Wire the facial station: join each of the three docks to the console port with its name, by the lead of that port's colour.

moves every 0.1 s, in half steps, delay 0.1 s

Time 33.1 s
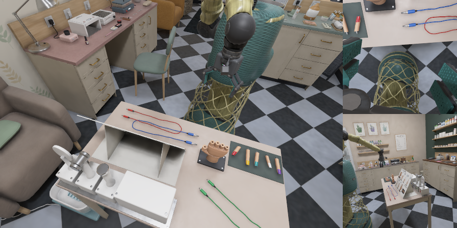C548 R562605384500600500424500565112e561491491

hold
R500496500
R500488500e500488500
R500478500e500476500
R500468500e499466498
R501460502e500460500
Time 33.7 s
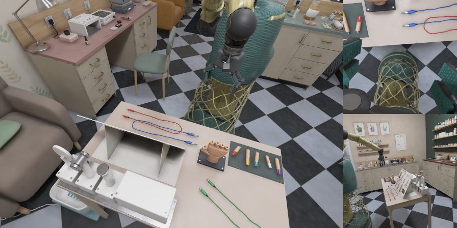C548 R562600384500600500424500565112e561487491

R500450500e502456503
R500448500e502458503
R500454500e499460503
R502460499e500460500
R500460500e500460500
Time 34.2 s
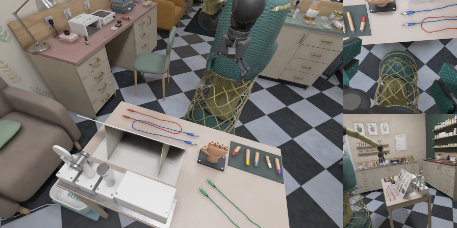C548 R562586384500600500424500565112e561475491

R500462500e500460500
R501462502e500460500
R500458500e500460500
R500460500e500460500
R500462500e500460500
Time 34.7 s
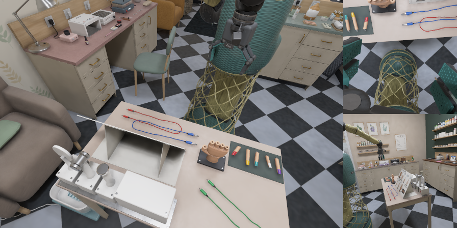C548 R562576384500600500424500565112e561464491

R500460500e500460500
R500460500e500460500
R502460499e500460500
R502460499e500460500
R500460500e500460500
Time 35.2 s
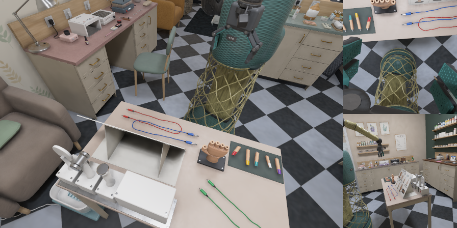C548 R562565384500600500424500565112e561453491

R500460500e500460500
R501460502e500460500
R501466502e499462498
R500476500e499466494
R500486500e500480496
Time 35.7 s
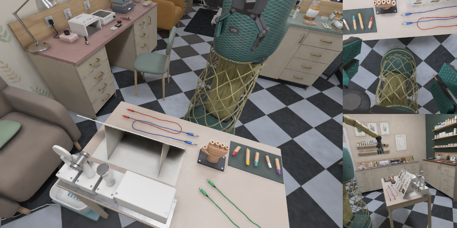C548 R562556384500600500424500565112e561442491

R500496500
hold
hold
hold
hold
B503500502
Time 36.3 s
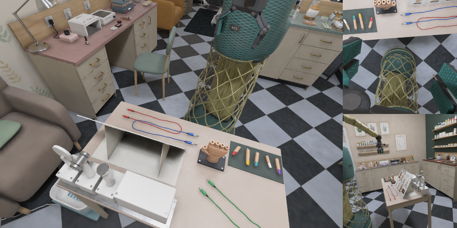C548 R562555384500600500424500565112e561442491

B512500510
B524500521
R497504490 B536501532
B546502541
B553502546
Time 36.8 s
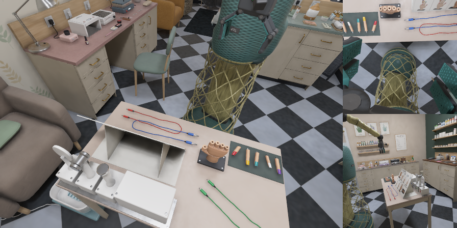C548 R565555369500600500419500559112e555442472

R503500498 B556502548
B556503548
B552502544
B544502536
B533501529
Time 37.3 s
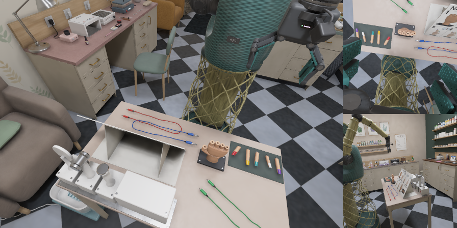C548 R578556333500600501410500543112e549442436

B521501516
R499494510
hold
hold
hold
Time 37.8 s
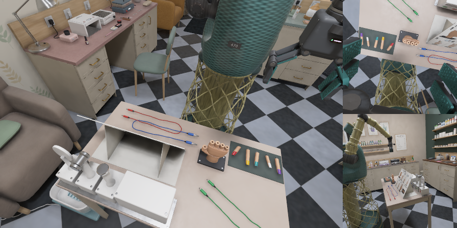C548 R580555328500600500408500540112e548441430

hold
R492524507500490500497
R480548521500478500491
R469574530500468500500
R461594533498460501494
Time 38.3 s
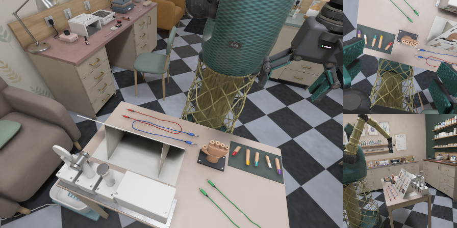C548 R577562331500600500404500529103e543443428

R459604537500454500500
R459604541500452500494
R459606541500454500500e443530464
R459606541500454500494e446534460
R458606539500454500500e455536460
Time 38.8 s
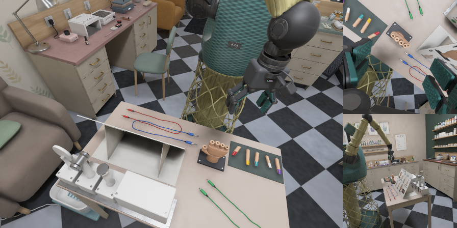C548 R566592342500600500401500486088e528451418

R458606539500454500495e462538457
R459606541498454501500e469542456
R459604541498454501494
R458604539500454500500
R458606539501454502494
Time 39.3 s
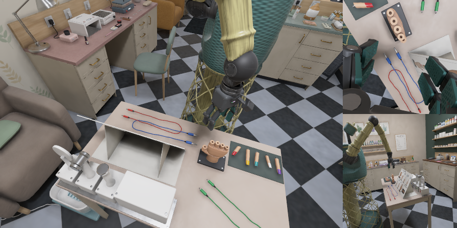C548 R554622353501600500417500444073e518463405

R458606539499454503500
R459604541498452501494
R459604541500452500500
R458606539500456500496
R464602533498460501500
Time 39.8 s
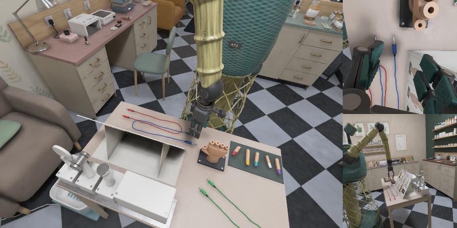C548 R543652364501600501451501413058e522480389

R473592528498468501500
R485572518499480503500
R492552507499490503500
R496528500
hold
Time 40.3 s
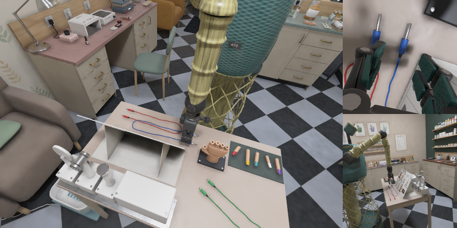C548 R537672369500600500471500404057e540495377

hold
hold
R502492499500498500474
R501488497
R499494498500498500500
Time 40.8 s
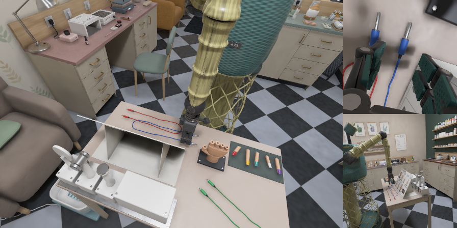C548 R537672369500600500472500404053e539493378

R500506500500498500484
R502518499
R502526499
R500518500
Re503506498
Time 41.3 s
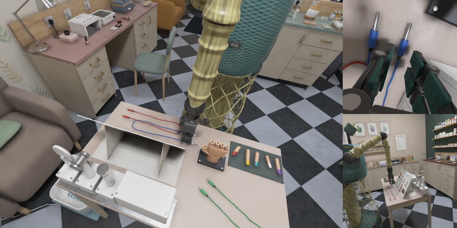C548 R537676369500600500473500404029e542497375

hold
Re491500501
hold
Re491500501
hold
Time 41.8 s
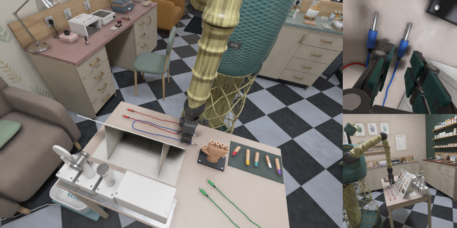C548 R537676369500600500473500404029e541497375

R500502500
R502516499e499516491
R502530499500500500497
R500532500
R498526501
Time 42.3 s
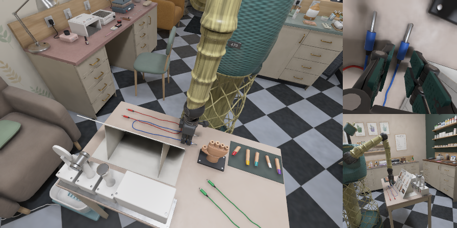C548 R537680369500600500473500404026e541503373

R501514502
hold
hold
R500500500
R500500500500500500474
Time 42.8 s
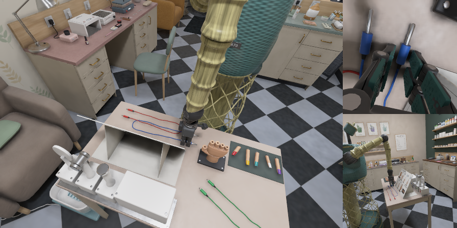C548 R537683369500600500473500404026e542504372

R500500500
hold
hold
hold
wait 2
Re494500501
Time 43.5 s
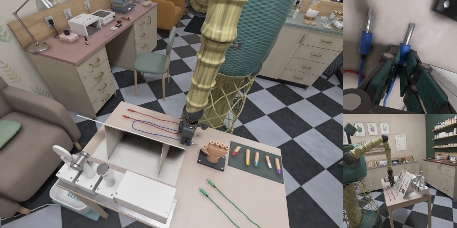C548 R537683369500600500473500404012e542505372

hold
Re488500500
hold
Re488500500
hold
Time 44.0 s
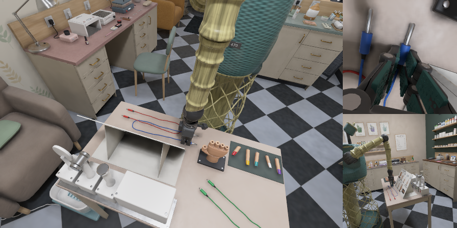C548 R537683369500600500473500404012e539504372

Re489500502
hold
Re491500501
hold
Re491500501
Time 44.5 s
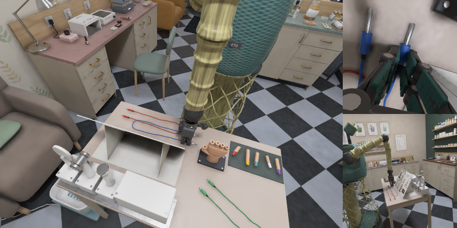C548 R537683369500600500473500404012e537504372

hold
Re489500502
hold
Re487500501
hold
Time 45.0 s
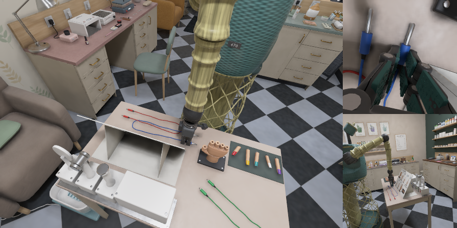C548 R537683369500600500473500404012e534504372

Re487500501
hold
Re485502502
Re476502503
Re474502504
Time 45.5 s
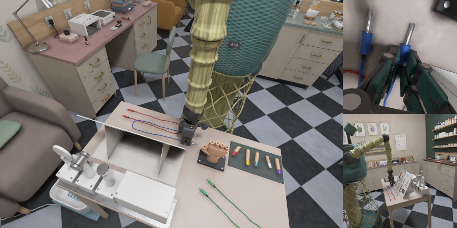C548 R537683369500600500473500404012e530505373

Re470502504
R500500500e464504506
R503496501e462502507
R512484500500502500500e497486507
R527470498e536470506
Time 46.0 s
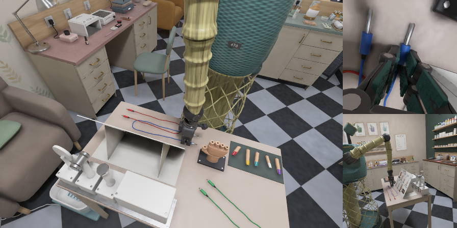C548 R537682369500600500472500404012e524504374

R548470499500504500500e565470503
R564480498500506500500e579480499
R570492495500506500500e572492496
R570502495500506500500e545504494
R558514495500504500500e494522490
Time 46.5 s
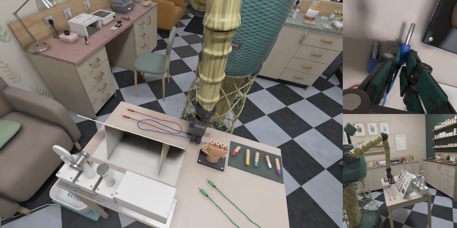C548 R553677368500600500468500405012e541500374

R545522496500502500500e455536487
R527526498499502498500e434544488
R515522498499502498500e434540491
R509512499e457524495
R503504501500500500517e487508498
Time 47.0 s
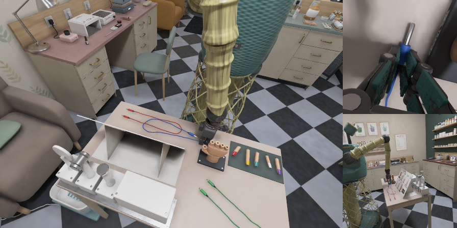C548 R562683367500600500466500406012e529509371

Re497500499
hold
hold
hold
hold
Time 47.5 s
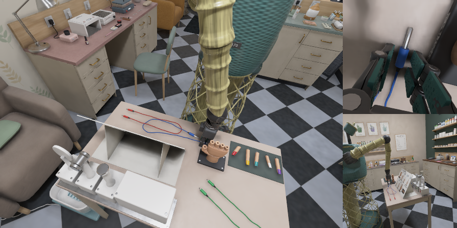C548 R562683367500600500466500406030e529509371

R501494502
R501476502500502500500e499476510
R502452503500508500500e480460521
R500428504500526500500e469440533
R498414508500546500506e470426544
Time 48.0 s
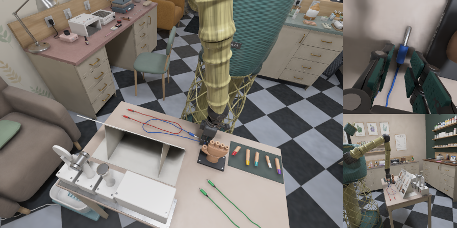C548 R562675368500600500461500408030e525500376

R495406508500566500500e468418552
R492400507502578499521e465418558
R488392500502578499500
R484388496502574499529
R478384490502566499500e432426585
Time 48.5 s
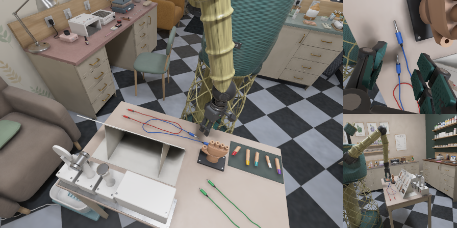C548 R560647369500600500413500451055e514477393

R477382486500556500538
R479384485500552500500e441440587
R479392485502548499525e449450582
R482416485502536499500e467464565
R487442489502524499500e479478543
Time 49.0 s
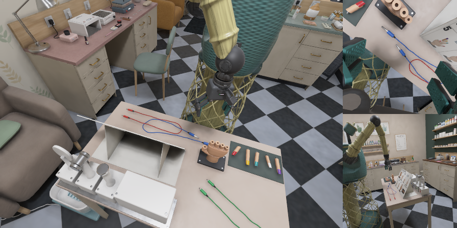C548 R553615365500600499400500502112e501461416

R496470493502514499500e489490521
Re498498504
R500500500501500502500
hold
R500500500
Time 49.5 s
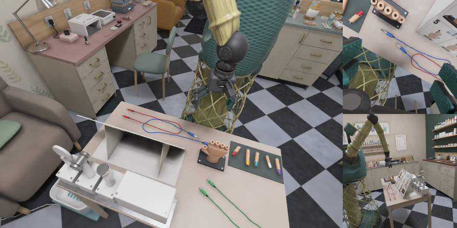C548 R552611364500600500400500508112e500460419

R501500497
R499500494497502499500
R497500488496504500500e497502502
R497500483494504501500e496502500
R494498478491506501500e497500499
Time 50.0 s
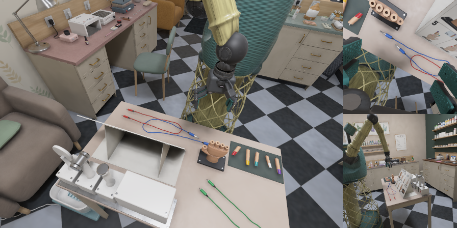C548 R552611362500600498400500510112e499460419

R492498472488508500500e498498501
R492498467487508498500e498500501
R492496463486508497500e497500502
R491494459485510498500e497500502
R491492454482512497500e498500501
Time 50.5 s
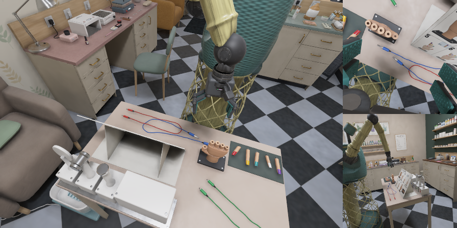C548 R550610353501599487402503517112e498461419

R492490451481514495500e498500501
R491488450480514494500e498500501
R491488447479512492500e499500503
R492486444479512489500e499500503
R495482445478512487500e497500502
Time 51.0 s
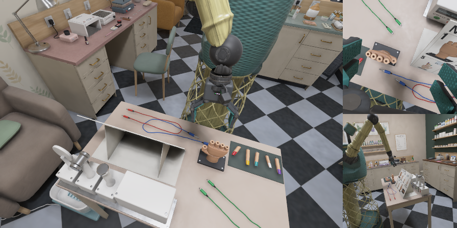C548 R547607339504595469405513528112e497461419

R495480445480512486500e497500502
R497480448481512484500e498500501
R498480450481510484500e498500501
R497478453484508482500e497500502
R499476456486508481500e492502502
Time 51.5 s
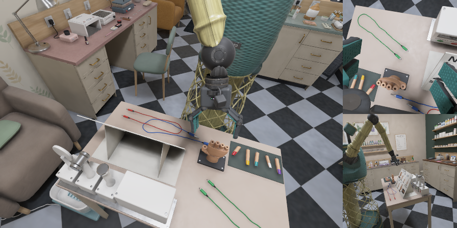C548 R546602324513587452412532534112e496462419

R500476461488506479500e488504503
R501478467491504477500e485506502
R500482472495504477500e483508503
R498484478498504478500e481510504
R497488483501502478500e483508503
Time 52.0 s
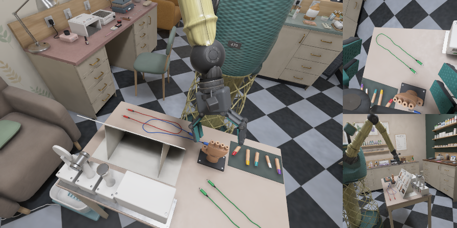C548 R546596314529578444424554536112e494462420

R495490491505502481500e485506502
R491494496509502483500e485506502
R489498502512502486500e488506503
R485502507515502486500e491506501
R480506510519502489500e493504500
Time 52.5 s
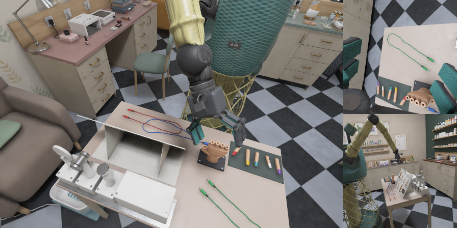C548 R543595313539577450433561542112e491463420

R475508513521502492500e493504500
R470510516521504496500e494504501
R465512519522506498500e494502501
R460514522524508502500e496502500
R456516520524508504500e496504500
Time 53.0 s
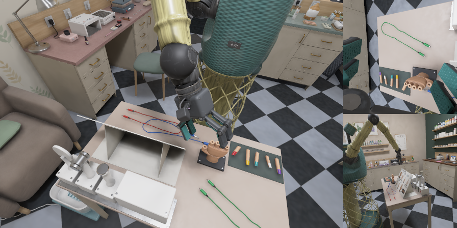C548 R534598319541585466438553558112e488464421

R452516522525510506500e496504500
R448516522524512509500e497502499
R445514521522512513500e497500499
R445512521522512513500e497502499
R444510520520514514500e500502500
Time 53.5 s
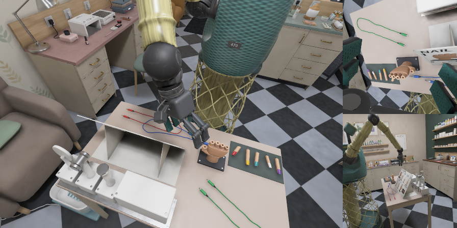C548 R520602324532593480442536573112e486466421

R445510517517514516500e500502500
R444508515517514516500e501500497
R447506516515514517500e501500497
R450504514512512516500e502500499
R453502512511512514500e502500499
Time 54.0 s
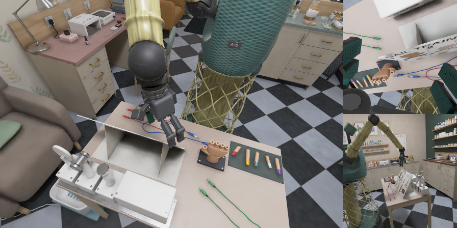C548 R505605329517598492449516584112e485466422

R457500510509512515500e502500499
R461500509508510514500e502500499
R467500508507508512500e502500499
R473500505505508511500e502500499
R479500504503506510500e502500499
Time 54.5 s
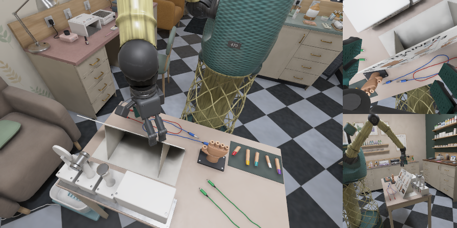C548 R493605331504600498456503590112e485467422

R483498503503504505500
R490498503502504503500
hold
hold
hold
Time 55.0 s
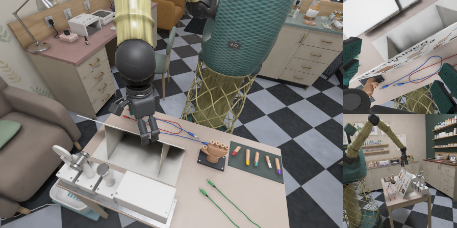C548 R490605332500600500459500591112e485466422

R500500500
hold
R497502499497488499496e481508507
R493504500493468497500
R487508501491446494489
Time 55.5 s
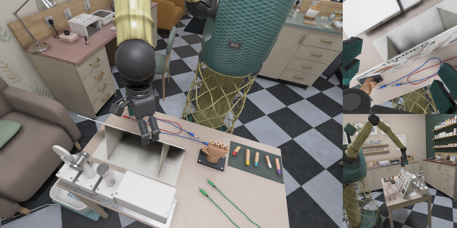C548 R489605332502600497444503583106e481468424

R482512501489428490500e399554545
R482514501487416487492
R479514501490412483500
R479514501493412481491
R480514502495412480500e412604525
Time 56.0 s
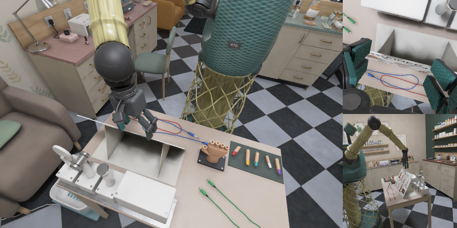C548 R484609332518598496405519524084e453488435

R481514504498412480492e434598507
R480514505502412480500e459586487
R481514504507412481492e480574467
R481514504510412482500e497562453
R482514501512410486492e513550441
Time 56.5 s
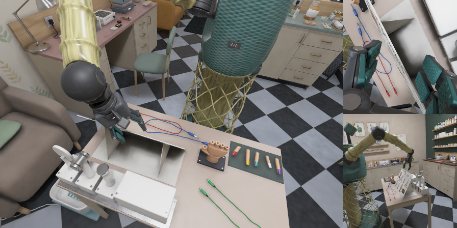C548 R478612334530593521424537447068e442511431

R481516504514410489500e524542432
R488528512515422491493
R497550525513442494500
R504558530508464498500
R508550528
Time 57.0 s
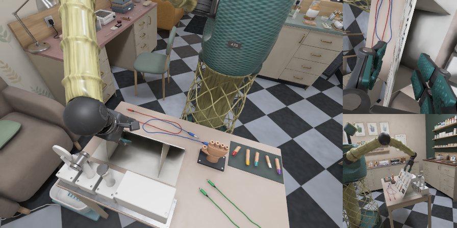C548 R475623339517587547472550418052e446520419

R507534519501496502460
R505514509501498502460
R503502501500500500460
hold
hold
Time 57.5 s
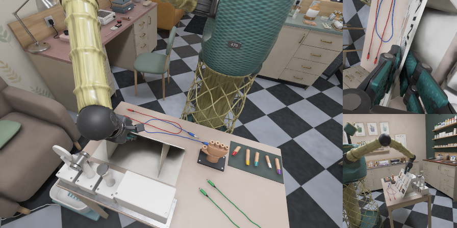C548 R476627341515587548473550418003e446521418

hold
hold
hold
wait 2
R503498501
R505496504e494504506
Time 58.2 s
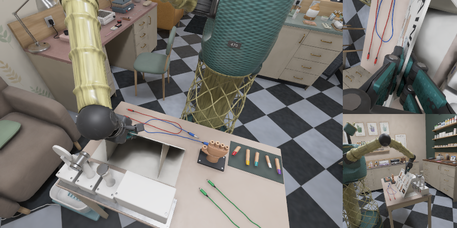C548 R475627341515587548473550418003e446521418

R505496509
R503496510
R503498510500502500500
R505500511
R506500513
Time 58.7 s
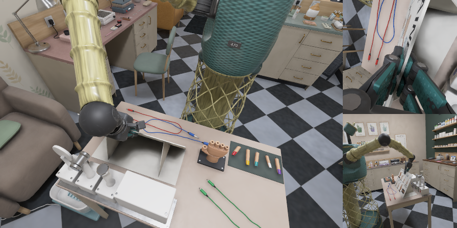C548 R477627344516587547473550418003e445521421

R505498511
R506498510
R506498510
R506498510
R505498511500502500500
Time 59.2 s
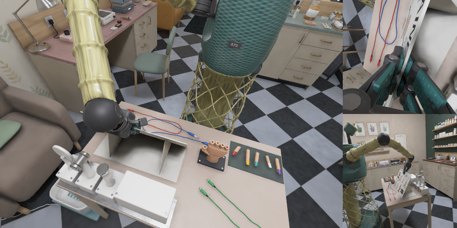C548 R478627347516587547473550418003e444520423

R505500511
R505500511
R506500510
R506498510
R505498511
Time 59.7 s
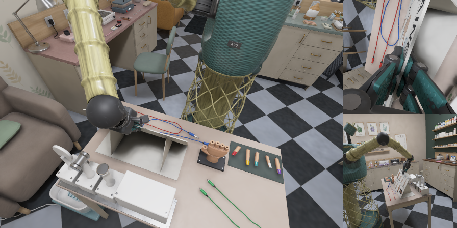C548 R479627349516587547472550418003e443519425

R503500510
R503504505
R501504502
hold
hold
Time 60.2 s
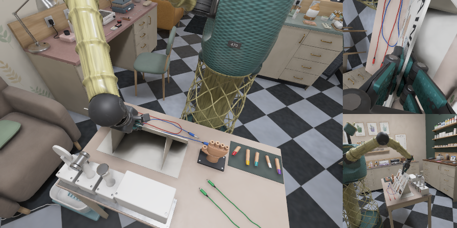C548 R479627351516587547472550418003e442519425

R501500502500502500520
hold
hold
hold
R500486493500500500507
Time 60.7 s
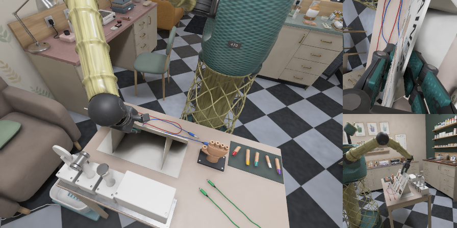C548 R479627351516587547471550418026e442519425

R496466481e505492497
R499448468498508501508e508486498
R510436454497524502500e511478498
R530442449493546504500e508476502
R553462449490568506500e503474510
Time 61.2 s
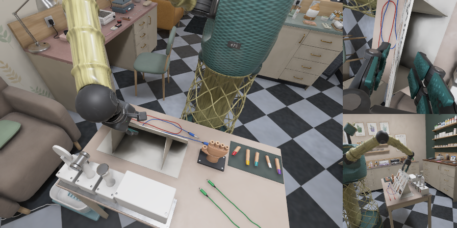C548 R481614341523588541455547424041e444514425

R567478452491582508504e504470514
R570482453491588508500e510462513
R570484453492588510500e520450509
R569480451493588511500e532438499
R570486453496588512504e548428487
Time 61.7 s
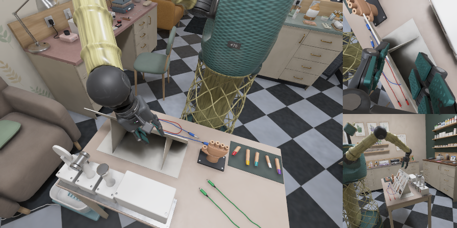C548 R500609328535593509409536479045e450502426

R571496455497588514500e571420471
R568510459499584514500e591418457
R564524463502578511503
R561534470503574510505
R554546474503570510500
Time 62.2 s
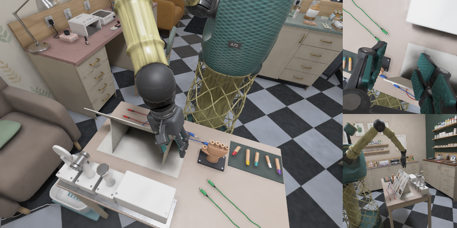C548 R519614316519597487420523556054e476482413

R554554477505566509500e628470430
R555560479507564508500e623492428
R554570481507566508500e629504424
R555578483509566506504e642516421
R561586482509570504500e649534422
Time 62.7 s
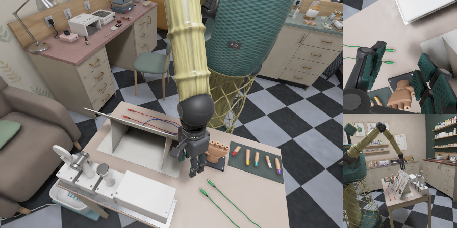C548 R532631311506599487463514592059e511480392

R566592478509574504500e645552424
R566596478511578503500
R569598479512580500510e612582437
R564598482511572498500e566590446
R553596484508562498512e527590456
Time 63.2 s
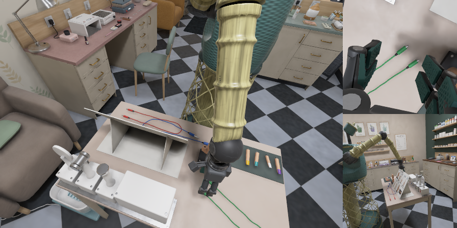C548 R551657305499600498534503594068e542500374

R535580488503542498500e499576468
R519560496501520497500e485556479
R504532500499508498500e487528489
R501510502e493508497
hold
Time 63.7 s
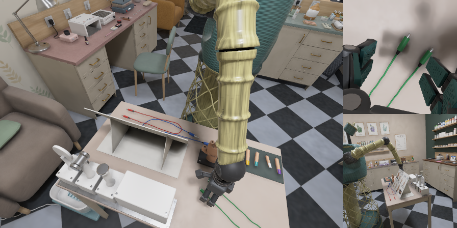C548 R556671304500600500553500585080e541513368

hold
hold
hold
R499500498
R497498499
hold
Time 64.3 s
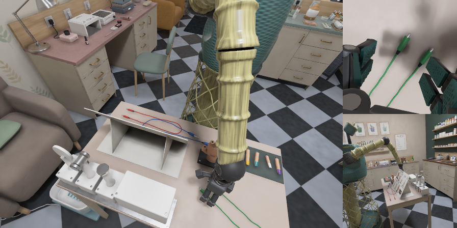C548 R556671303500600500553500585080e541513369

hold
R500500500
hold
R500506500500498500477
R499520503500492500500
R499534503500488500464
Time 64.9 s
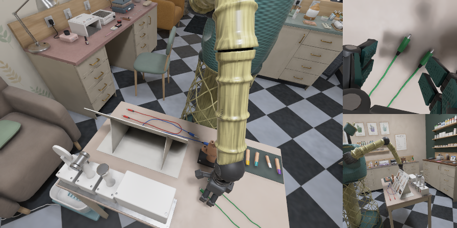C548 R555673304500600500550500586060e540514368

R499540503500488500500
R500538504500490500500
R501532502
R501524502
R500512500
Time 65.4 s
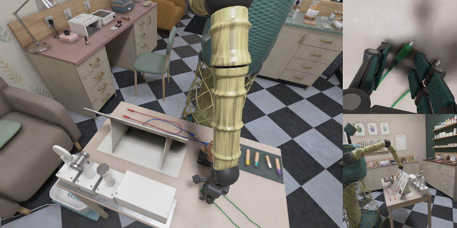C548 R555682304500600500544500590042e540522366

hold
hold
R501498502500500500460
R501500502500500500460
R500500500500500500461
hold
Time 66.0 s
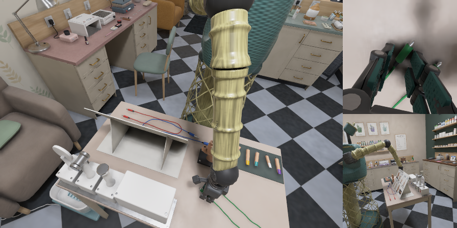C548 R555683304500600500544500590011e540522366

hold
hold
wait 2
R500478500500494500500
R497452502500486500500
R475434508500470500500e457446521
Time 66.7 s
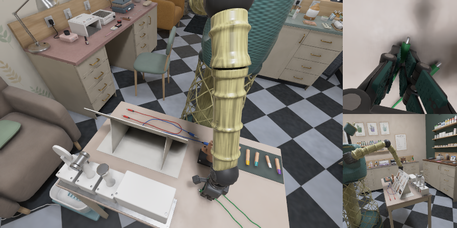C548 R555680304500600500541500591011e539518367

R449430517500452500500e423446528
R418446524502436499500e393458532
R398470529503426501500e380478533
R391492533503420501500
R394508534503416501500
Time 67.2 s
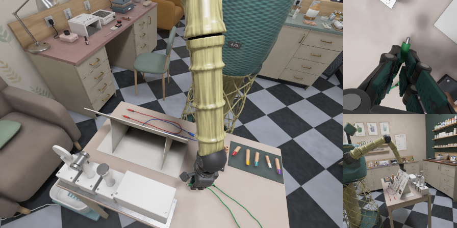C548 R536666310500600500486500599011e512509376

R407526528500414500500
R425536522500414500500e402544527
R448534518501416502500e418544524
R469524514500422500500
R484514508500438500500
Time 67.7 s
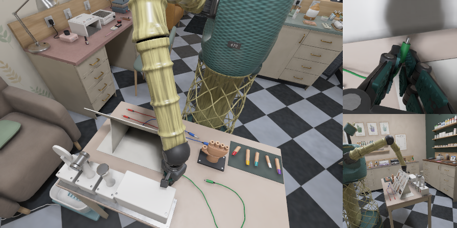C548 R515674317500600500418500558011e486519383

R492508502498456501500
R497504499498476501500
hold
hold
hold
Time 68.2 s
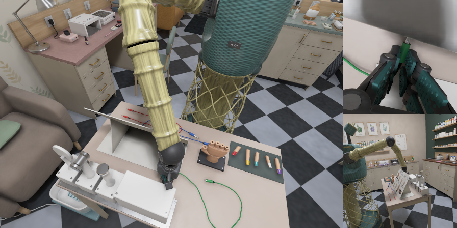C548 R513675317500600500406500533011e484521384

hold
hold
R503500501
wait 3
R502498499
R504498495
R506496491
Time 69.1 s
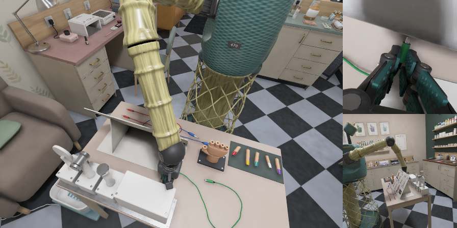C548 R514675317500600500406500533011e484521383

R506496491
R504496491
R501498490
R499498491
R498500492
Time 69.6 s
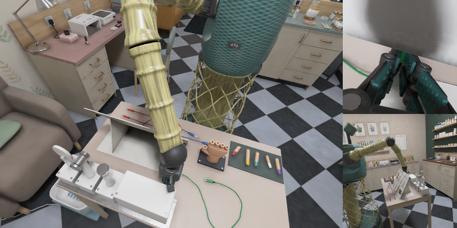C548 R515674314500600500406500533011e485522383

R495500491501500502500e495512499
R497498490e495512499
R494498487e497508499
R496498486e499506498
R495498484e499506498
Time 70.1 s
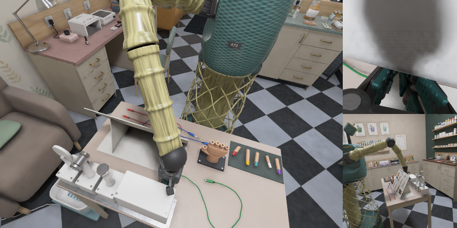C548 R514674313500600501406499533011e483524383

R493500481e502502499
R493500481e503502498
Re502500499
hold
hold
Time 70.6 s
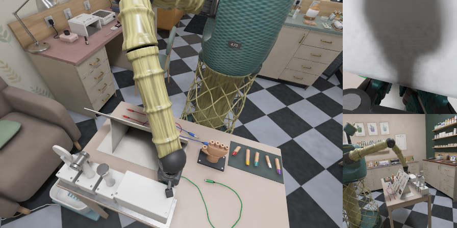C548 R513674311500600502406499533011e483525383

hold
R499500494
R501500502
hold
hold
hold
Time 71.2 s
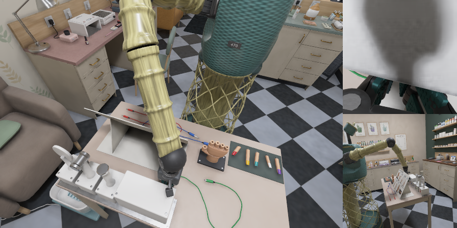C548 R513675311500600500406499533011e484524383

R501498502
R502498503
hold
hold
hold
R501498502
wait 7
R501498502500500500516
R502494503499500498521
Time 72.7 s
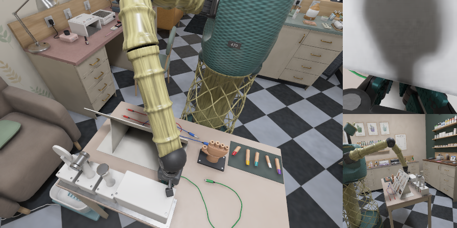C548 R513675311500600500406499533011e484524383

R509476506499502498500
R522458505500508500513
R557458494500524500500
R589468481502544499508e570472472
R603480485502564499500e591470466
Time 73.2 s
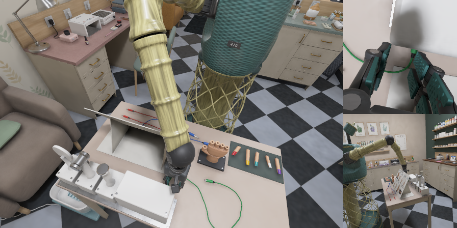C548 R528665310501600500417500556048e492516381

R601486497500580500507e609462467
R597488509500584500500e613460474
R594490516500586500508e614462480
R590494521500586500500e615466484
R586502523502582499507
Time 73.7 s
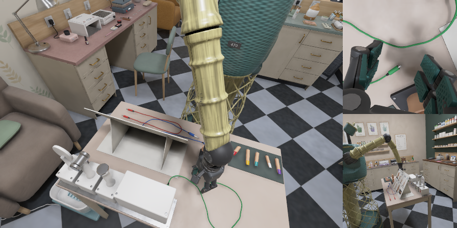C548 R552663313500600500476500597064e524505374

R573510521502572499500
R560520518500558500509
R535530512500536500500
R518536506500518500500e513526487
R505524501e495520491
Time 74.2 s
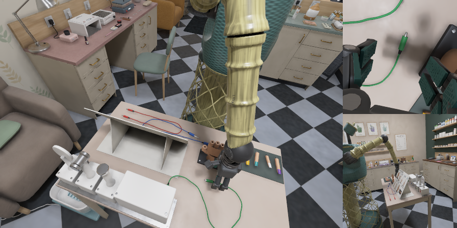C548 R565670317500600500523500597080e543507371

Re496506498
hold
hold
hold
hold
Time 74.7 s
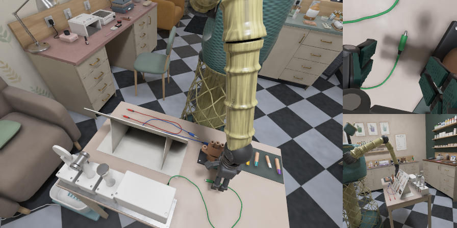C548 R566671317500600500523500597080e542507370

hold
R499500503
hold
hold
hold
R498516501500500500471
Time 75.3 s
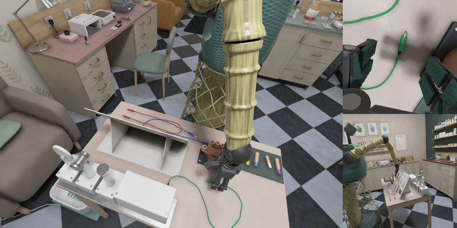C548 R565671317500600500523500597080e542507370

R498532501500498500460
R497540499500498500460
R496538498499498498469
R498534501
R498526501
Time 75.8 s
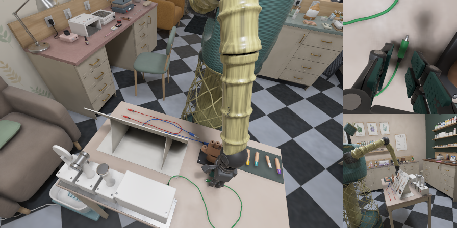C548 R565680317501600500521499598023e542516368

R501516502
hold
hold
R500498500500500500477
hold
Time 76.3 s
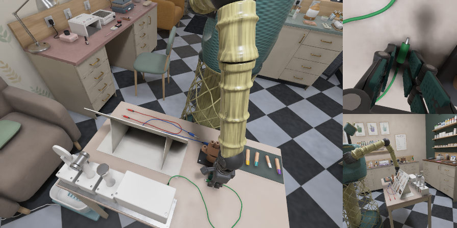C548 R565683317501600500521500598024e543517367

R500500500
hold
hold
hold
R498476501500496500500
R493452500500490500500
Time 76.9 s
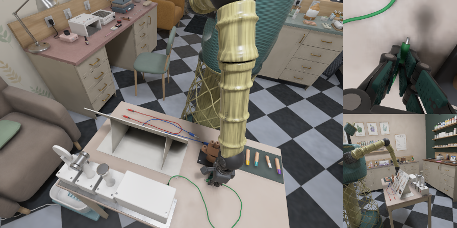C548 R565682317501600500521499598011e542515368

R468438498501488502500e460454519
R441436496500486500500e435454523
R411450493500488500500e414466524
R392470495500490500500
R385486499
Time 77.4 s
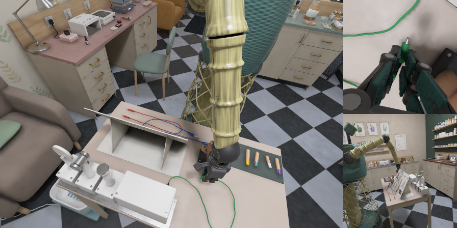C548 R546667316500600500509500600011e524505374

R383494503500496500500
R382500510e410506524
R384502517e412506528
R385502525e420504530
R388502531e425502534
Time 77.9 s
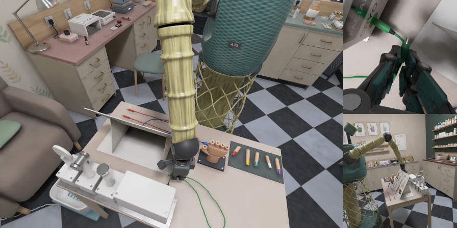C548 R517666319501600500507500600011e500506381

R389502532e424504537
R390502534e423506539
R388502535e424506541
R388502535501498502500e426508545
R389500537501496502500e427510549
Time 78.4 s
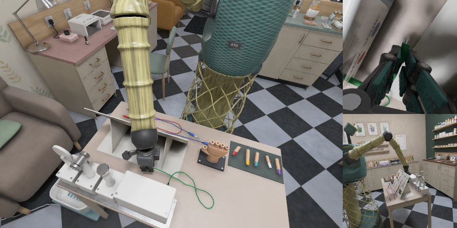C548 R485667328501600500507500600011e478507393

R389500537501494502500
R389500537500488500500
R389500537500482500500e422520564
R388500535500472500500e420526569
R391500533500460500500e425530569
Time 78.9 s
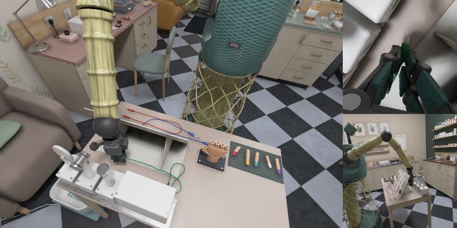C548 R451667339501600500491500600011e456512410

R409502527499442503500e432536565
R430506519499426503500
R465510512501420502500
R498514504500422500500
R521522499498428501500e485528509
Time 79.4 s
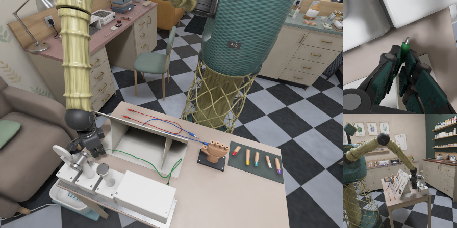C548 R435669344501600500436500577011e442522423

R528524497498434501500e489528505
R532524495500444500500e498524492
R531520493500458500500e499520491
R519512493500478500500
hold
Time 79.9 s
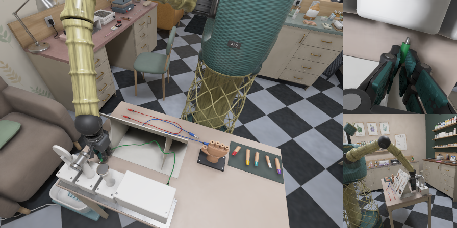C548 R442676343500600500406500535011e441528423

hold
R501498502498500501500
hold
hold
hold
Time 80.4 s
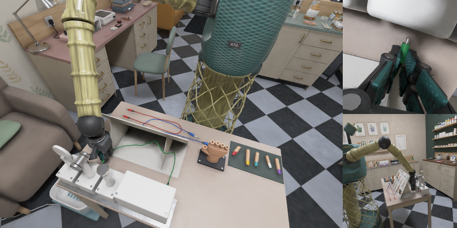C548 R443676343500600500406500534011e441528423

R500498500
hold
R503496501
hold
hold
hold
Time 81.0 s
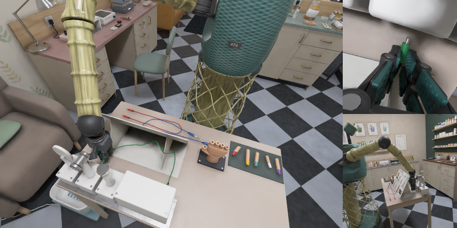C548 R443675343500600500406500534011e441527423

hold
R502498496502498499500
R505496492
R505494490
R505494490
R504496491
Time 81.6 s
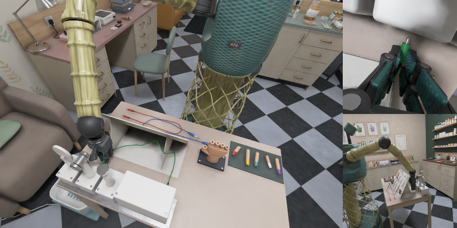C548 R444675341501600500406500533011e442528422

R499498491
R498498492
R498498492
R498500489
R498500489
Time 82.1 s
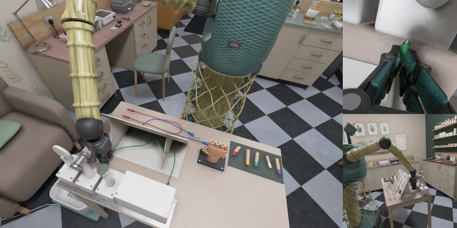C548 R443674339501600501406501533011e442529420

R496500486
R495500484
R495500484
R494500483
R495500484
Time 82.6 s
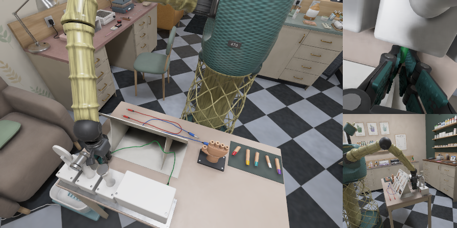C548 R442674336501600501406500533011e443530419

hold
R495500489497500502500
hold
hold
R499500494
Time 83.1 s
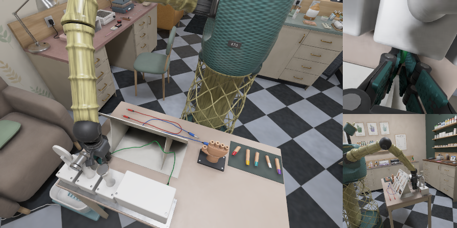C548 R442674336501600501406500533011e443530419

R501500502
R502500503
hold
hold
R503500501500500500516
R504496502500500500520
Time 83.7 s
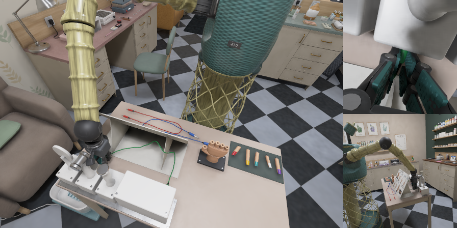C548 R442674337500600500406500533011e443529419

R510476508500496500500e495484515
R521456511500488500500e495468522
R555458502500464500500e504470507
R592476489500442500500e517480485
R612490477501438502500e529488464
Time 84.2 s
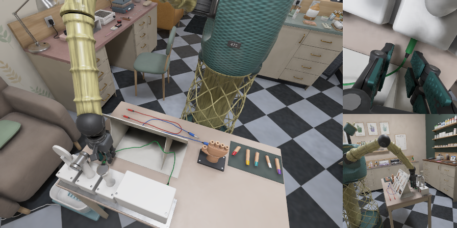C548 R451667338500600499401500514031e444522421

R618494471503444501500e534494456
R620492470502454499503e538496451
R615488470499466498500e543490451
R606478466499476498500e545484454
R601468462500482500500e545482459
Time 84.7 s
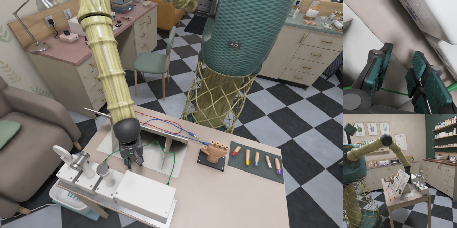C548 R483664330500600500405500470034e456519407

R600470461500482500500e549486457
R604478460500480500500e551494453
R604484460500480500500e553500452
R605482462502476499500e552502455
R602470468501470497500e548494464
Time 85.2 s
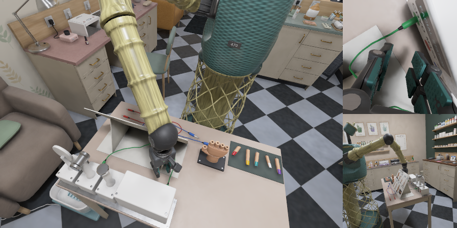C548 R511658319499600500412500452034e470517394

R598454480499464498503e542480477
R593438511498452501500e526464496
R586436546500438500500e507460512
R565452580500428500500e488462526
R546472603502428499500
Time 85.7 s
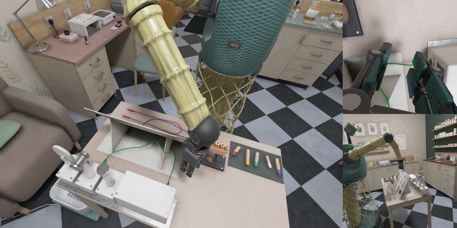C548 R537643322499600500443500418037e476508394

R529490606501448497500
R520504602501468497500e480476529
R517514602e486486520
R520522602503498501503e499484510
R527536603503506501500e515492493
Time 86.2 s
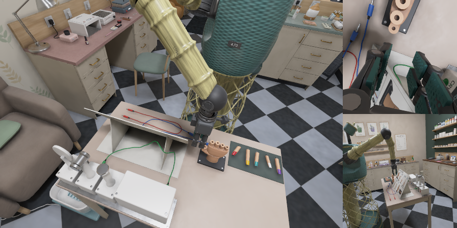C548 R544643351500600499475499403037e473501400

R537552597502510499500e529504475
R551568572502510499500e541530452
R561574543502508499500e551552437
R556570511500508500500e548558440
R543560490500506500500e537556452
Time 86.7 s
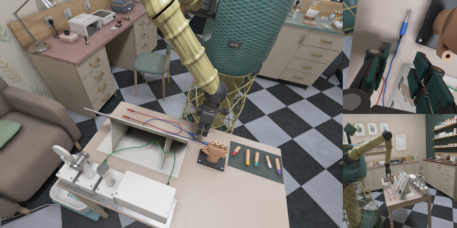C548 R557660370500600500468500405040e485510387

R525550487e524548467
R511542491500502500500e514538477
R502524496
R502506499
hold
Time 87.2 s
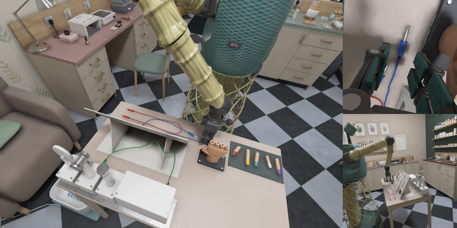C548 R562671367500600500465500406040e489518382

hold
R496516500500498500495
R494532501500496500489
R494540501
R496538500500498500500
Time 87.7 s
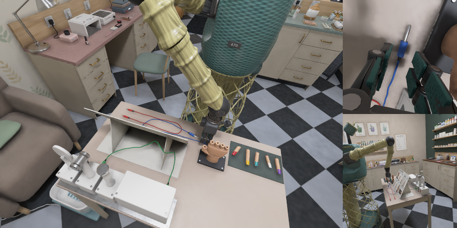C548 R561675368500600500467500406029e489523380

R497534502500498500497e498534492
R498528501
R499516498
hold
hold
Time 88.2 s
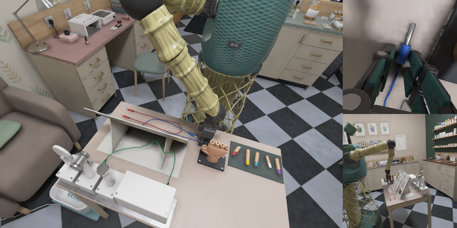C548 R560683368500600500468500405026e489528378

R501500502500500500474
R500500500
hold
hold
hold
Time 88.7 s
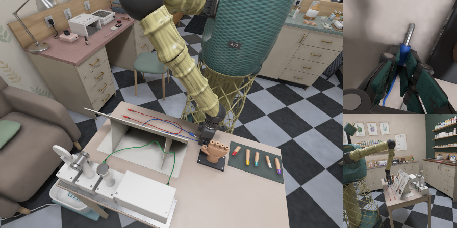C548 R560683368500600500468500405012e489528378

hold
R501476502500506500500
R501450502500510500500
R502426508500508500500e485440525
R503408512500504500500e486426534
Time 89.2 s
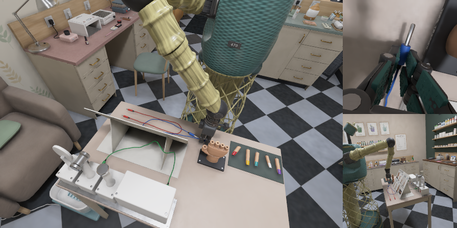C548 R561673368500600500463500407012e487520382

R498394504500504500500e485412544
R493386492500504500500e478412553
R490386480502504499500e472420559
R483394468503506501500e470434558
R471418440501510502500e467464546
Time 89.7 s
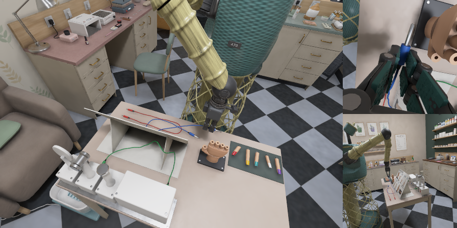C548 R558643365500600500459500409012e481498396

R463446415500512500500e470492528
R455480399502514499500e476516507
R452504394500514500500e485532490
R452516394498516501500e491540482
R451522396498516501500e496542479
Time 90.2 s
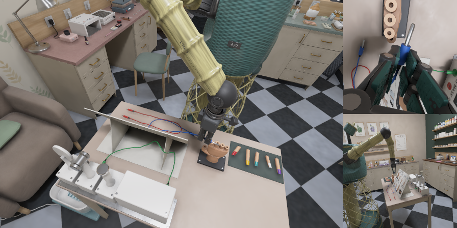C548 R546637339501600501447501415012e475503398

R447530401498516501500e497548476
R443538406498518501500e497552476
R434548418498520501500e495554480
R425558438497522502500e487554487
R414562470497524502500
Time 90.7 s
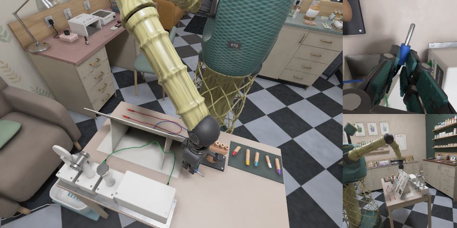C548 R529649315500600501433501426012e473518392

R406564503498524501500
R404562527497528499500e456528527
R404556542498534501500e452518536
R408550553498546501500e457506538
R414542555500558500500e462502534
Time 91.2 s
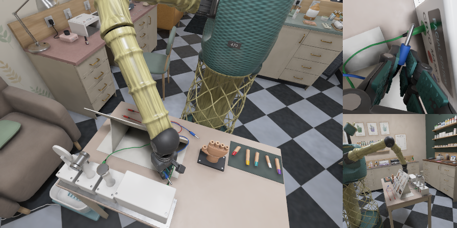C548 R500667324501600499410500457012e461524400

R428536543501568502500e477498523
R446532530501574502500e492498510
R464526517500568500500
R473520509500560500500
R481516507500552500500
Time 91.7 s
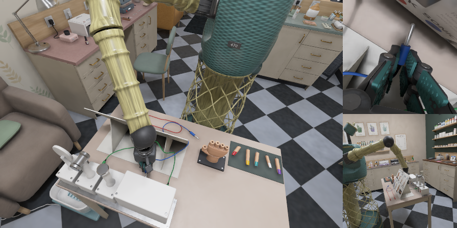C548 R489674330501600500401501514012e458524403

R487512506500542500500e506500494
R492506502501522502500e501504497
R497502502501506502500e500500500
Re502498499
hold
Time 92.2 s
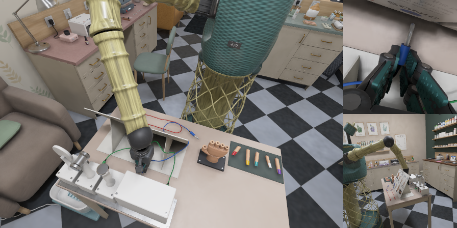C548 R487676331500600500406500533012e459524402

hold
R503498498
R506498494
R506496491
R506496491
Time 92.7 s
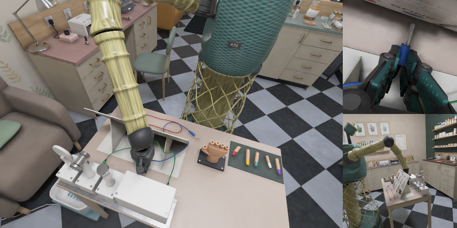C548 R488675330500600500406500533012e460524401

R504496491
R499498491
R498500492
R498500492
R498500489
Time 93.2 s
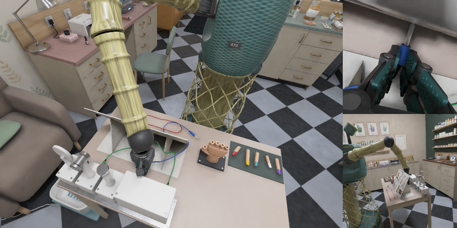C548 R487675328500600500406500533012e460525400

R498498489
R497498488
R497500488
R497500490
R497500488
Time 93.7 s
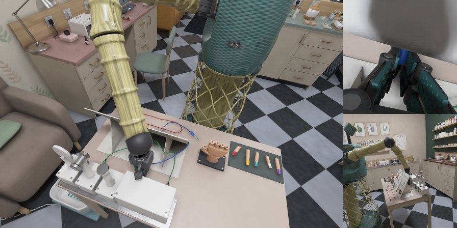C548 R486675325500600500406500533012e461526400

R496500486
R496500486
R496500486
R495500484
R493500481
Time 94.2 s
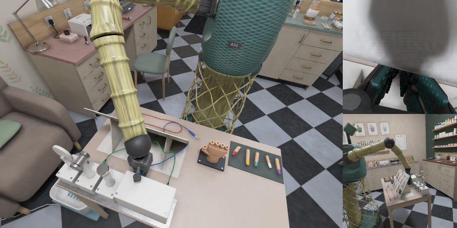C548 R486675323500600501406500533012e461528399

R492500479
R494500483
R495500484
hold
hold
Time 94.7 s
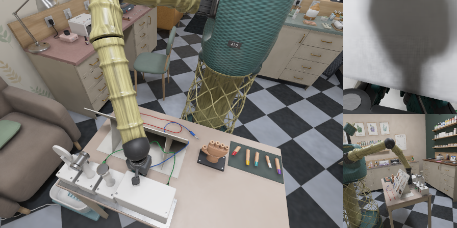C548 R485675321500600501406500533012e461529398

R500500496e494500506
R502500503
hold
hold
hold
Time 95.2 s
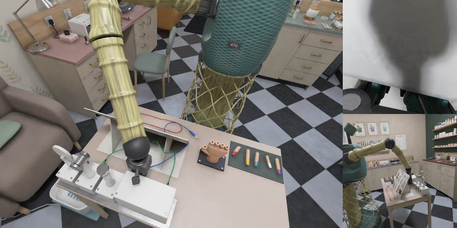C548 R485675321500600500406500533012e461528399

R502498503500500500517
hold
hold
hold
R502488503500504500500
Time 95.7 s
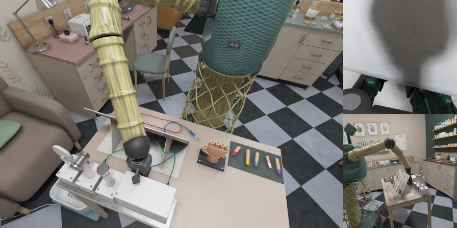C548 R485674322500600500406500534030e460528399

R504466514500512500500
R504460521500532500500
R501476525500558500500e510460505
R498492520502572499500e515470498
R493500516502576499500e521474492
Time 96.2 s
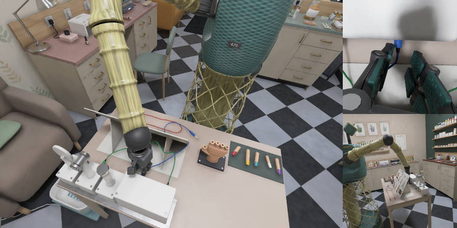C548 R485668326500600500426500568030e463518401

R490500515500578500500e523474491
R489492516500582500500
R484476512500584500503
R477458509500586500500e524450504
R471430506500576500503
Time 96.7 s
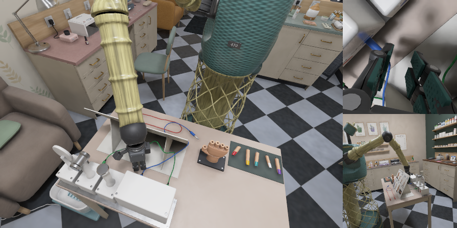C548 R481663330500600500497500600033e470507399

R467400508500556500500
R466382509500538500503e496420556
R470376511502524499500e488426566
R470380516502512499503e489430570
R470382520502506499500e491432573
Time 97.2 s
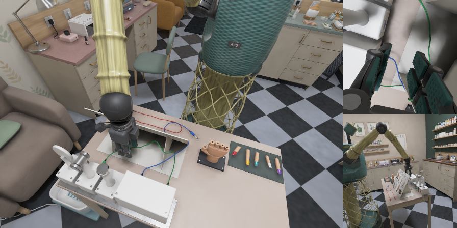C548 R472633333500600499531501595041e470486415

R474390539502504499503e490434581
R481404565e488436589
R487434590501498502504e488442592
R492470610e490452588
R495504620503498501503e490466576
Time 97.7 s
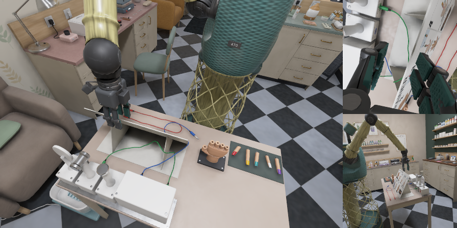C548 R467611353500600499534501594048e467469439

R494528618e488478561
R489552609502500499504e486492539
R486574600e485508514
R484586589503500501503e482520494
R482592583e484526477
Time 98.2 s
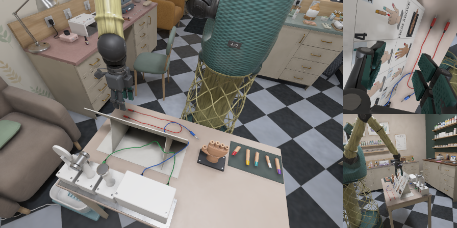C548 R463627382500600499534501594059e463468448

R480594580502500499503
R479596578
R482596574500500500504
R483598569501502502500e505550422
R488592557
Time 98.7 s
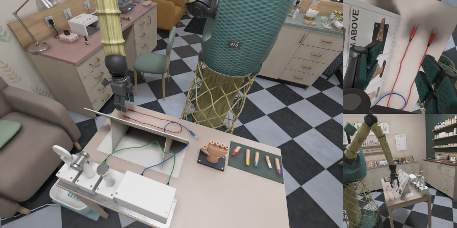C548 R458654403501600500535500594066e460480434

R492578540
R495562522500500500506
R497550511
R499534505
R501514502
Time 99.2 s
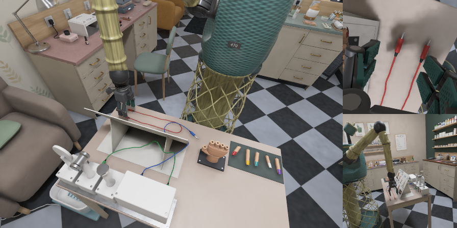C548 R456671409501600500535499594072e461493418

hold
hold
hold
R502506499499484503485
R503512498499468503469
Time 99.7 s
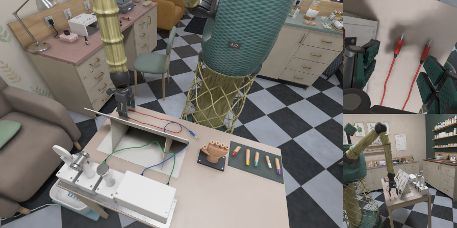C548 R456672409500600500530500595072e464494415

R507516496500462500500
R506520499500464500480e516522465
R503530501500478500500e526532449
R502534499500492500500
R502532499
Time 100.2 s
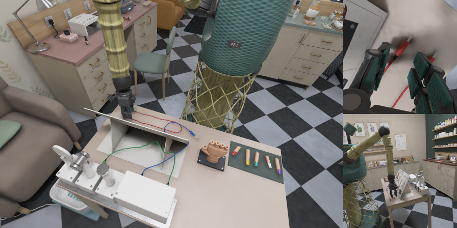C548 R457679409500600500506500600040e468501405

R500526500
R500516500
hold
hold
R500498500500500500460
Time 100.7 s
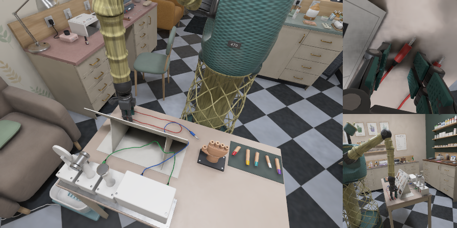C548 R457683409500600500506500600040e469505401

hold
hold
hold
hold
hold
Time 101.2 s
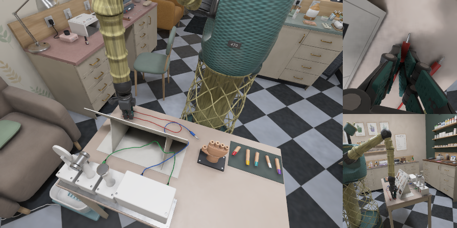C548 R457683409500600500506500600010e469505401

R503474501
R503446501
R501426502
R501416502
R506412499500496500500e460422623
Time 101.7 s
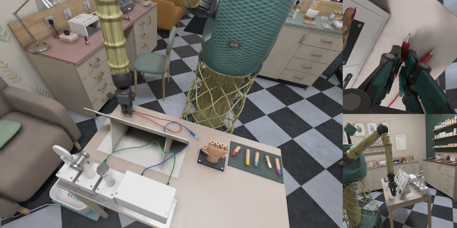C548 R457667409500600500506500600010e464490418

R516416492500490500500e471432614
R546426479502472499500e494444576
R577436465503452501500e520454533
R595452456501442502500e536466494
R601466455500438500500e537478480
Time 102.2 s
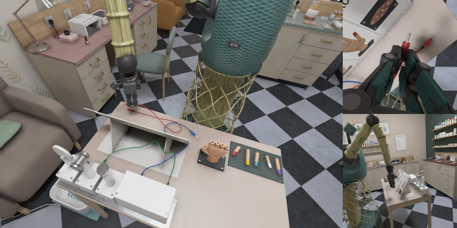C548 R472648402499600500473500596010e466474432

R603476454501436497500
R603480454501438497500
R603482454499440498500e535494465
R605482450500440500500e530500465
R605484450500442500500e529504466
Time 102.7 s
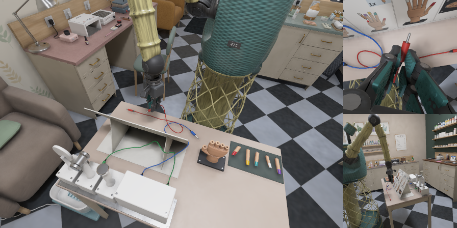C548 R500642389499600500423499564010e478471422

R604488451499446498500e529508464
R601488451501448497500e527512463
R602488448501450497500e526514461
R601488443499452498500e525520459
R596490439499454498500e524524458
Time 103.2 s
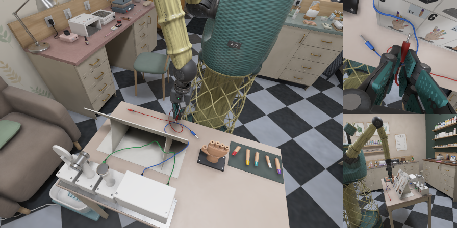C548 R529639375499600500402499519010e487474411

R586490429499456498500e516532457
R573492416499458498500e506540459
R550496402499460498500e492552463
R526498393499462498500e482558466
R503502389500464500500e474562469
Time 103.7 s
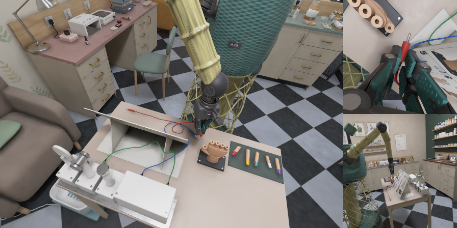C548 R546637350500600500402500479010e487486400

R486508387500466500500e474568469
R469512390497468499500e473568474
R454516397497472499500e471564480
R437526412497476499500e470562485
R422536428498482501500e467560492
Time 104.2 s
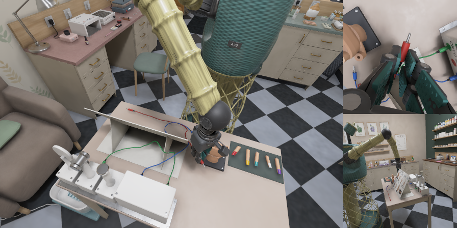C548 R536641322500600501412501452010e479505393

R414552454498494501500e466558497
R412566478498506501500e466552502
R416576504497520502500e469542507
R420580523497534502500e472536508
R426578533498554501500
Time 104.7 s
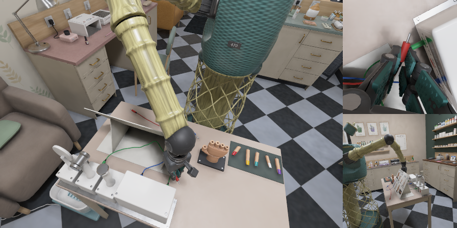C548 R514659317500600500408500461010e470519394

R434570533500570500500
R451558527500572500500
R466542518498568501500e506504494
R477528512499556503500
R484520508501542502500
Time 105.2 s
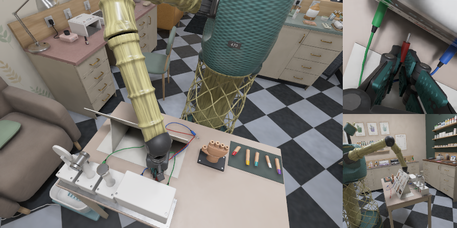C548 R501674324500600500403500523010e470522393

R490510503500524500500
hold
hold
hold
hold
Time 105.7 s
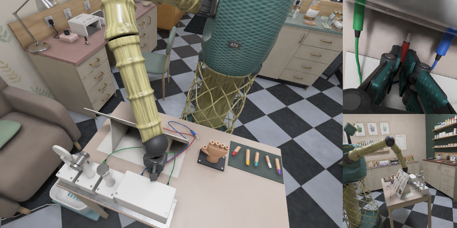C548 R500675324500600500406500534010e471522392

hold
R503502501
hold
hold
hold
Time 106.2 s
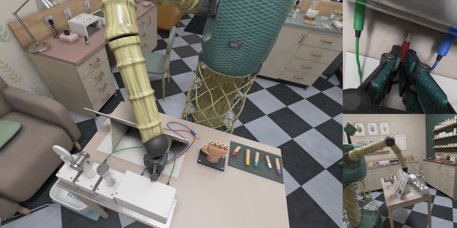C548 R500675324500600500406500533010e471522392

hold
R502498499
R504496495
R506496491
R505498490
R503498489
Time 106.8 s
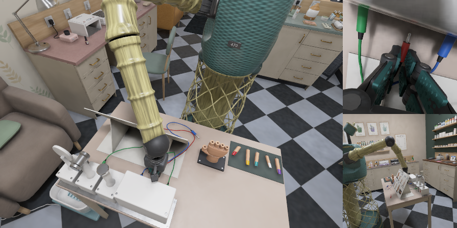C548 R501675323500600500406500533010e472522391

R501496490
R499498491
R498498492
R497500490
R497500490
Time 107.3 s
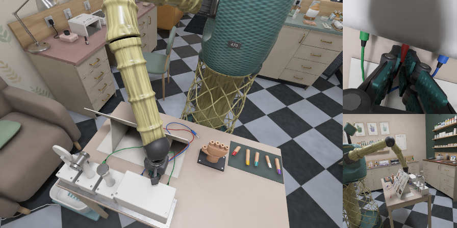C548 R501674320500600500406500533010e472523391

R497500490
R497500488
R496500486
R496500486
R496500486e494512501
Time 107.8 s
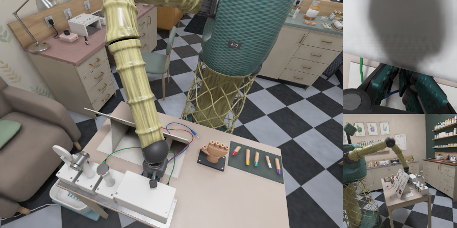C548 R500674318500600500406500533010e472525390

R494500483e494512501
R493500481
hold
hold
R500500496
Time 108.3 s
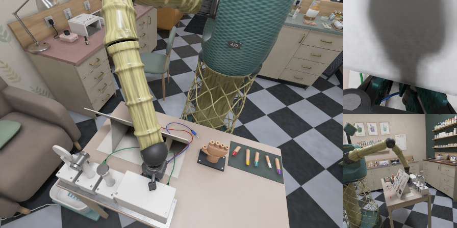C548 R499674317500600501406500533010e471527391

R502500503
R503500505
hold
hold
R501498502500500500500
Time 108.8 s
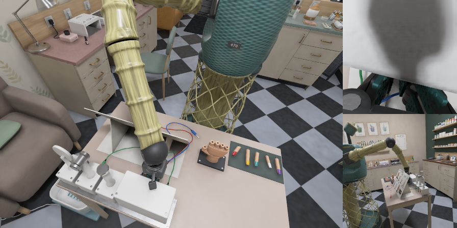C548 R499674317500600500406500533010e471525391

hold
hold
hold
R500498500
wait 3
R502500503500500500516
R503496505502498499520
R508476509502496499500
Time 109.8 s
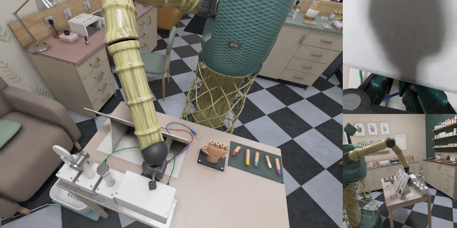C548 R500674317500600500406500533022e471525391

R514458512500486500500
R536462509500458500500e497476511
R558474503500432500503e501494502
R574484495500422500500e510506489
R582478485500420500500e518504484
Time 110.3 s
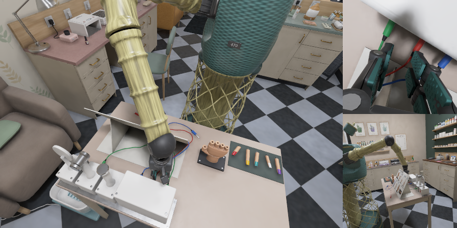C548 R509666319500600500400500495033e472521392

R581454479500428500503e519494489
R572428480500436500509e514482496
R567414499500436500500e507466508
R567414525500438500505e503454517
R567428553500454500500e502446522
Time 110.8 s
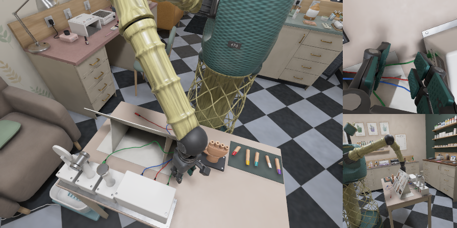C548 R530649316500600500425500434045e475513392

R564444576502472499504e505444523
R562460591502484499500e507444524
R554472601502494499505e507448524
R542486608502504499500e506452525
R528498612502510499504e505458523
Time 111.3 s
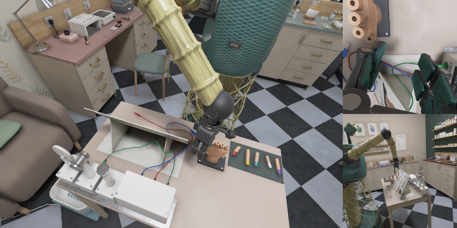C548 R547637343500600500439499421057e478498399

R514522613502514499500e507472515
R504544607502516499504e510486501
R500562600502518499500e513502487
R497570595502518499504e517516478
R497576591502518499500e508536471
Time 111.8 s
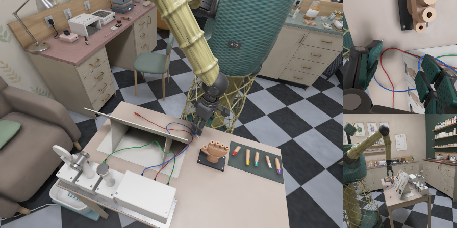C548 R549647369500600500429500429068e481495398

R497576584502516499500e494556471
R497572565503512501503e485566472
R498562543501508502511
R499550522500504500500
R500540512500502500500
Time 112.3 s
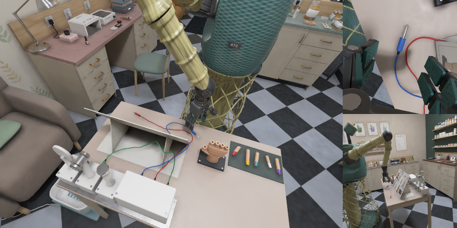C548 R548666387500600500421500438080e478511391

R500524504
hold
hold
hold
R499514498500500500470
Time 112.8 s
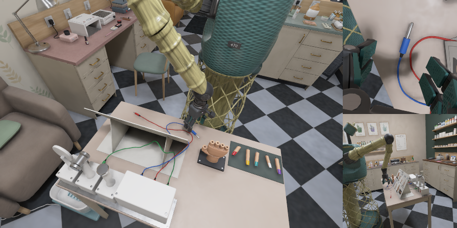C548 R548671388500600500421500439080e478515390

R496532498500500500460
R496540498500500500460
R498538497500500500464
R499534498
R500526500
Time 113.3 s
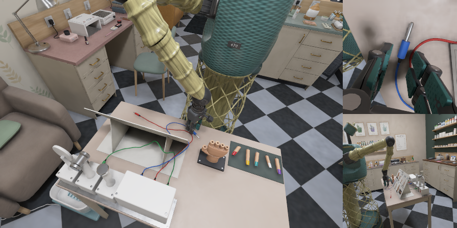C548 R547680387500600501421501439026e478524387

R500514500
hold
R500506500
R500504500500500500474
hold
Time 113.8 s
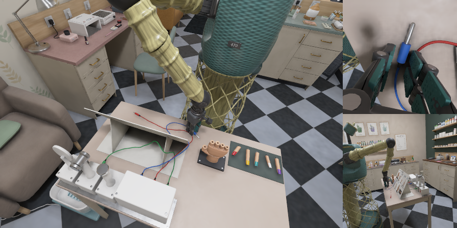C548 R547682387500600500421500439026e477526386

hold
hold
hold
hold
R503480501500504500500
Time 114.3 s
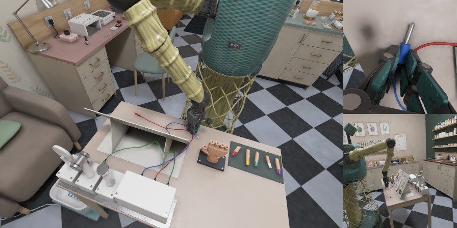C548 R547682387500600500421500439013e477526386

R502456499500508500500
R504428488
R508410479e514406527
R510400466502496499500e524396532
R512398458502490499500e526396536
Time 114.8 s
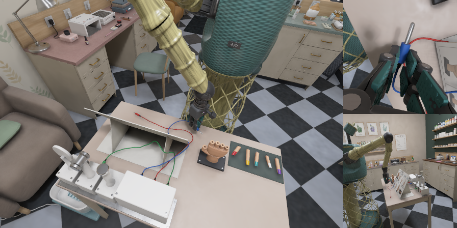C548 R548662382500600500420500441013e480506393

R513398448500488500500e519410540
R509404438500488500500e504432542
R505420422500490500500e490462534
R498438408500494500500e484490519
R489464397e485514502
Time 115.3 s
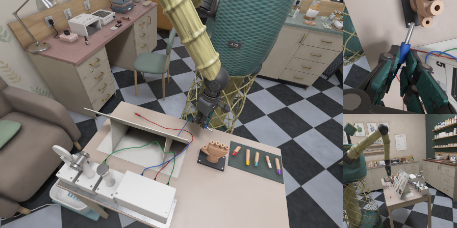C548 R550638363500600500426500433013e480490402

R482486389e490530487
R476502386500502500500e493542476
R471510387e495546473
R464516391498504501500e495552473
R454522397498506501500
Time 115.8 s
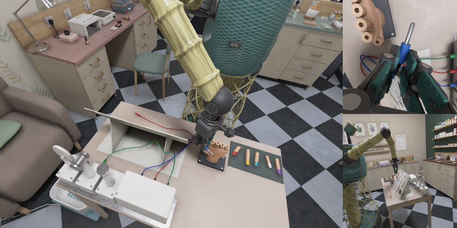C548 R543638333500600501424501435013e477502396

R441528407497506499500
R432538422497506499500e481552488
R418548449e472554496
R407556477497504502500e463546508
R401556506497502502500e454538521
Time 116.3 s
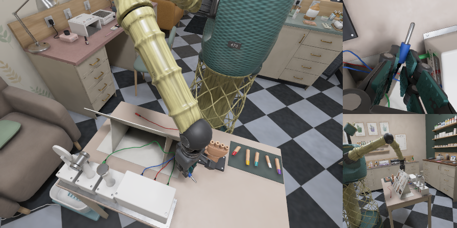C548 R520651315501600501421501438013e471517394

R400552528e447530532
R400546535498502501500e447522539
R400546539501508502500e448522541
R400542544501516502500e448520545
R402536547500524500500e452512548
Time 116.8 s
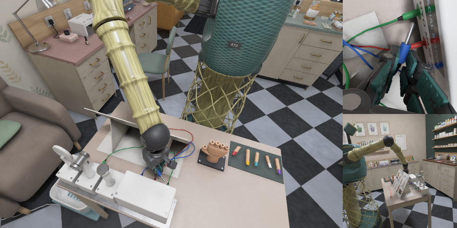C548 R495663324500600500418500443013e456524405

R403530552500538500500e458504546
R409528550500552500500e463500543
R423530542501564502500e475502529
R440530532501570502500e488502514
R456526520501566502500e498500504
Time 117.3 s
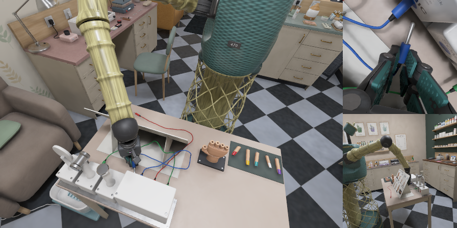C548 R470672337501600500400501498013e448525415

R468518512500558500500e502500499
R476514510500548500500e502500496
R481512507500540500500e502500496
R490508503501522502500e502502496
R498504501501506502500e502500499
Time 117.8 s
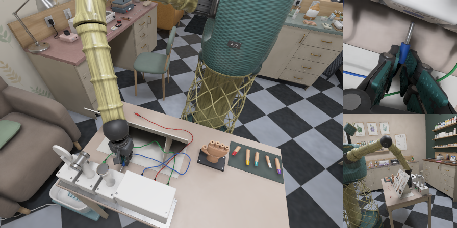C548 R465675339500600500406500533013e448525414

hold
R501498502500500500500
hold
hold
hold
R502498499
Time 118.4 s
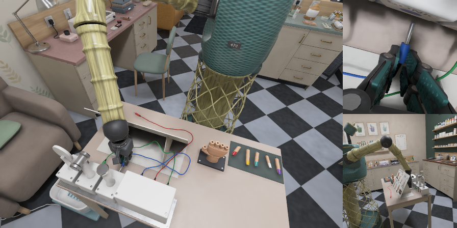C548 R465676339500600500406500533013e448525414

hold
R503498498
R505496497
R506494494
R508492493
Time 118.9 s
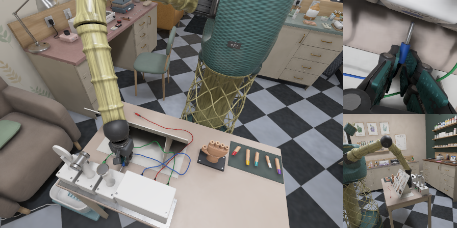C548 R466675338500600500406500533013e449525414

R508492493
R502496492
R498498492
R498500492
R497500490
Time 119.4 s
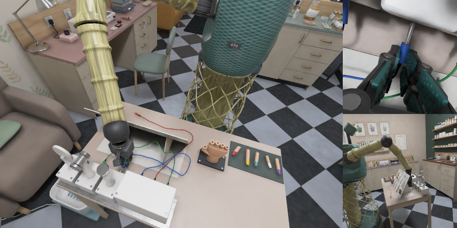C548 R466674336500600500406500533013e449525413

R497500488498500501500
R498498489
R498498489
R497498488
R497498488
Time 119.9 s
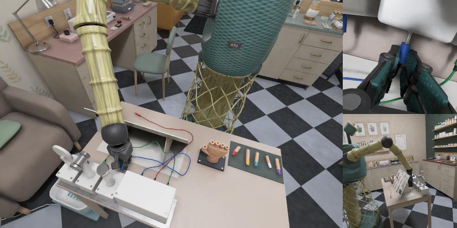C548 R465674333500600500406500533013e450526412

R496498486
R496498486
R496498486
R495498484
R494498483
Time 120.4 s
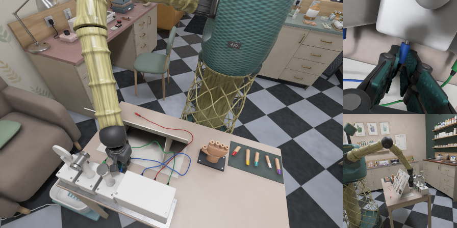C548 R464674331500600501406500533013e450528411

R492498479
R493498481
R495498484e497510499
R496498486
hold
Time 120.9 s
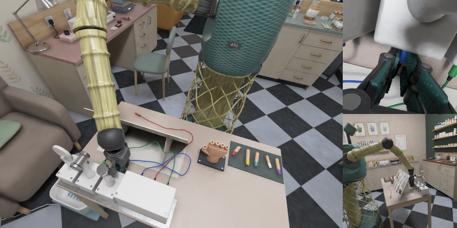C548 R464674329500600501406500533013e450529410

hold
R500498496
R501500502
R502498503
hold
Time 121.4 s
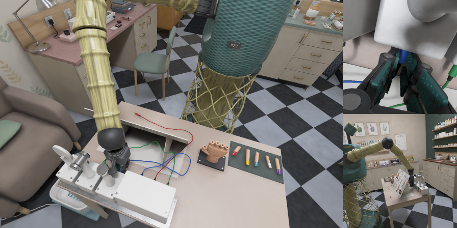C548 R464674329500600500406500533013e450528410

hold
R501498502
hold
R501498502
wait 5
R501498502500500500516
R503494505500502500517
R505476511500508500500
R508460516500520500503
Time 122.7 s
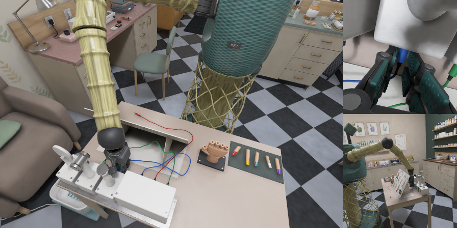C548 R464673330500600500406500535030e450526411

R506466517500546500500
R507484515500570500500e516468495
R503496510500580500500
R502498508502582499500
R501490506500584500500
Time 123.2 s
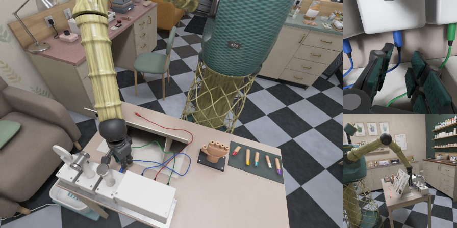C548 R465667333500600500439500579031e455516409

R502480508500584500500e531462486
R502452503500582500500e527450498
R500426500500576500505
R495400496500554500500
R495382496502528499504e511424545
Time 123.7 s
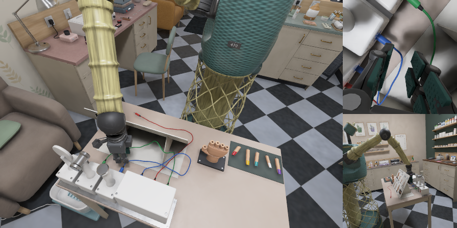C548 R465655334500600499511501599037e464499410

R497374502e500428558
R496374509500498500504e501428563
R498378520e502428569
R504386533502494499504e499434575
R512414565502492499500e498438581
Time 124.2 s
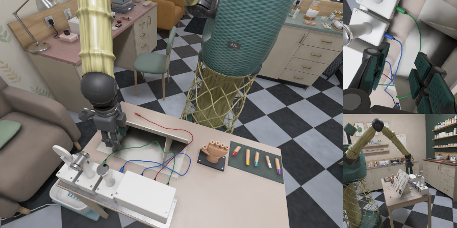C548 R464621337500600499517501599047e465479428

R517448597502494499504e498442585
R521482616502494499500e498452581
R521504620502496499503e500460573
R521522620e501468560
R520534619503500501504e505474546
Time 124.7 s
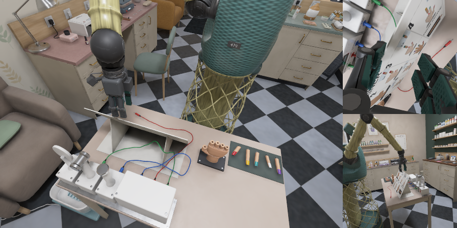C548 R469613365500600499514501599055e465466449

R518548615503506501500e508482525
R514560608502510499504e514488501
R510576594502516499500e519498465
R506590583503522501503e526510431
R504600572503526501500e535526395
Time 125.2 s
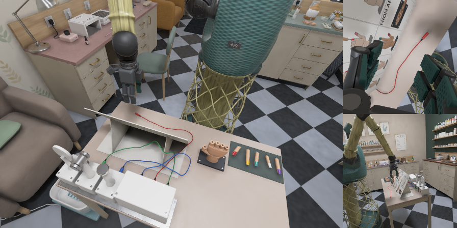C548 R472630395500600499524501597066e470464445

R502604564500530500503e542544369
R499608557500530500500
R500606549500528500500
R498592536500522500500
R498572524501514502510
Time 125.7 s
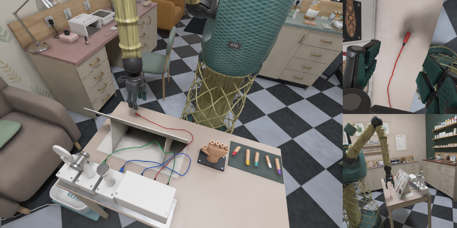C548 R472661411501600500550500586070e479483409

R499556514501508502500
R501544506500504500500e513550452
R501524502500502500500e510530470
R503508501e505510490
Re502500499
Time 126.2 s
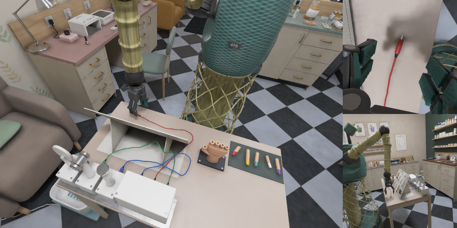C548 R472671413500600500554500584080e481494399

R501498502
hold
hold
hold
R502514496500500500471
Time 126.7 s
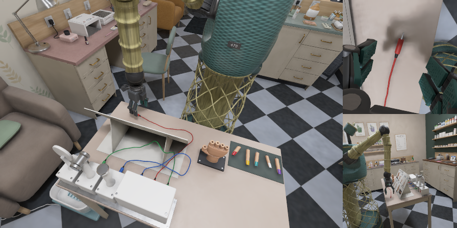C548 R472671413500600500554500584080e481494399

R503532493500500500460
R502540492500500500460
R500538493500500500460
R502532499500500500483
R502526499
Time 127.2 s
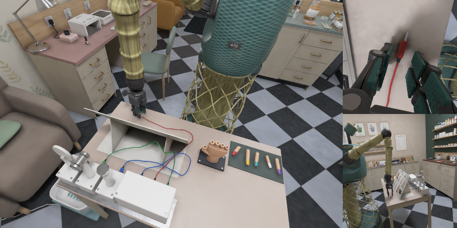C548 R472680412501600500554499584023e481504393

R502516499
R500504500
hold
R501500502500500500477
hold
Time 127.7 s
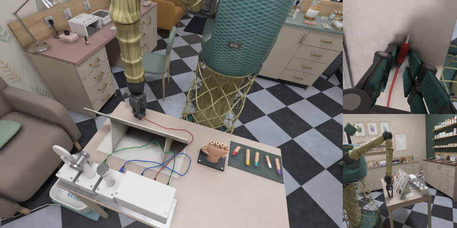C548 R472683412500600500554500584020e481506391

hold
hold
hold
hold
R500462500e508460516
R500422500e504416545
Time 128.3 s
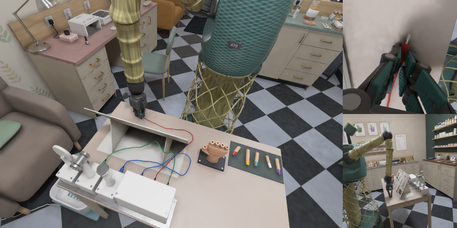C548 R473682412501600500554500584010e482503392

R501394502e489388579
R502386503e483378604
R500384500e476380627
R504388495500496500500e474390639
R528400481501468502500e490410618
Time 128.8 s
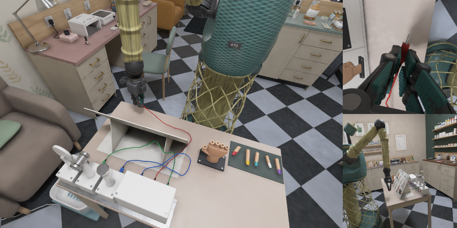C548 R472652412500600499554501584010e480472420

R563414464502434499500e505430590
R583440448502412499500e514460546
R594468439502402499500e511486510
R599486435500398500500e507504489
R605494434499398498500e498516478
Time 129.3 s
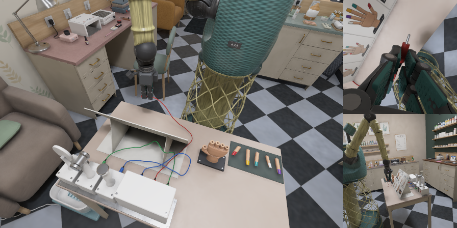C548 R492635400499600501485499599010e484462429

R611496435499400498500e499522468
R616498432499402498500e498530459
R618502429499406498500e503536451
R617504427499408498500e505542446
R611504421499414498500e504548441
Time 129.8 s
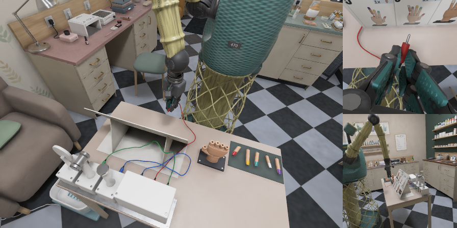C548 R522635381499600500412499547010e487470417

R603502412499422498500e503552440
R582502404501434497500e498558443
R557504398499444498500e492558451
R531506390499454498500e483564457
R513508387499460498500e482566462
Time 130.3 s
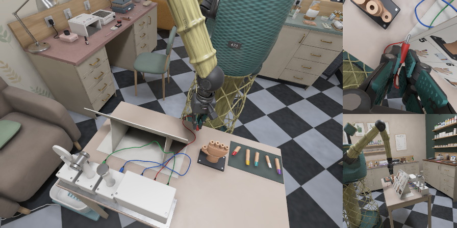C548 R544636356499600500401499484010e486485402

R496510385499464498500e479566466
R482512389497470499500e480566470
R463518396497474499500e477564474
R446524407498478501500e474562481
R424528424498484501500e467558492
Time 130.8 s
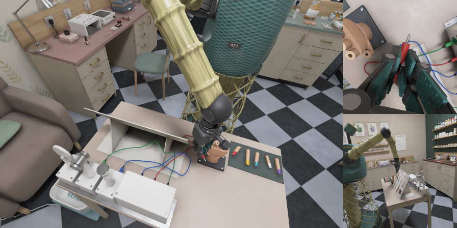C548 R539639326500600501411500455010e479504394

R409534445497488499500e458554504
R399536472497492499500e450542518
R393536497498496501500e447534528
R392534519e445526536
R393532532e443518544
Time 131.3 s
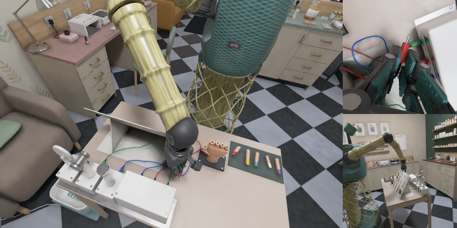C548 R512648317500600500415500448010e465515400

R396528537500502500500e445516548
R395526538500504500500e446516549
R396526540501506502500e448516550
R396524540501508502500e451518551
R397524539501510502500e455514553
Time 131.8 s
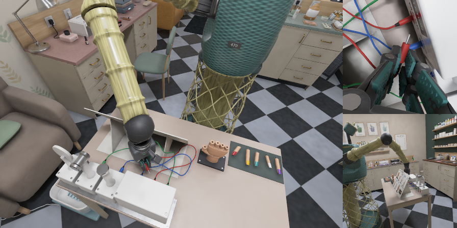C548 R483656327500600500413500451010e450520414

R397522542498512501500e457516552
R397522542498514501500e458516554
R395522543501516502500e461520552
R397522542501522502500e465520550
R399526542500528500500
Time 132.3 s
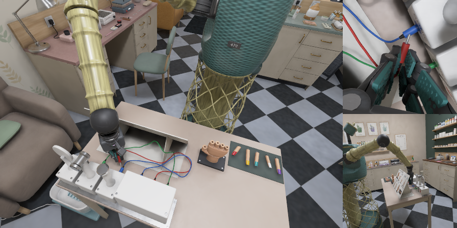C548 R454662339500600500407500463010e438525429

R400530544500538500500
R405532541501550502500e479520534
R420532534501558502500
R438530526498560501500
R454526516499552503500
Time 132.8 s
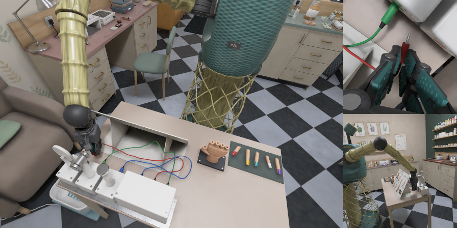C548 R428671349501600500400501508010e433531437

R468520510501542502500
R483512506500524500500
R497502502500508500500
hold
hold
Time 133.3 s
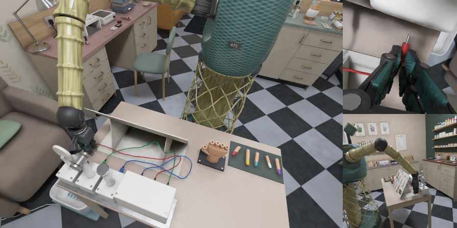C548 R422675351500600500406500533010e433532436

hold
hold
hold
R502498499
hold
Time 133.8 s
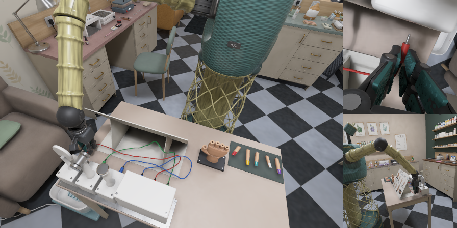C548 R422675351500600500406500533010e433532436

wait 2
R502498499
R504496495
R504494491
R503494489
R503496489
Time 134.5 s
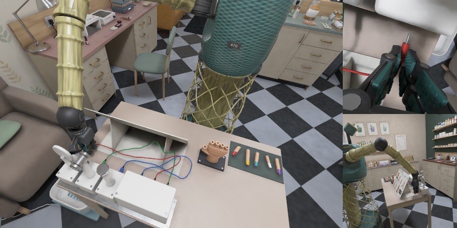C548 R423674350500600500406500533010e434532434

R502498492e498506501
R500498493
R498498492
R499500491
R498500489
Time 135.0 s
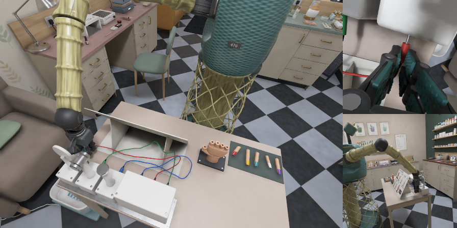C548 R422674347500600500406500533010e434533434

R498498489498500501500
R497496488
R496496486
R496496486
R495496484
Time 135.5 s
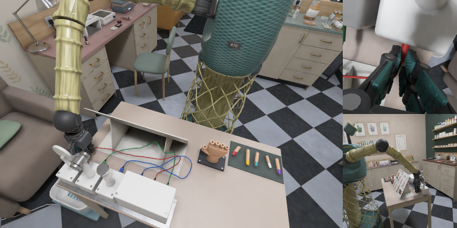C548 R422674345500600501406500533010e434534432

R496496481
R495496480
hold
hold
R500496496
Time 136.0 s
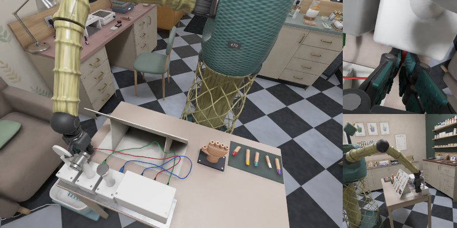C548 R421674344500600501406500533010e435535431

R501496502
R502496503
hold
hold
R503498501
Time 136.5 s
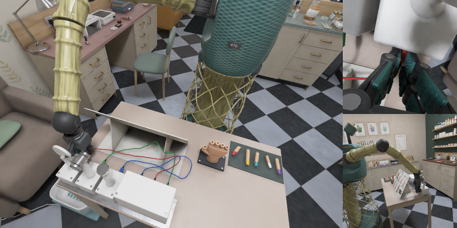C548 R421674344500600500406500533010e435534431

hold
hold
hold
R501498502
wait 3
R503498501500500500516
R502492503500500500521
R506472513
R508450521500498500508
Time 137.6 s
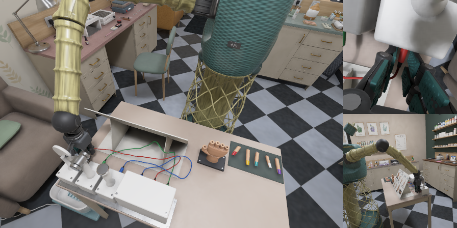C548 R421673345500600500406500533031e434532433

R511422522502490499500e491452543
R509400515502478499508
R504384500500468500500
R499378487500462500509e499452540
R496374479502458499500e500460535
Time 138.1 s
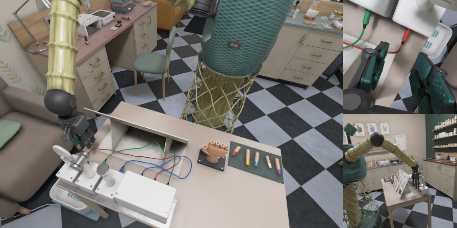C548 R423644347500600499401500511055e433517446

R496374479502456499512e501464529
R499372482503454501500e503464528
R503374493501452502530
R515386517500442500500
R525406541502436499534
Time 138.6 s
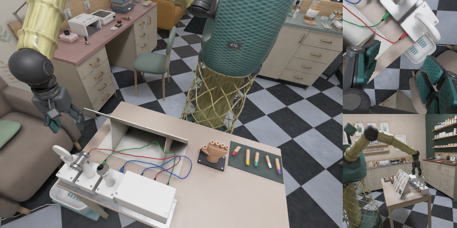C548 R423614344500600499405500470089e433506457

R526448550502448499500e487490564
R524486547502464499500e487502552
R514502527502482499500e492506526
R507502508
hold
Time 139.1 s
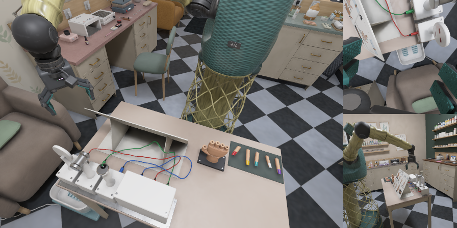C548 R428604354501600499421500439112e431505468

hold
hold
hold
hold
R500500500
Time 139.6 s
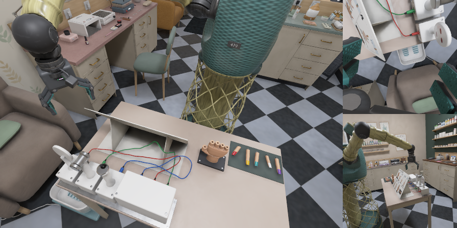C548 R428604355501600500421500439112e431505468

hold
hold
hold
hold
hold
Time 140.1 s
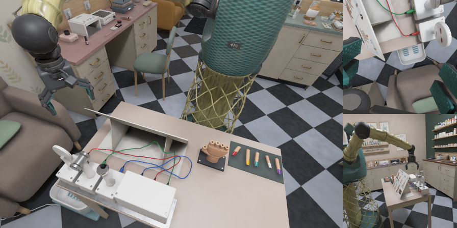C548 R428604355501600500421500439112e431505468

hold
hold
hold
hold
hold
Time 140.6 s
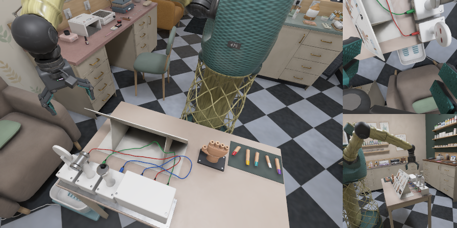C548 R428604355501600500421500439112e431505468

done
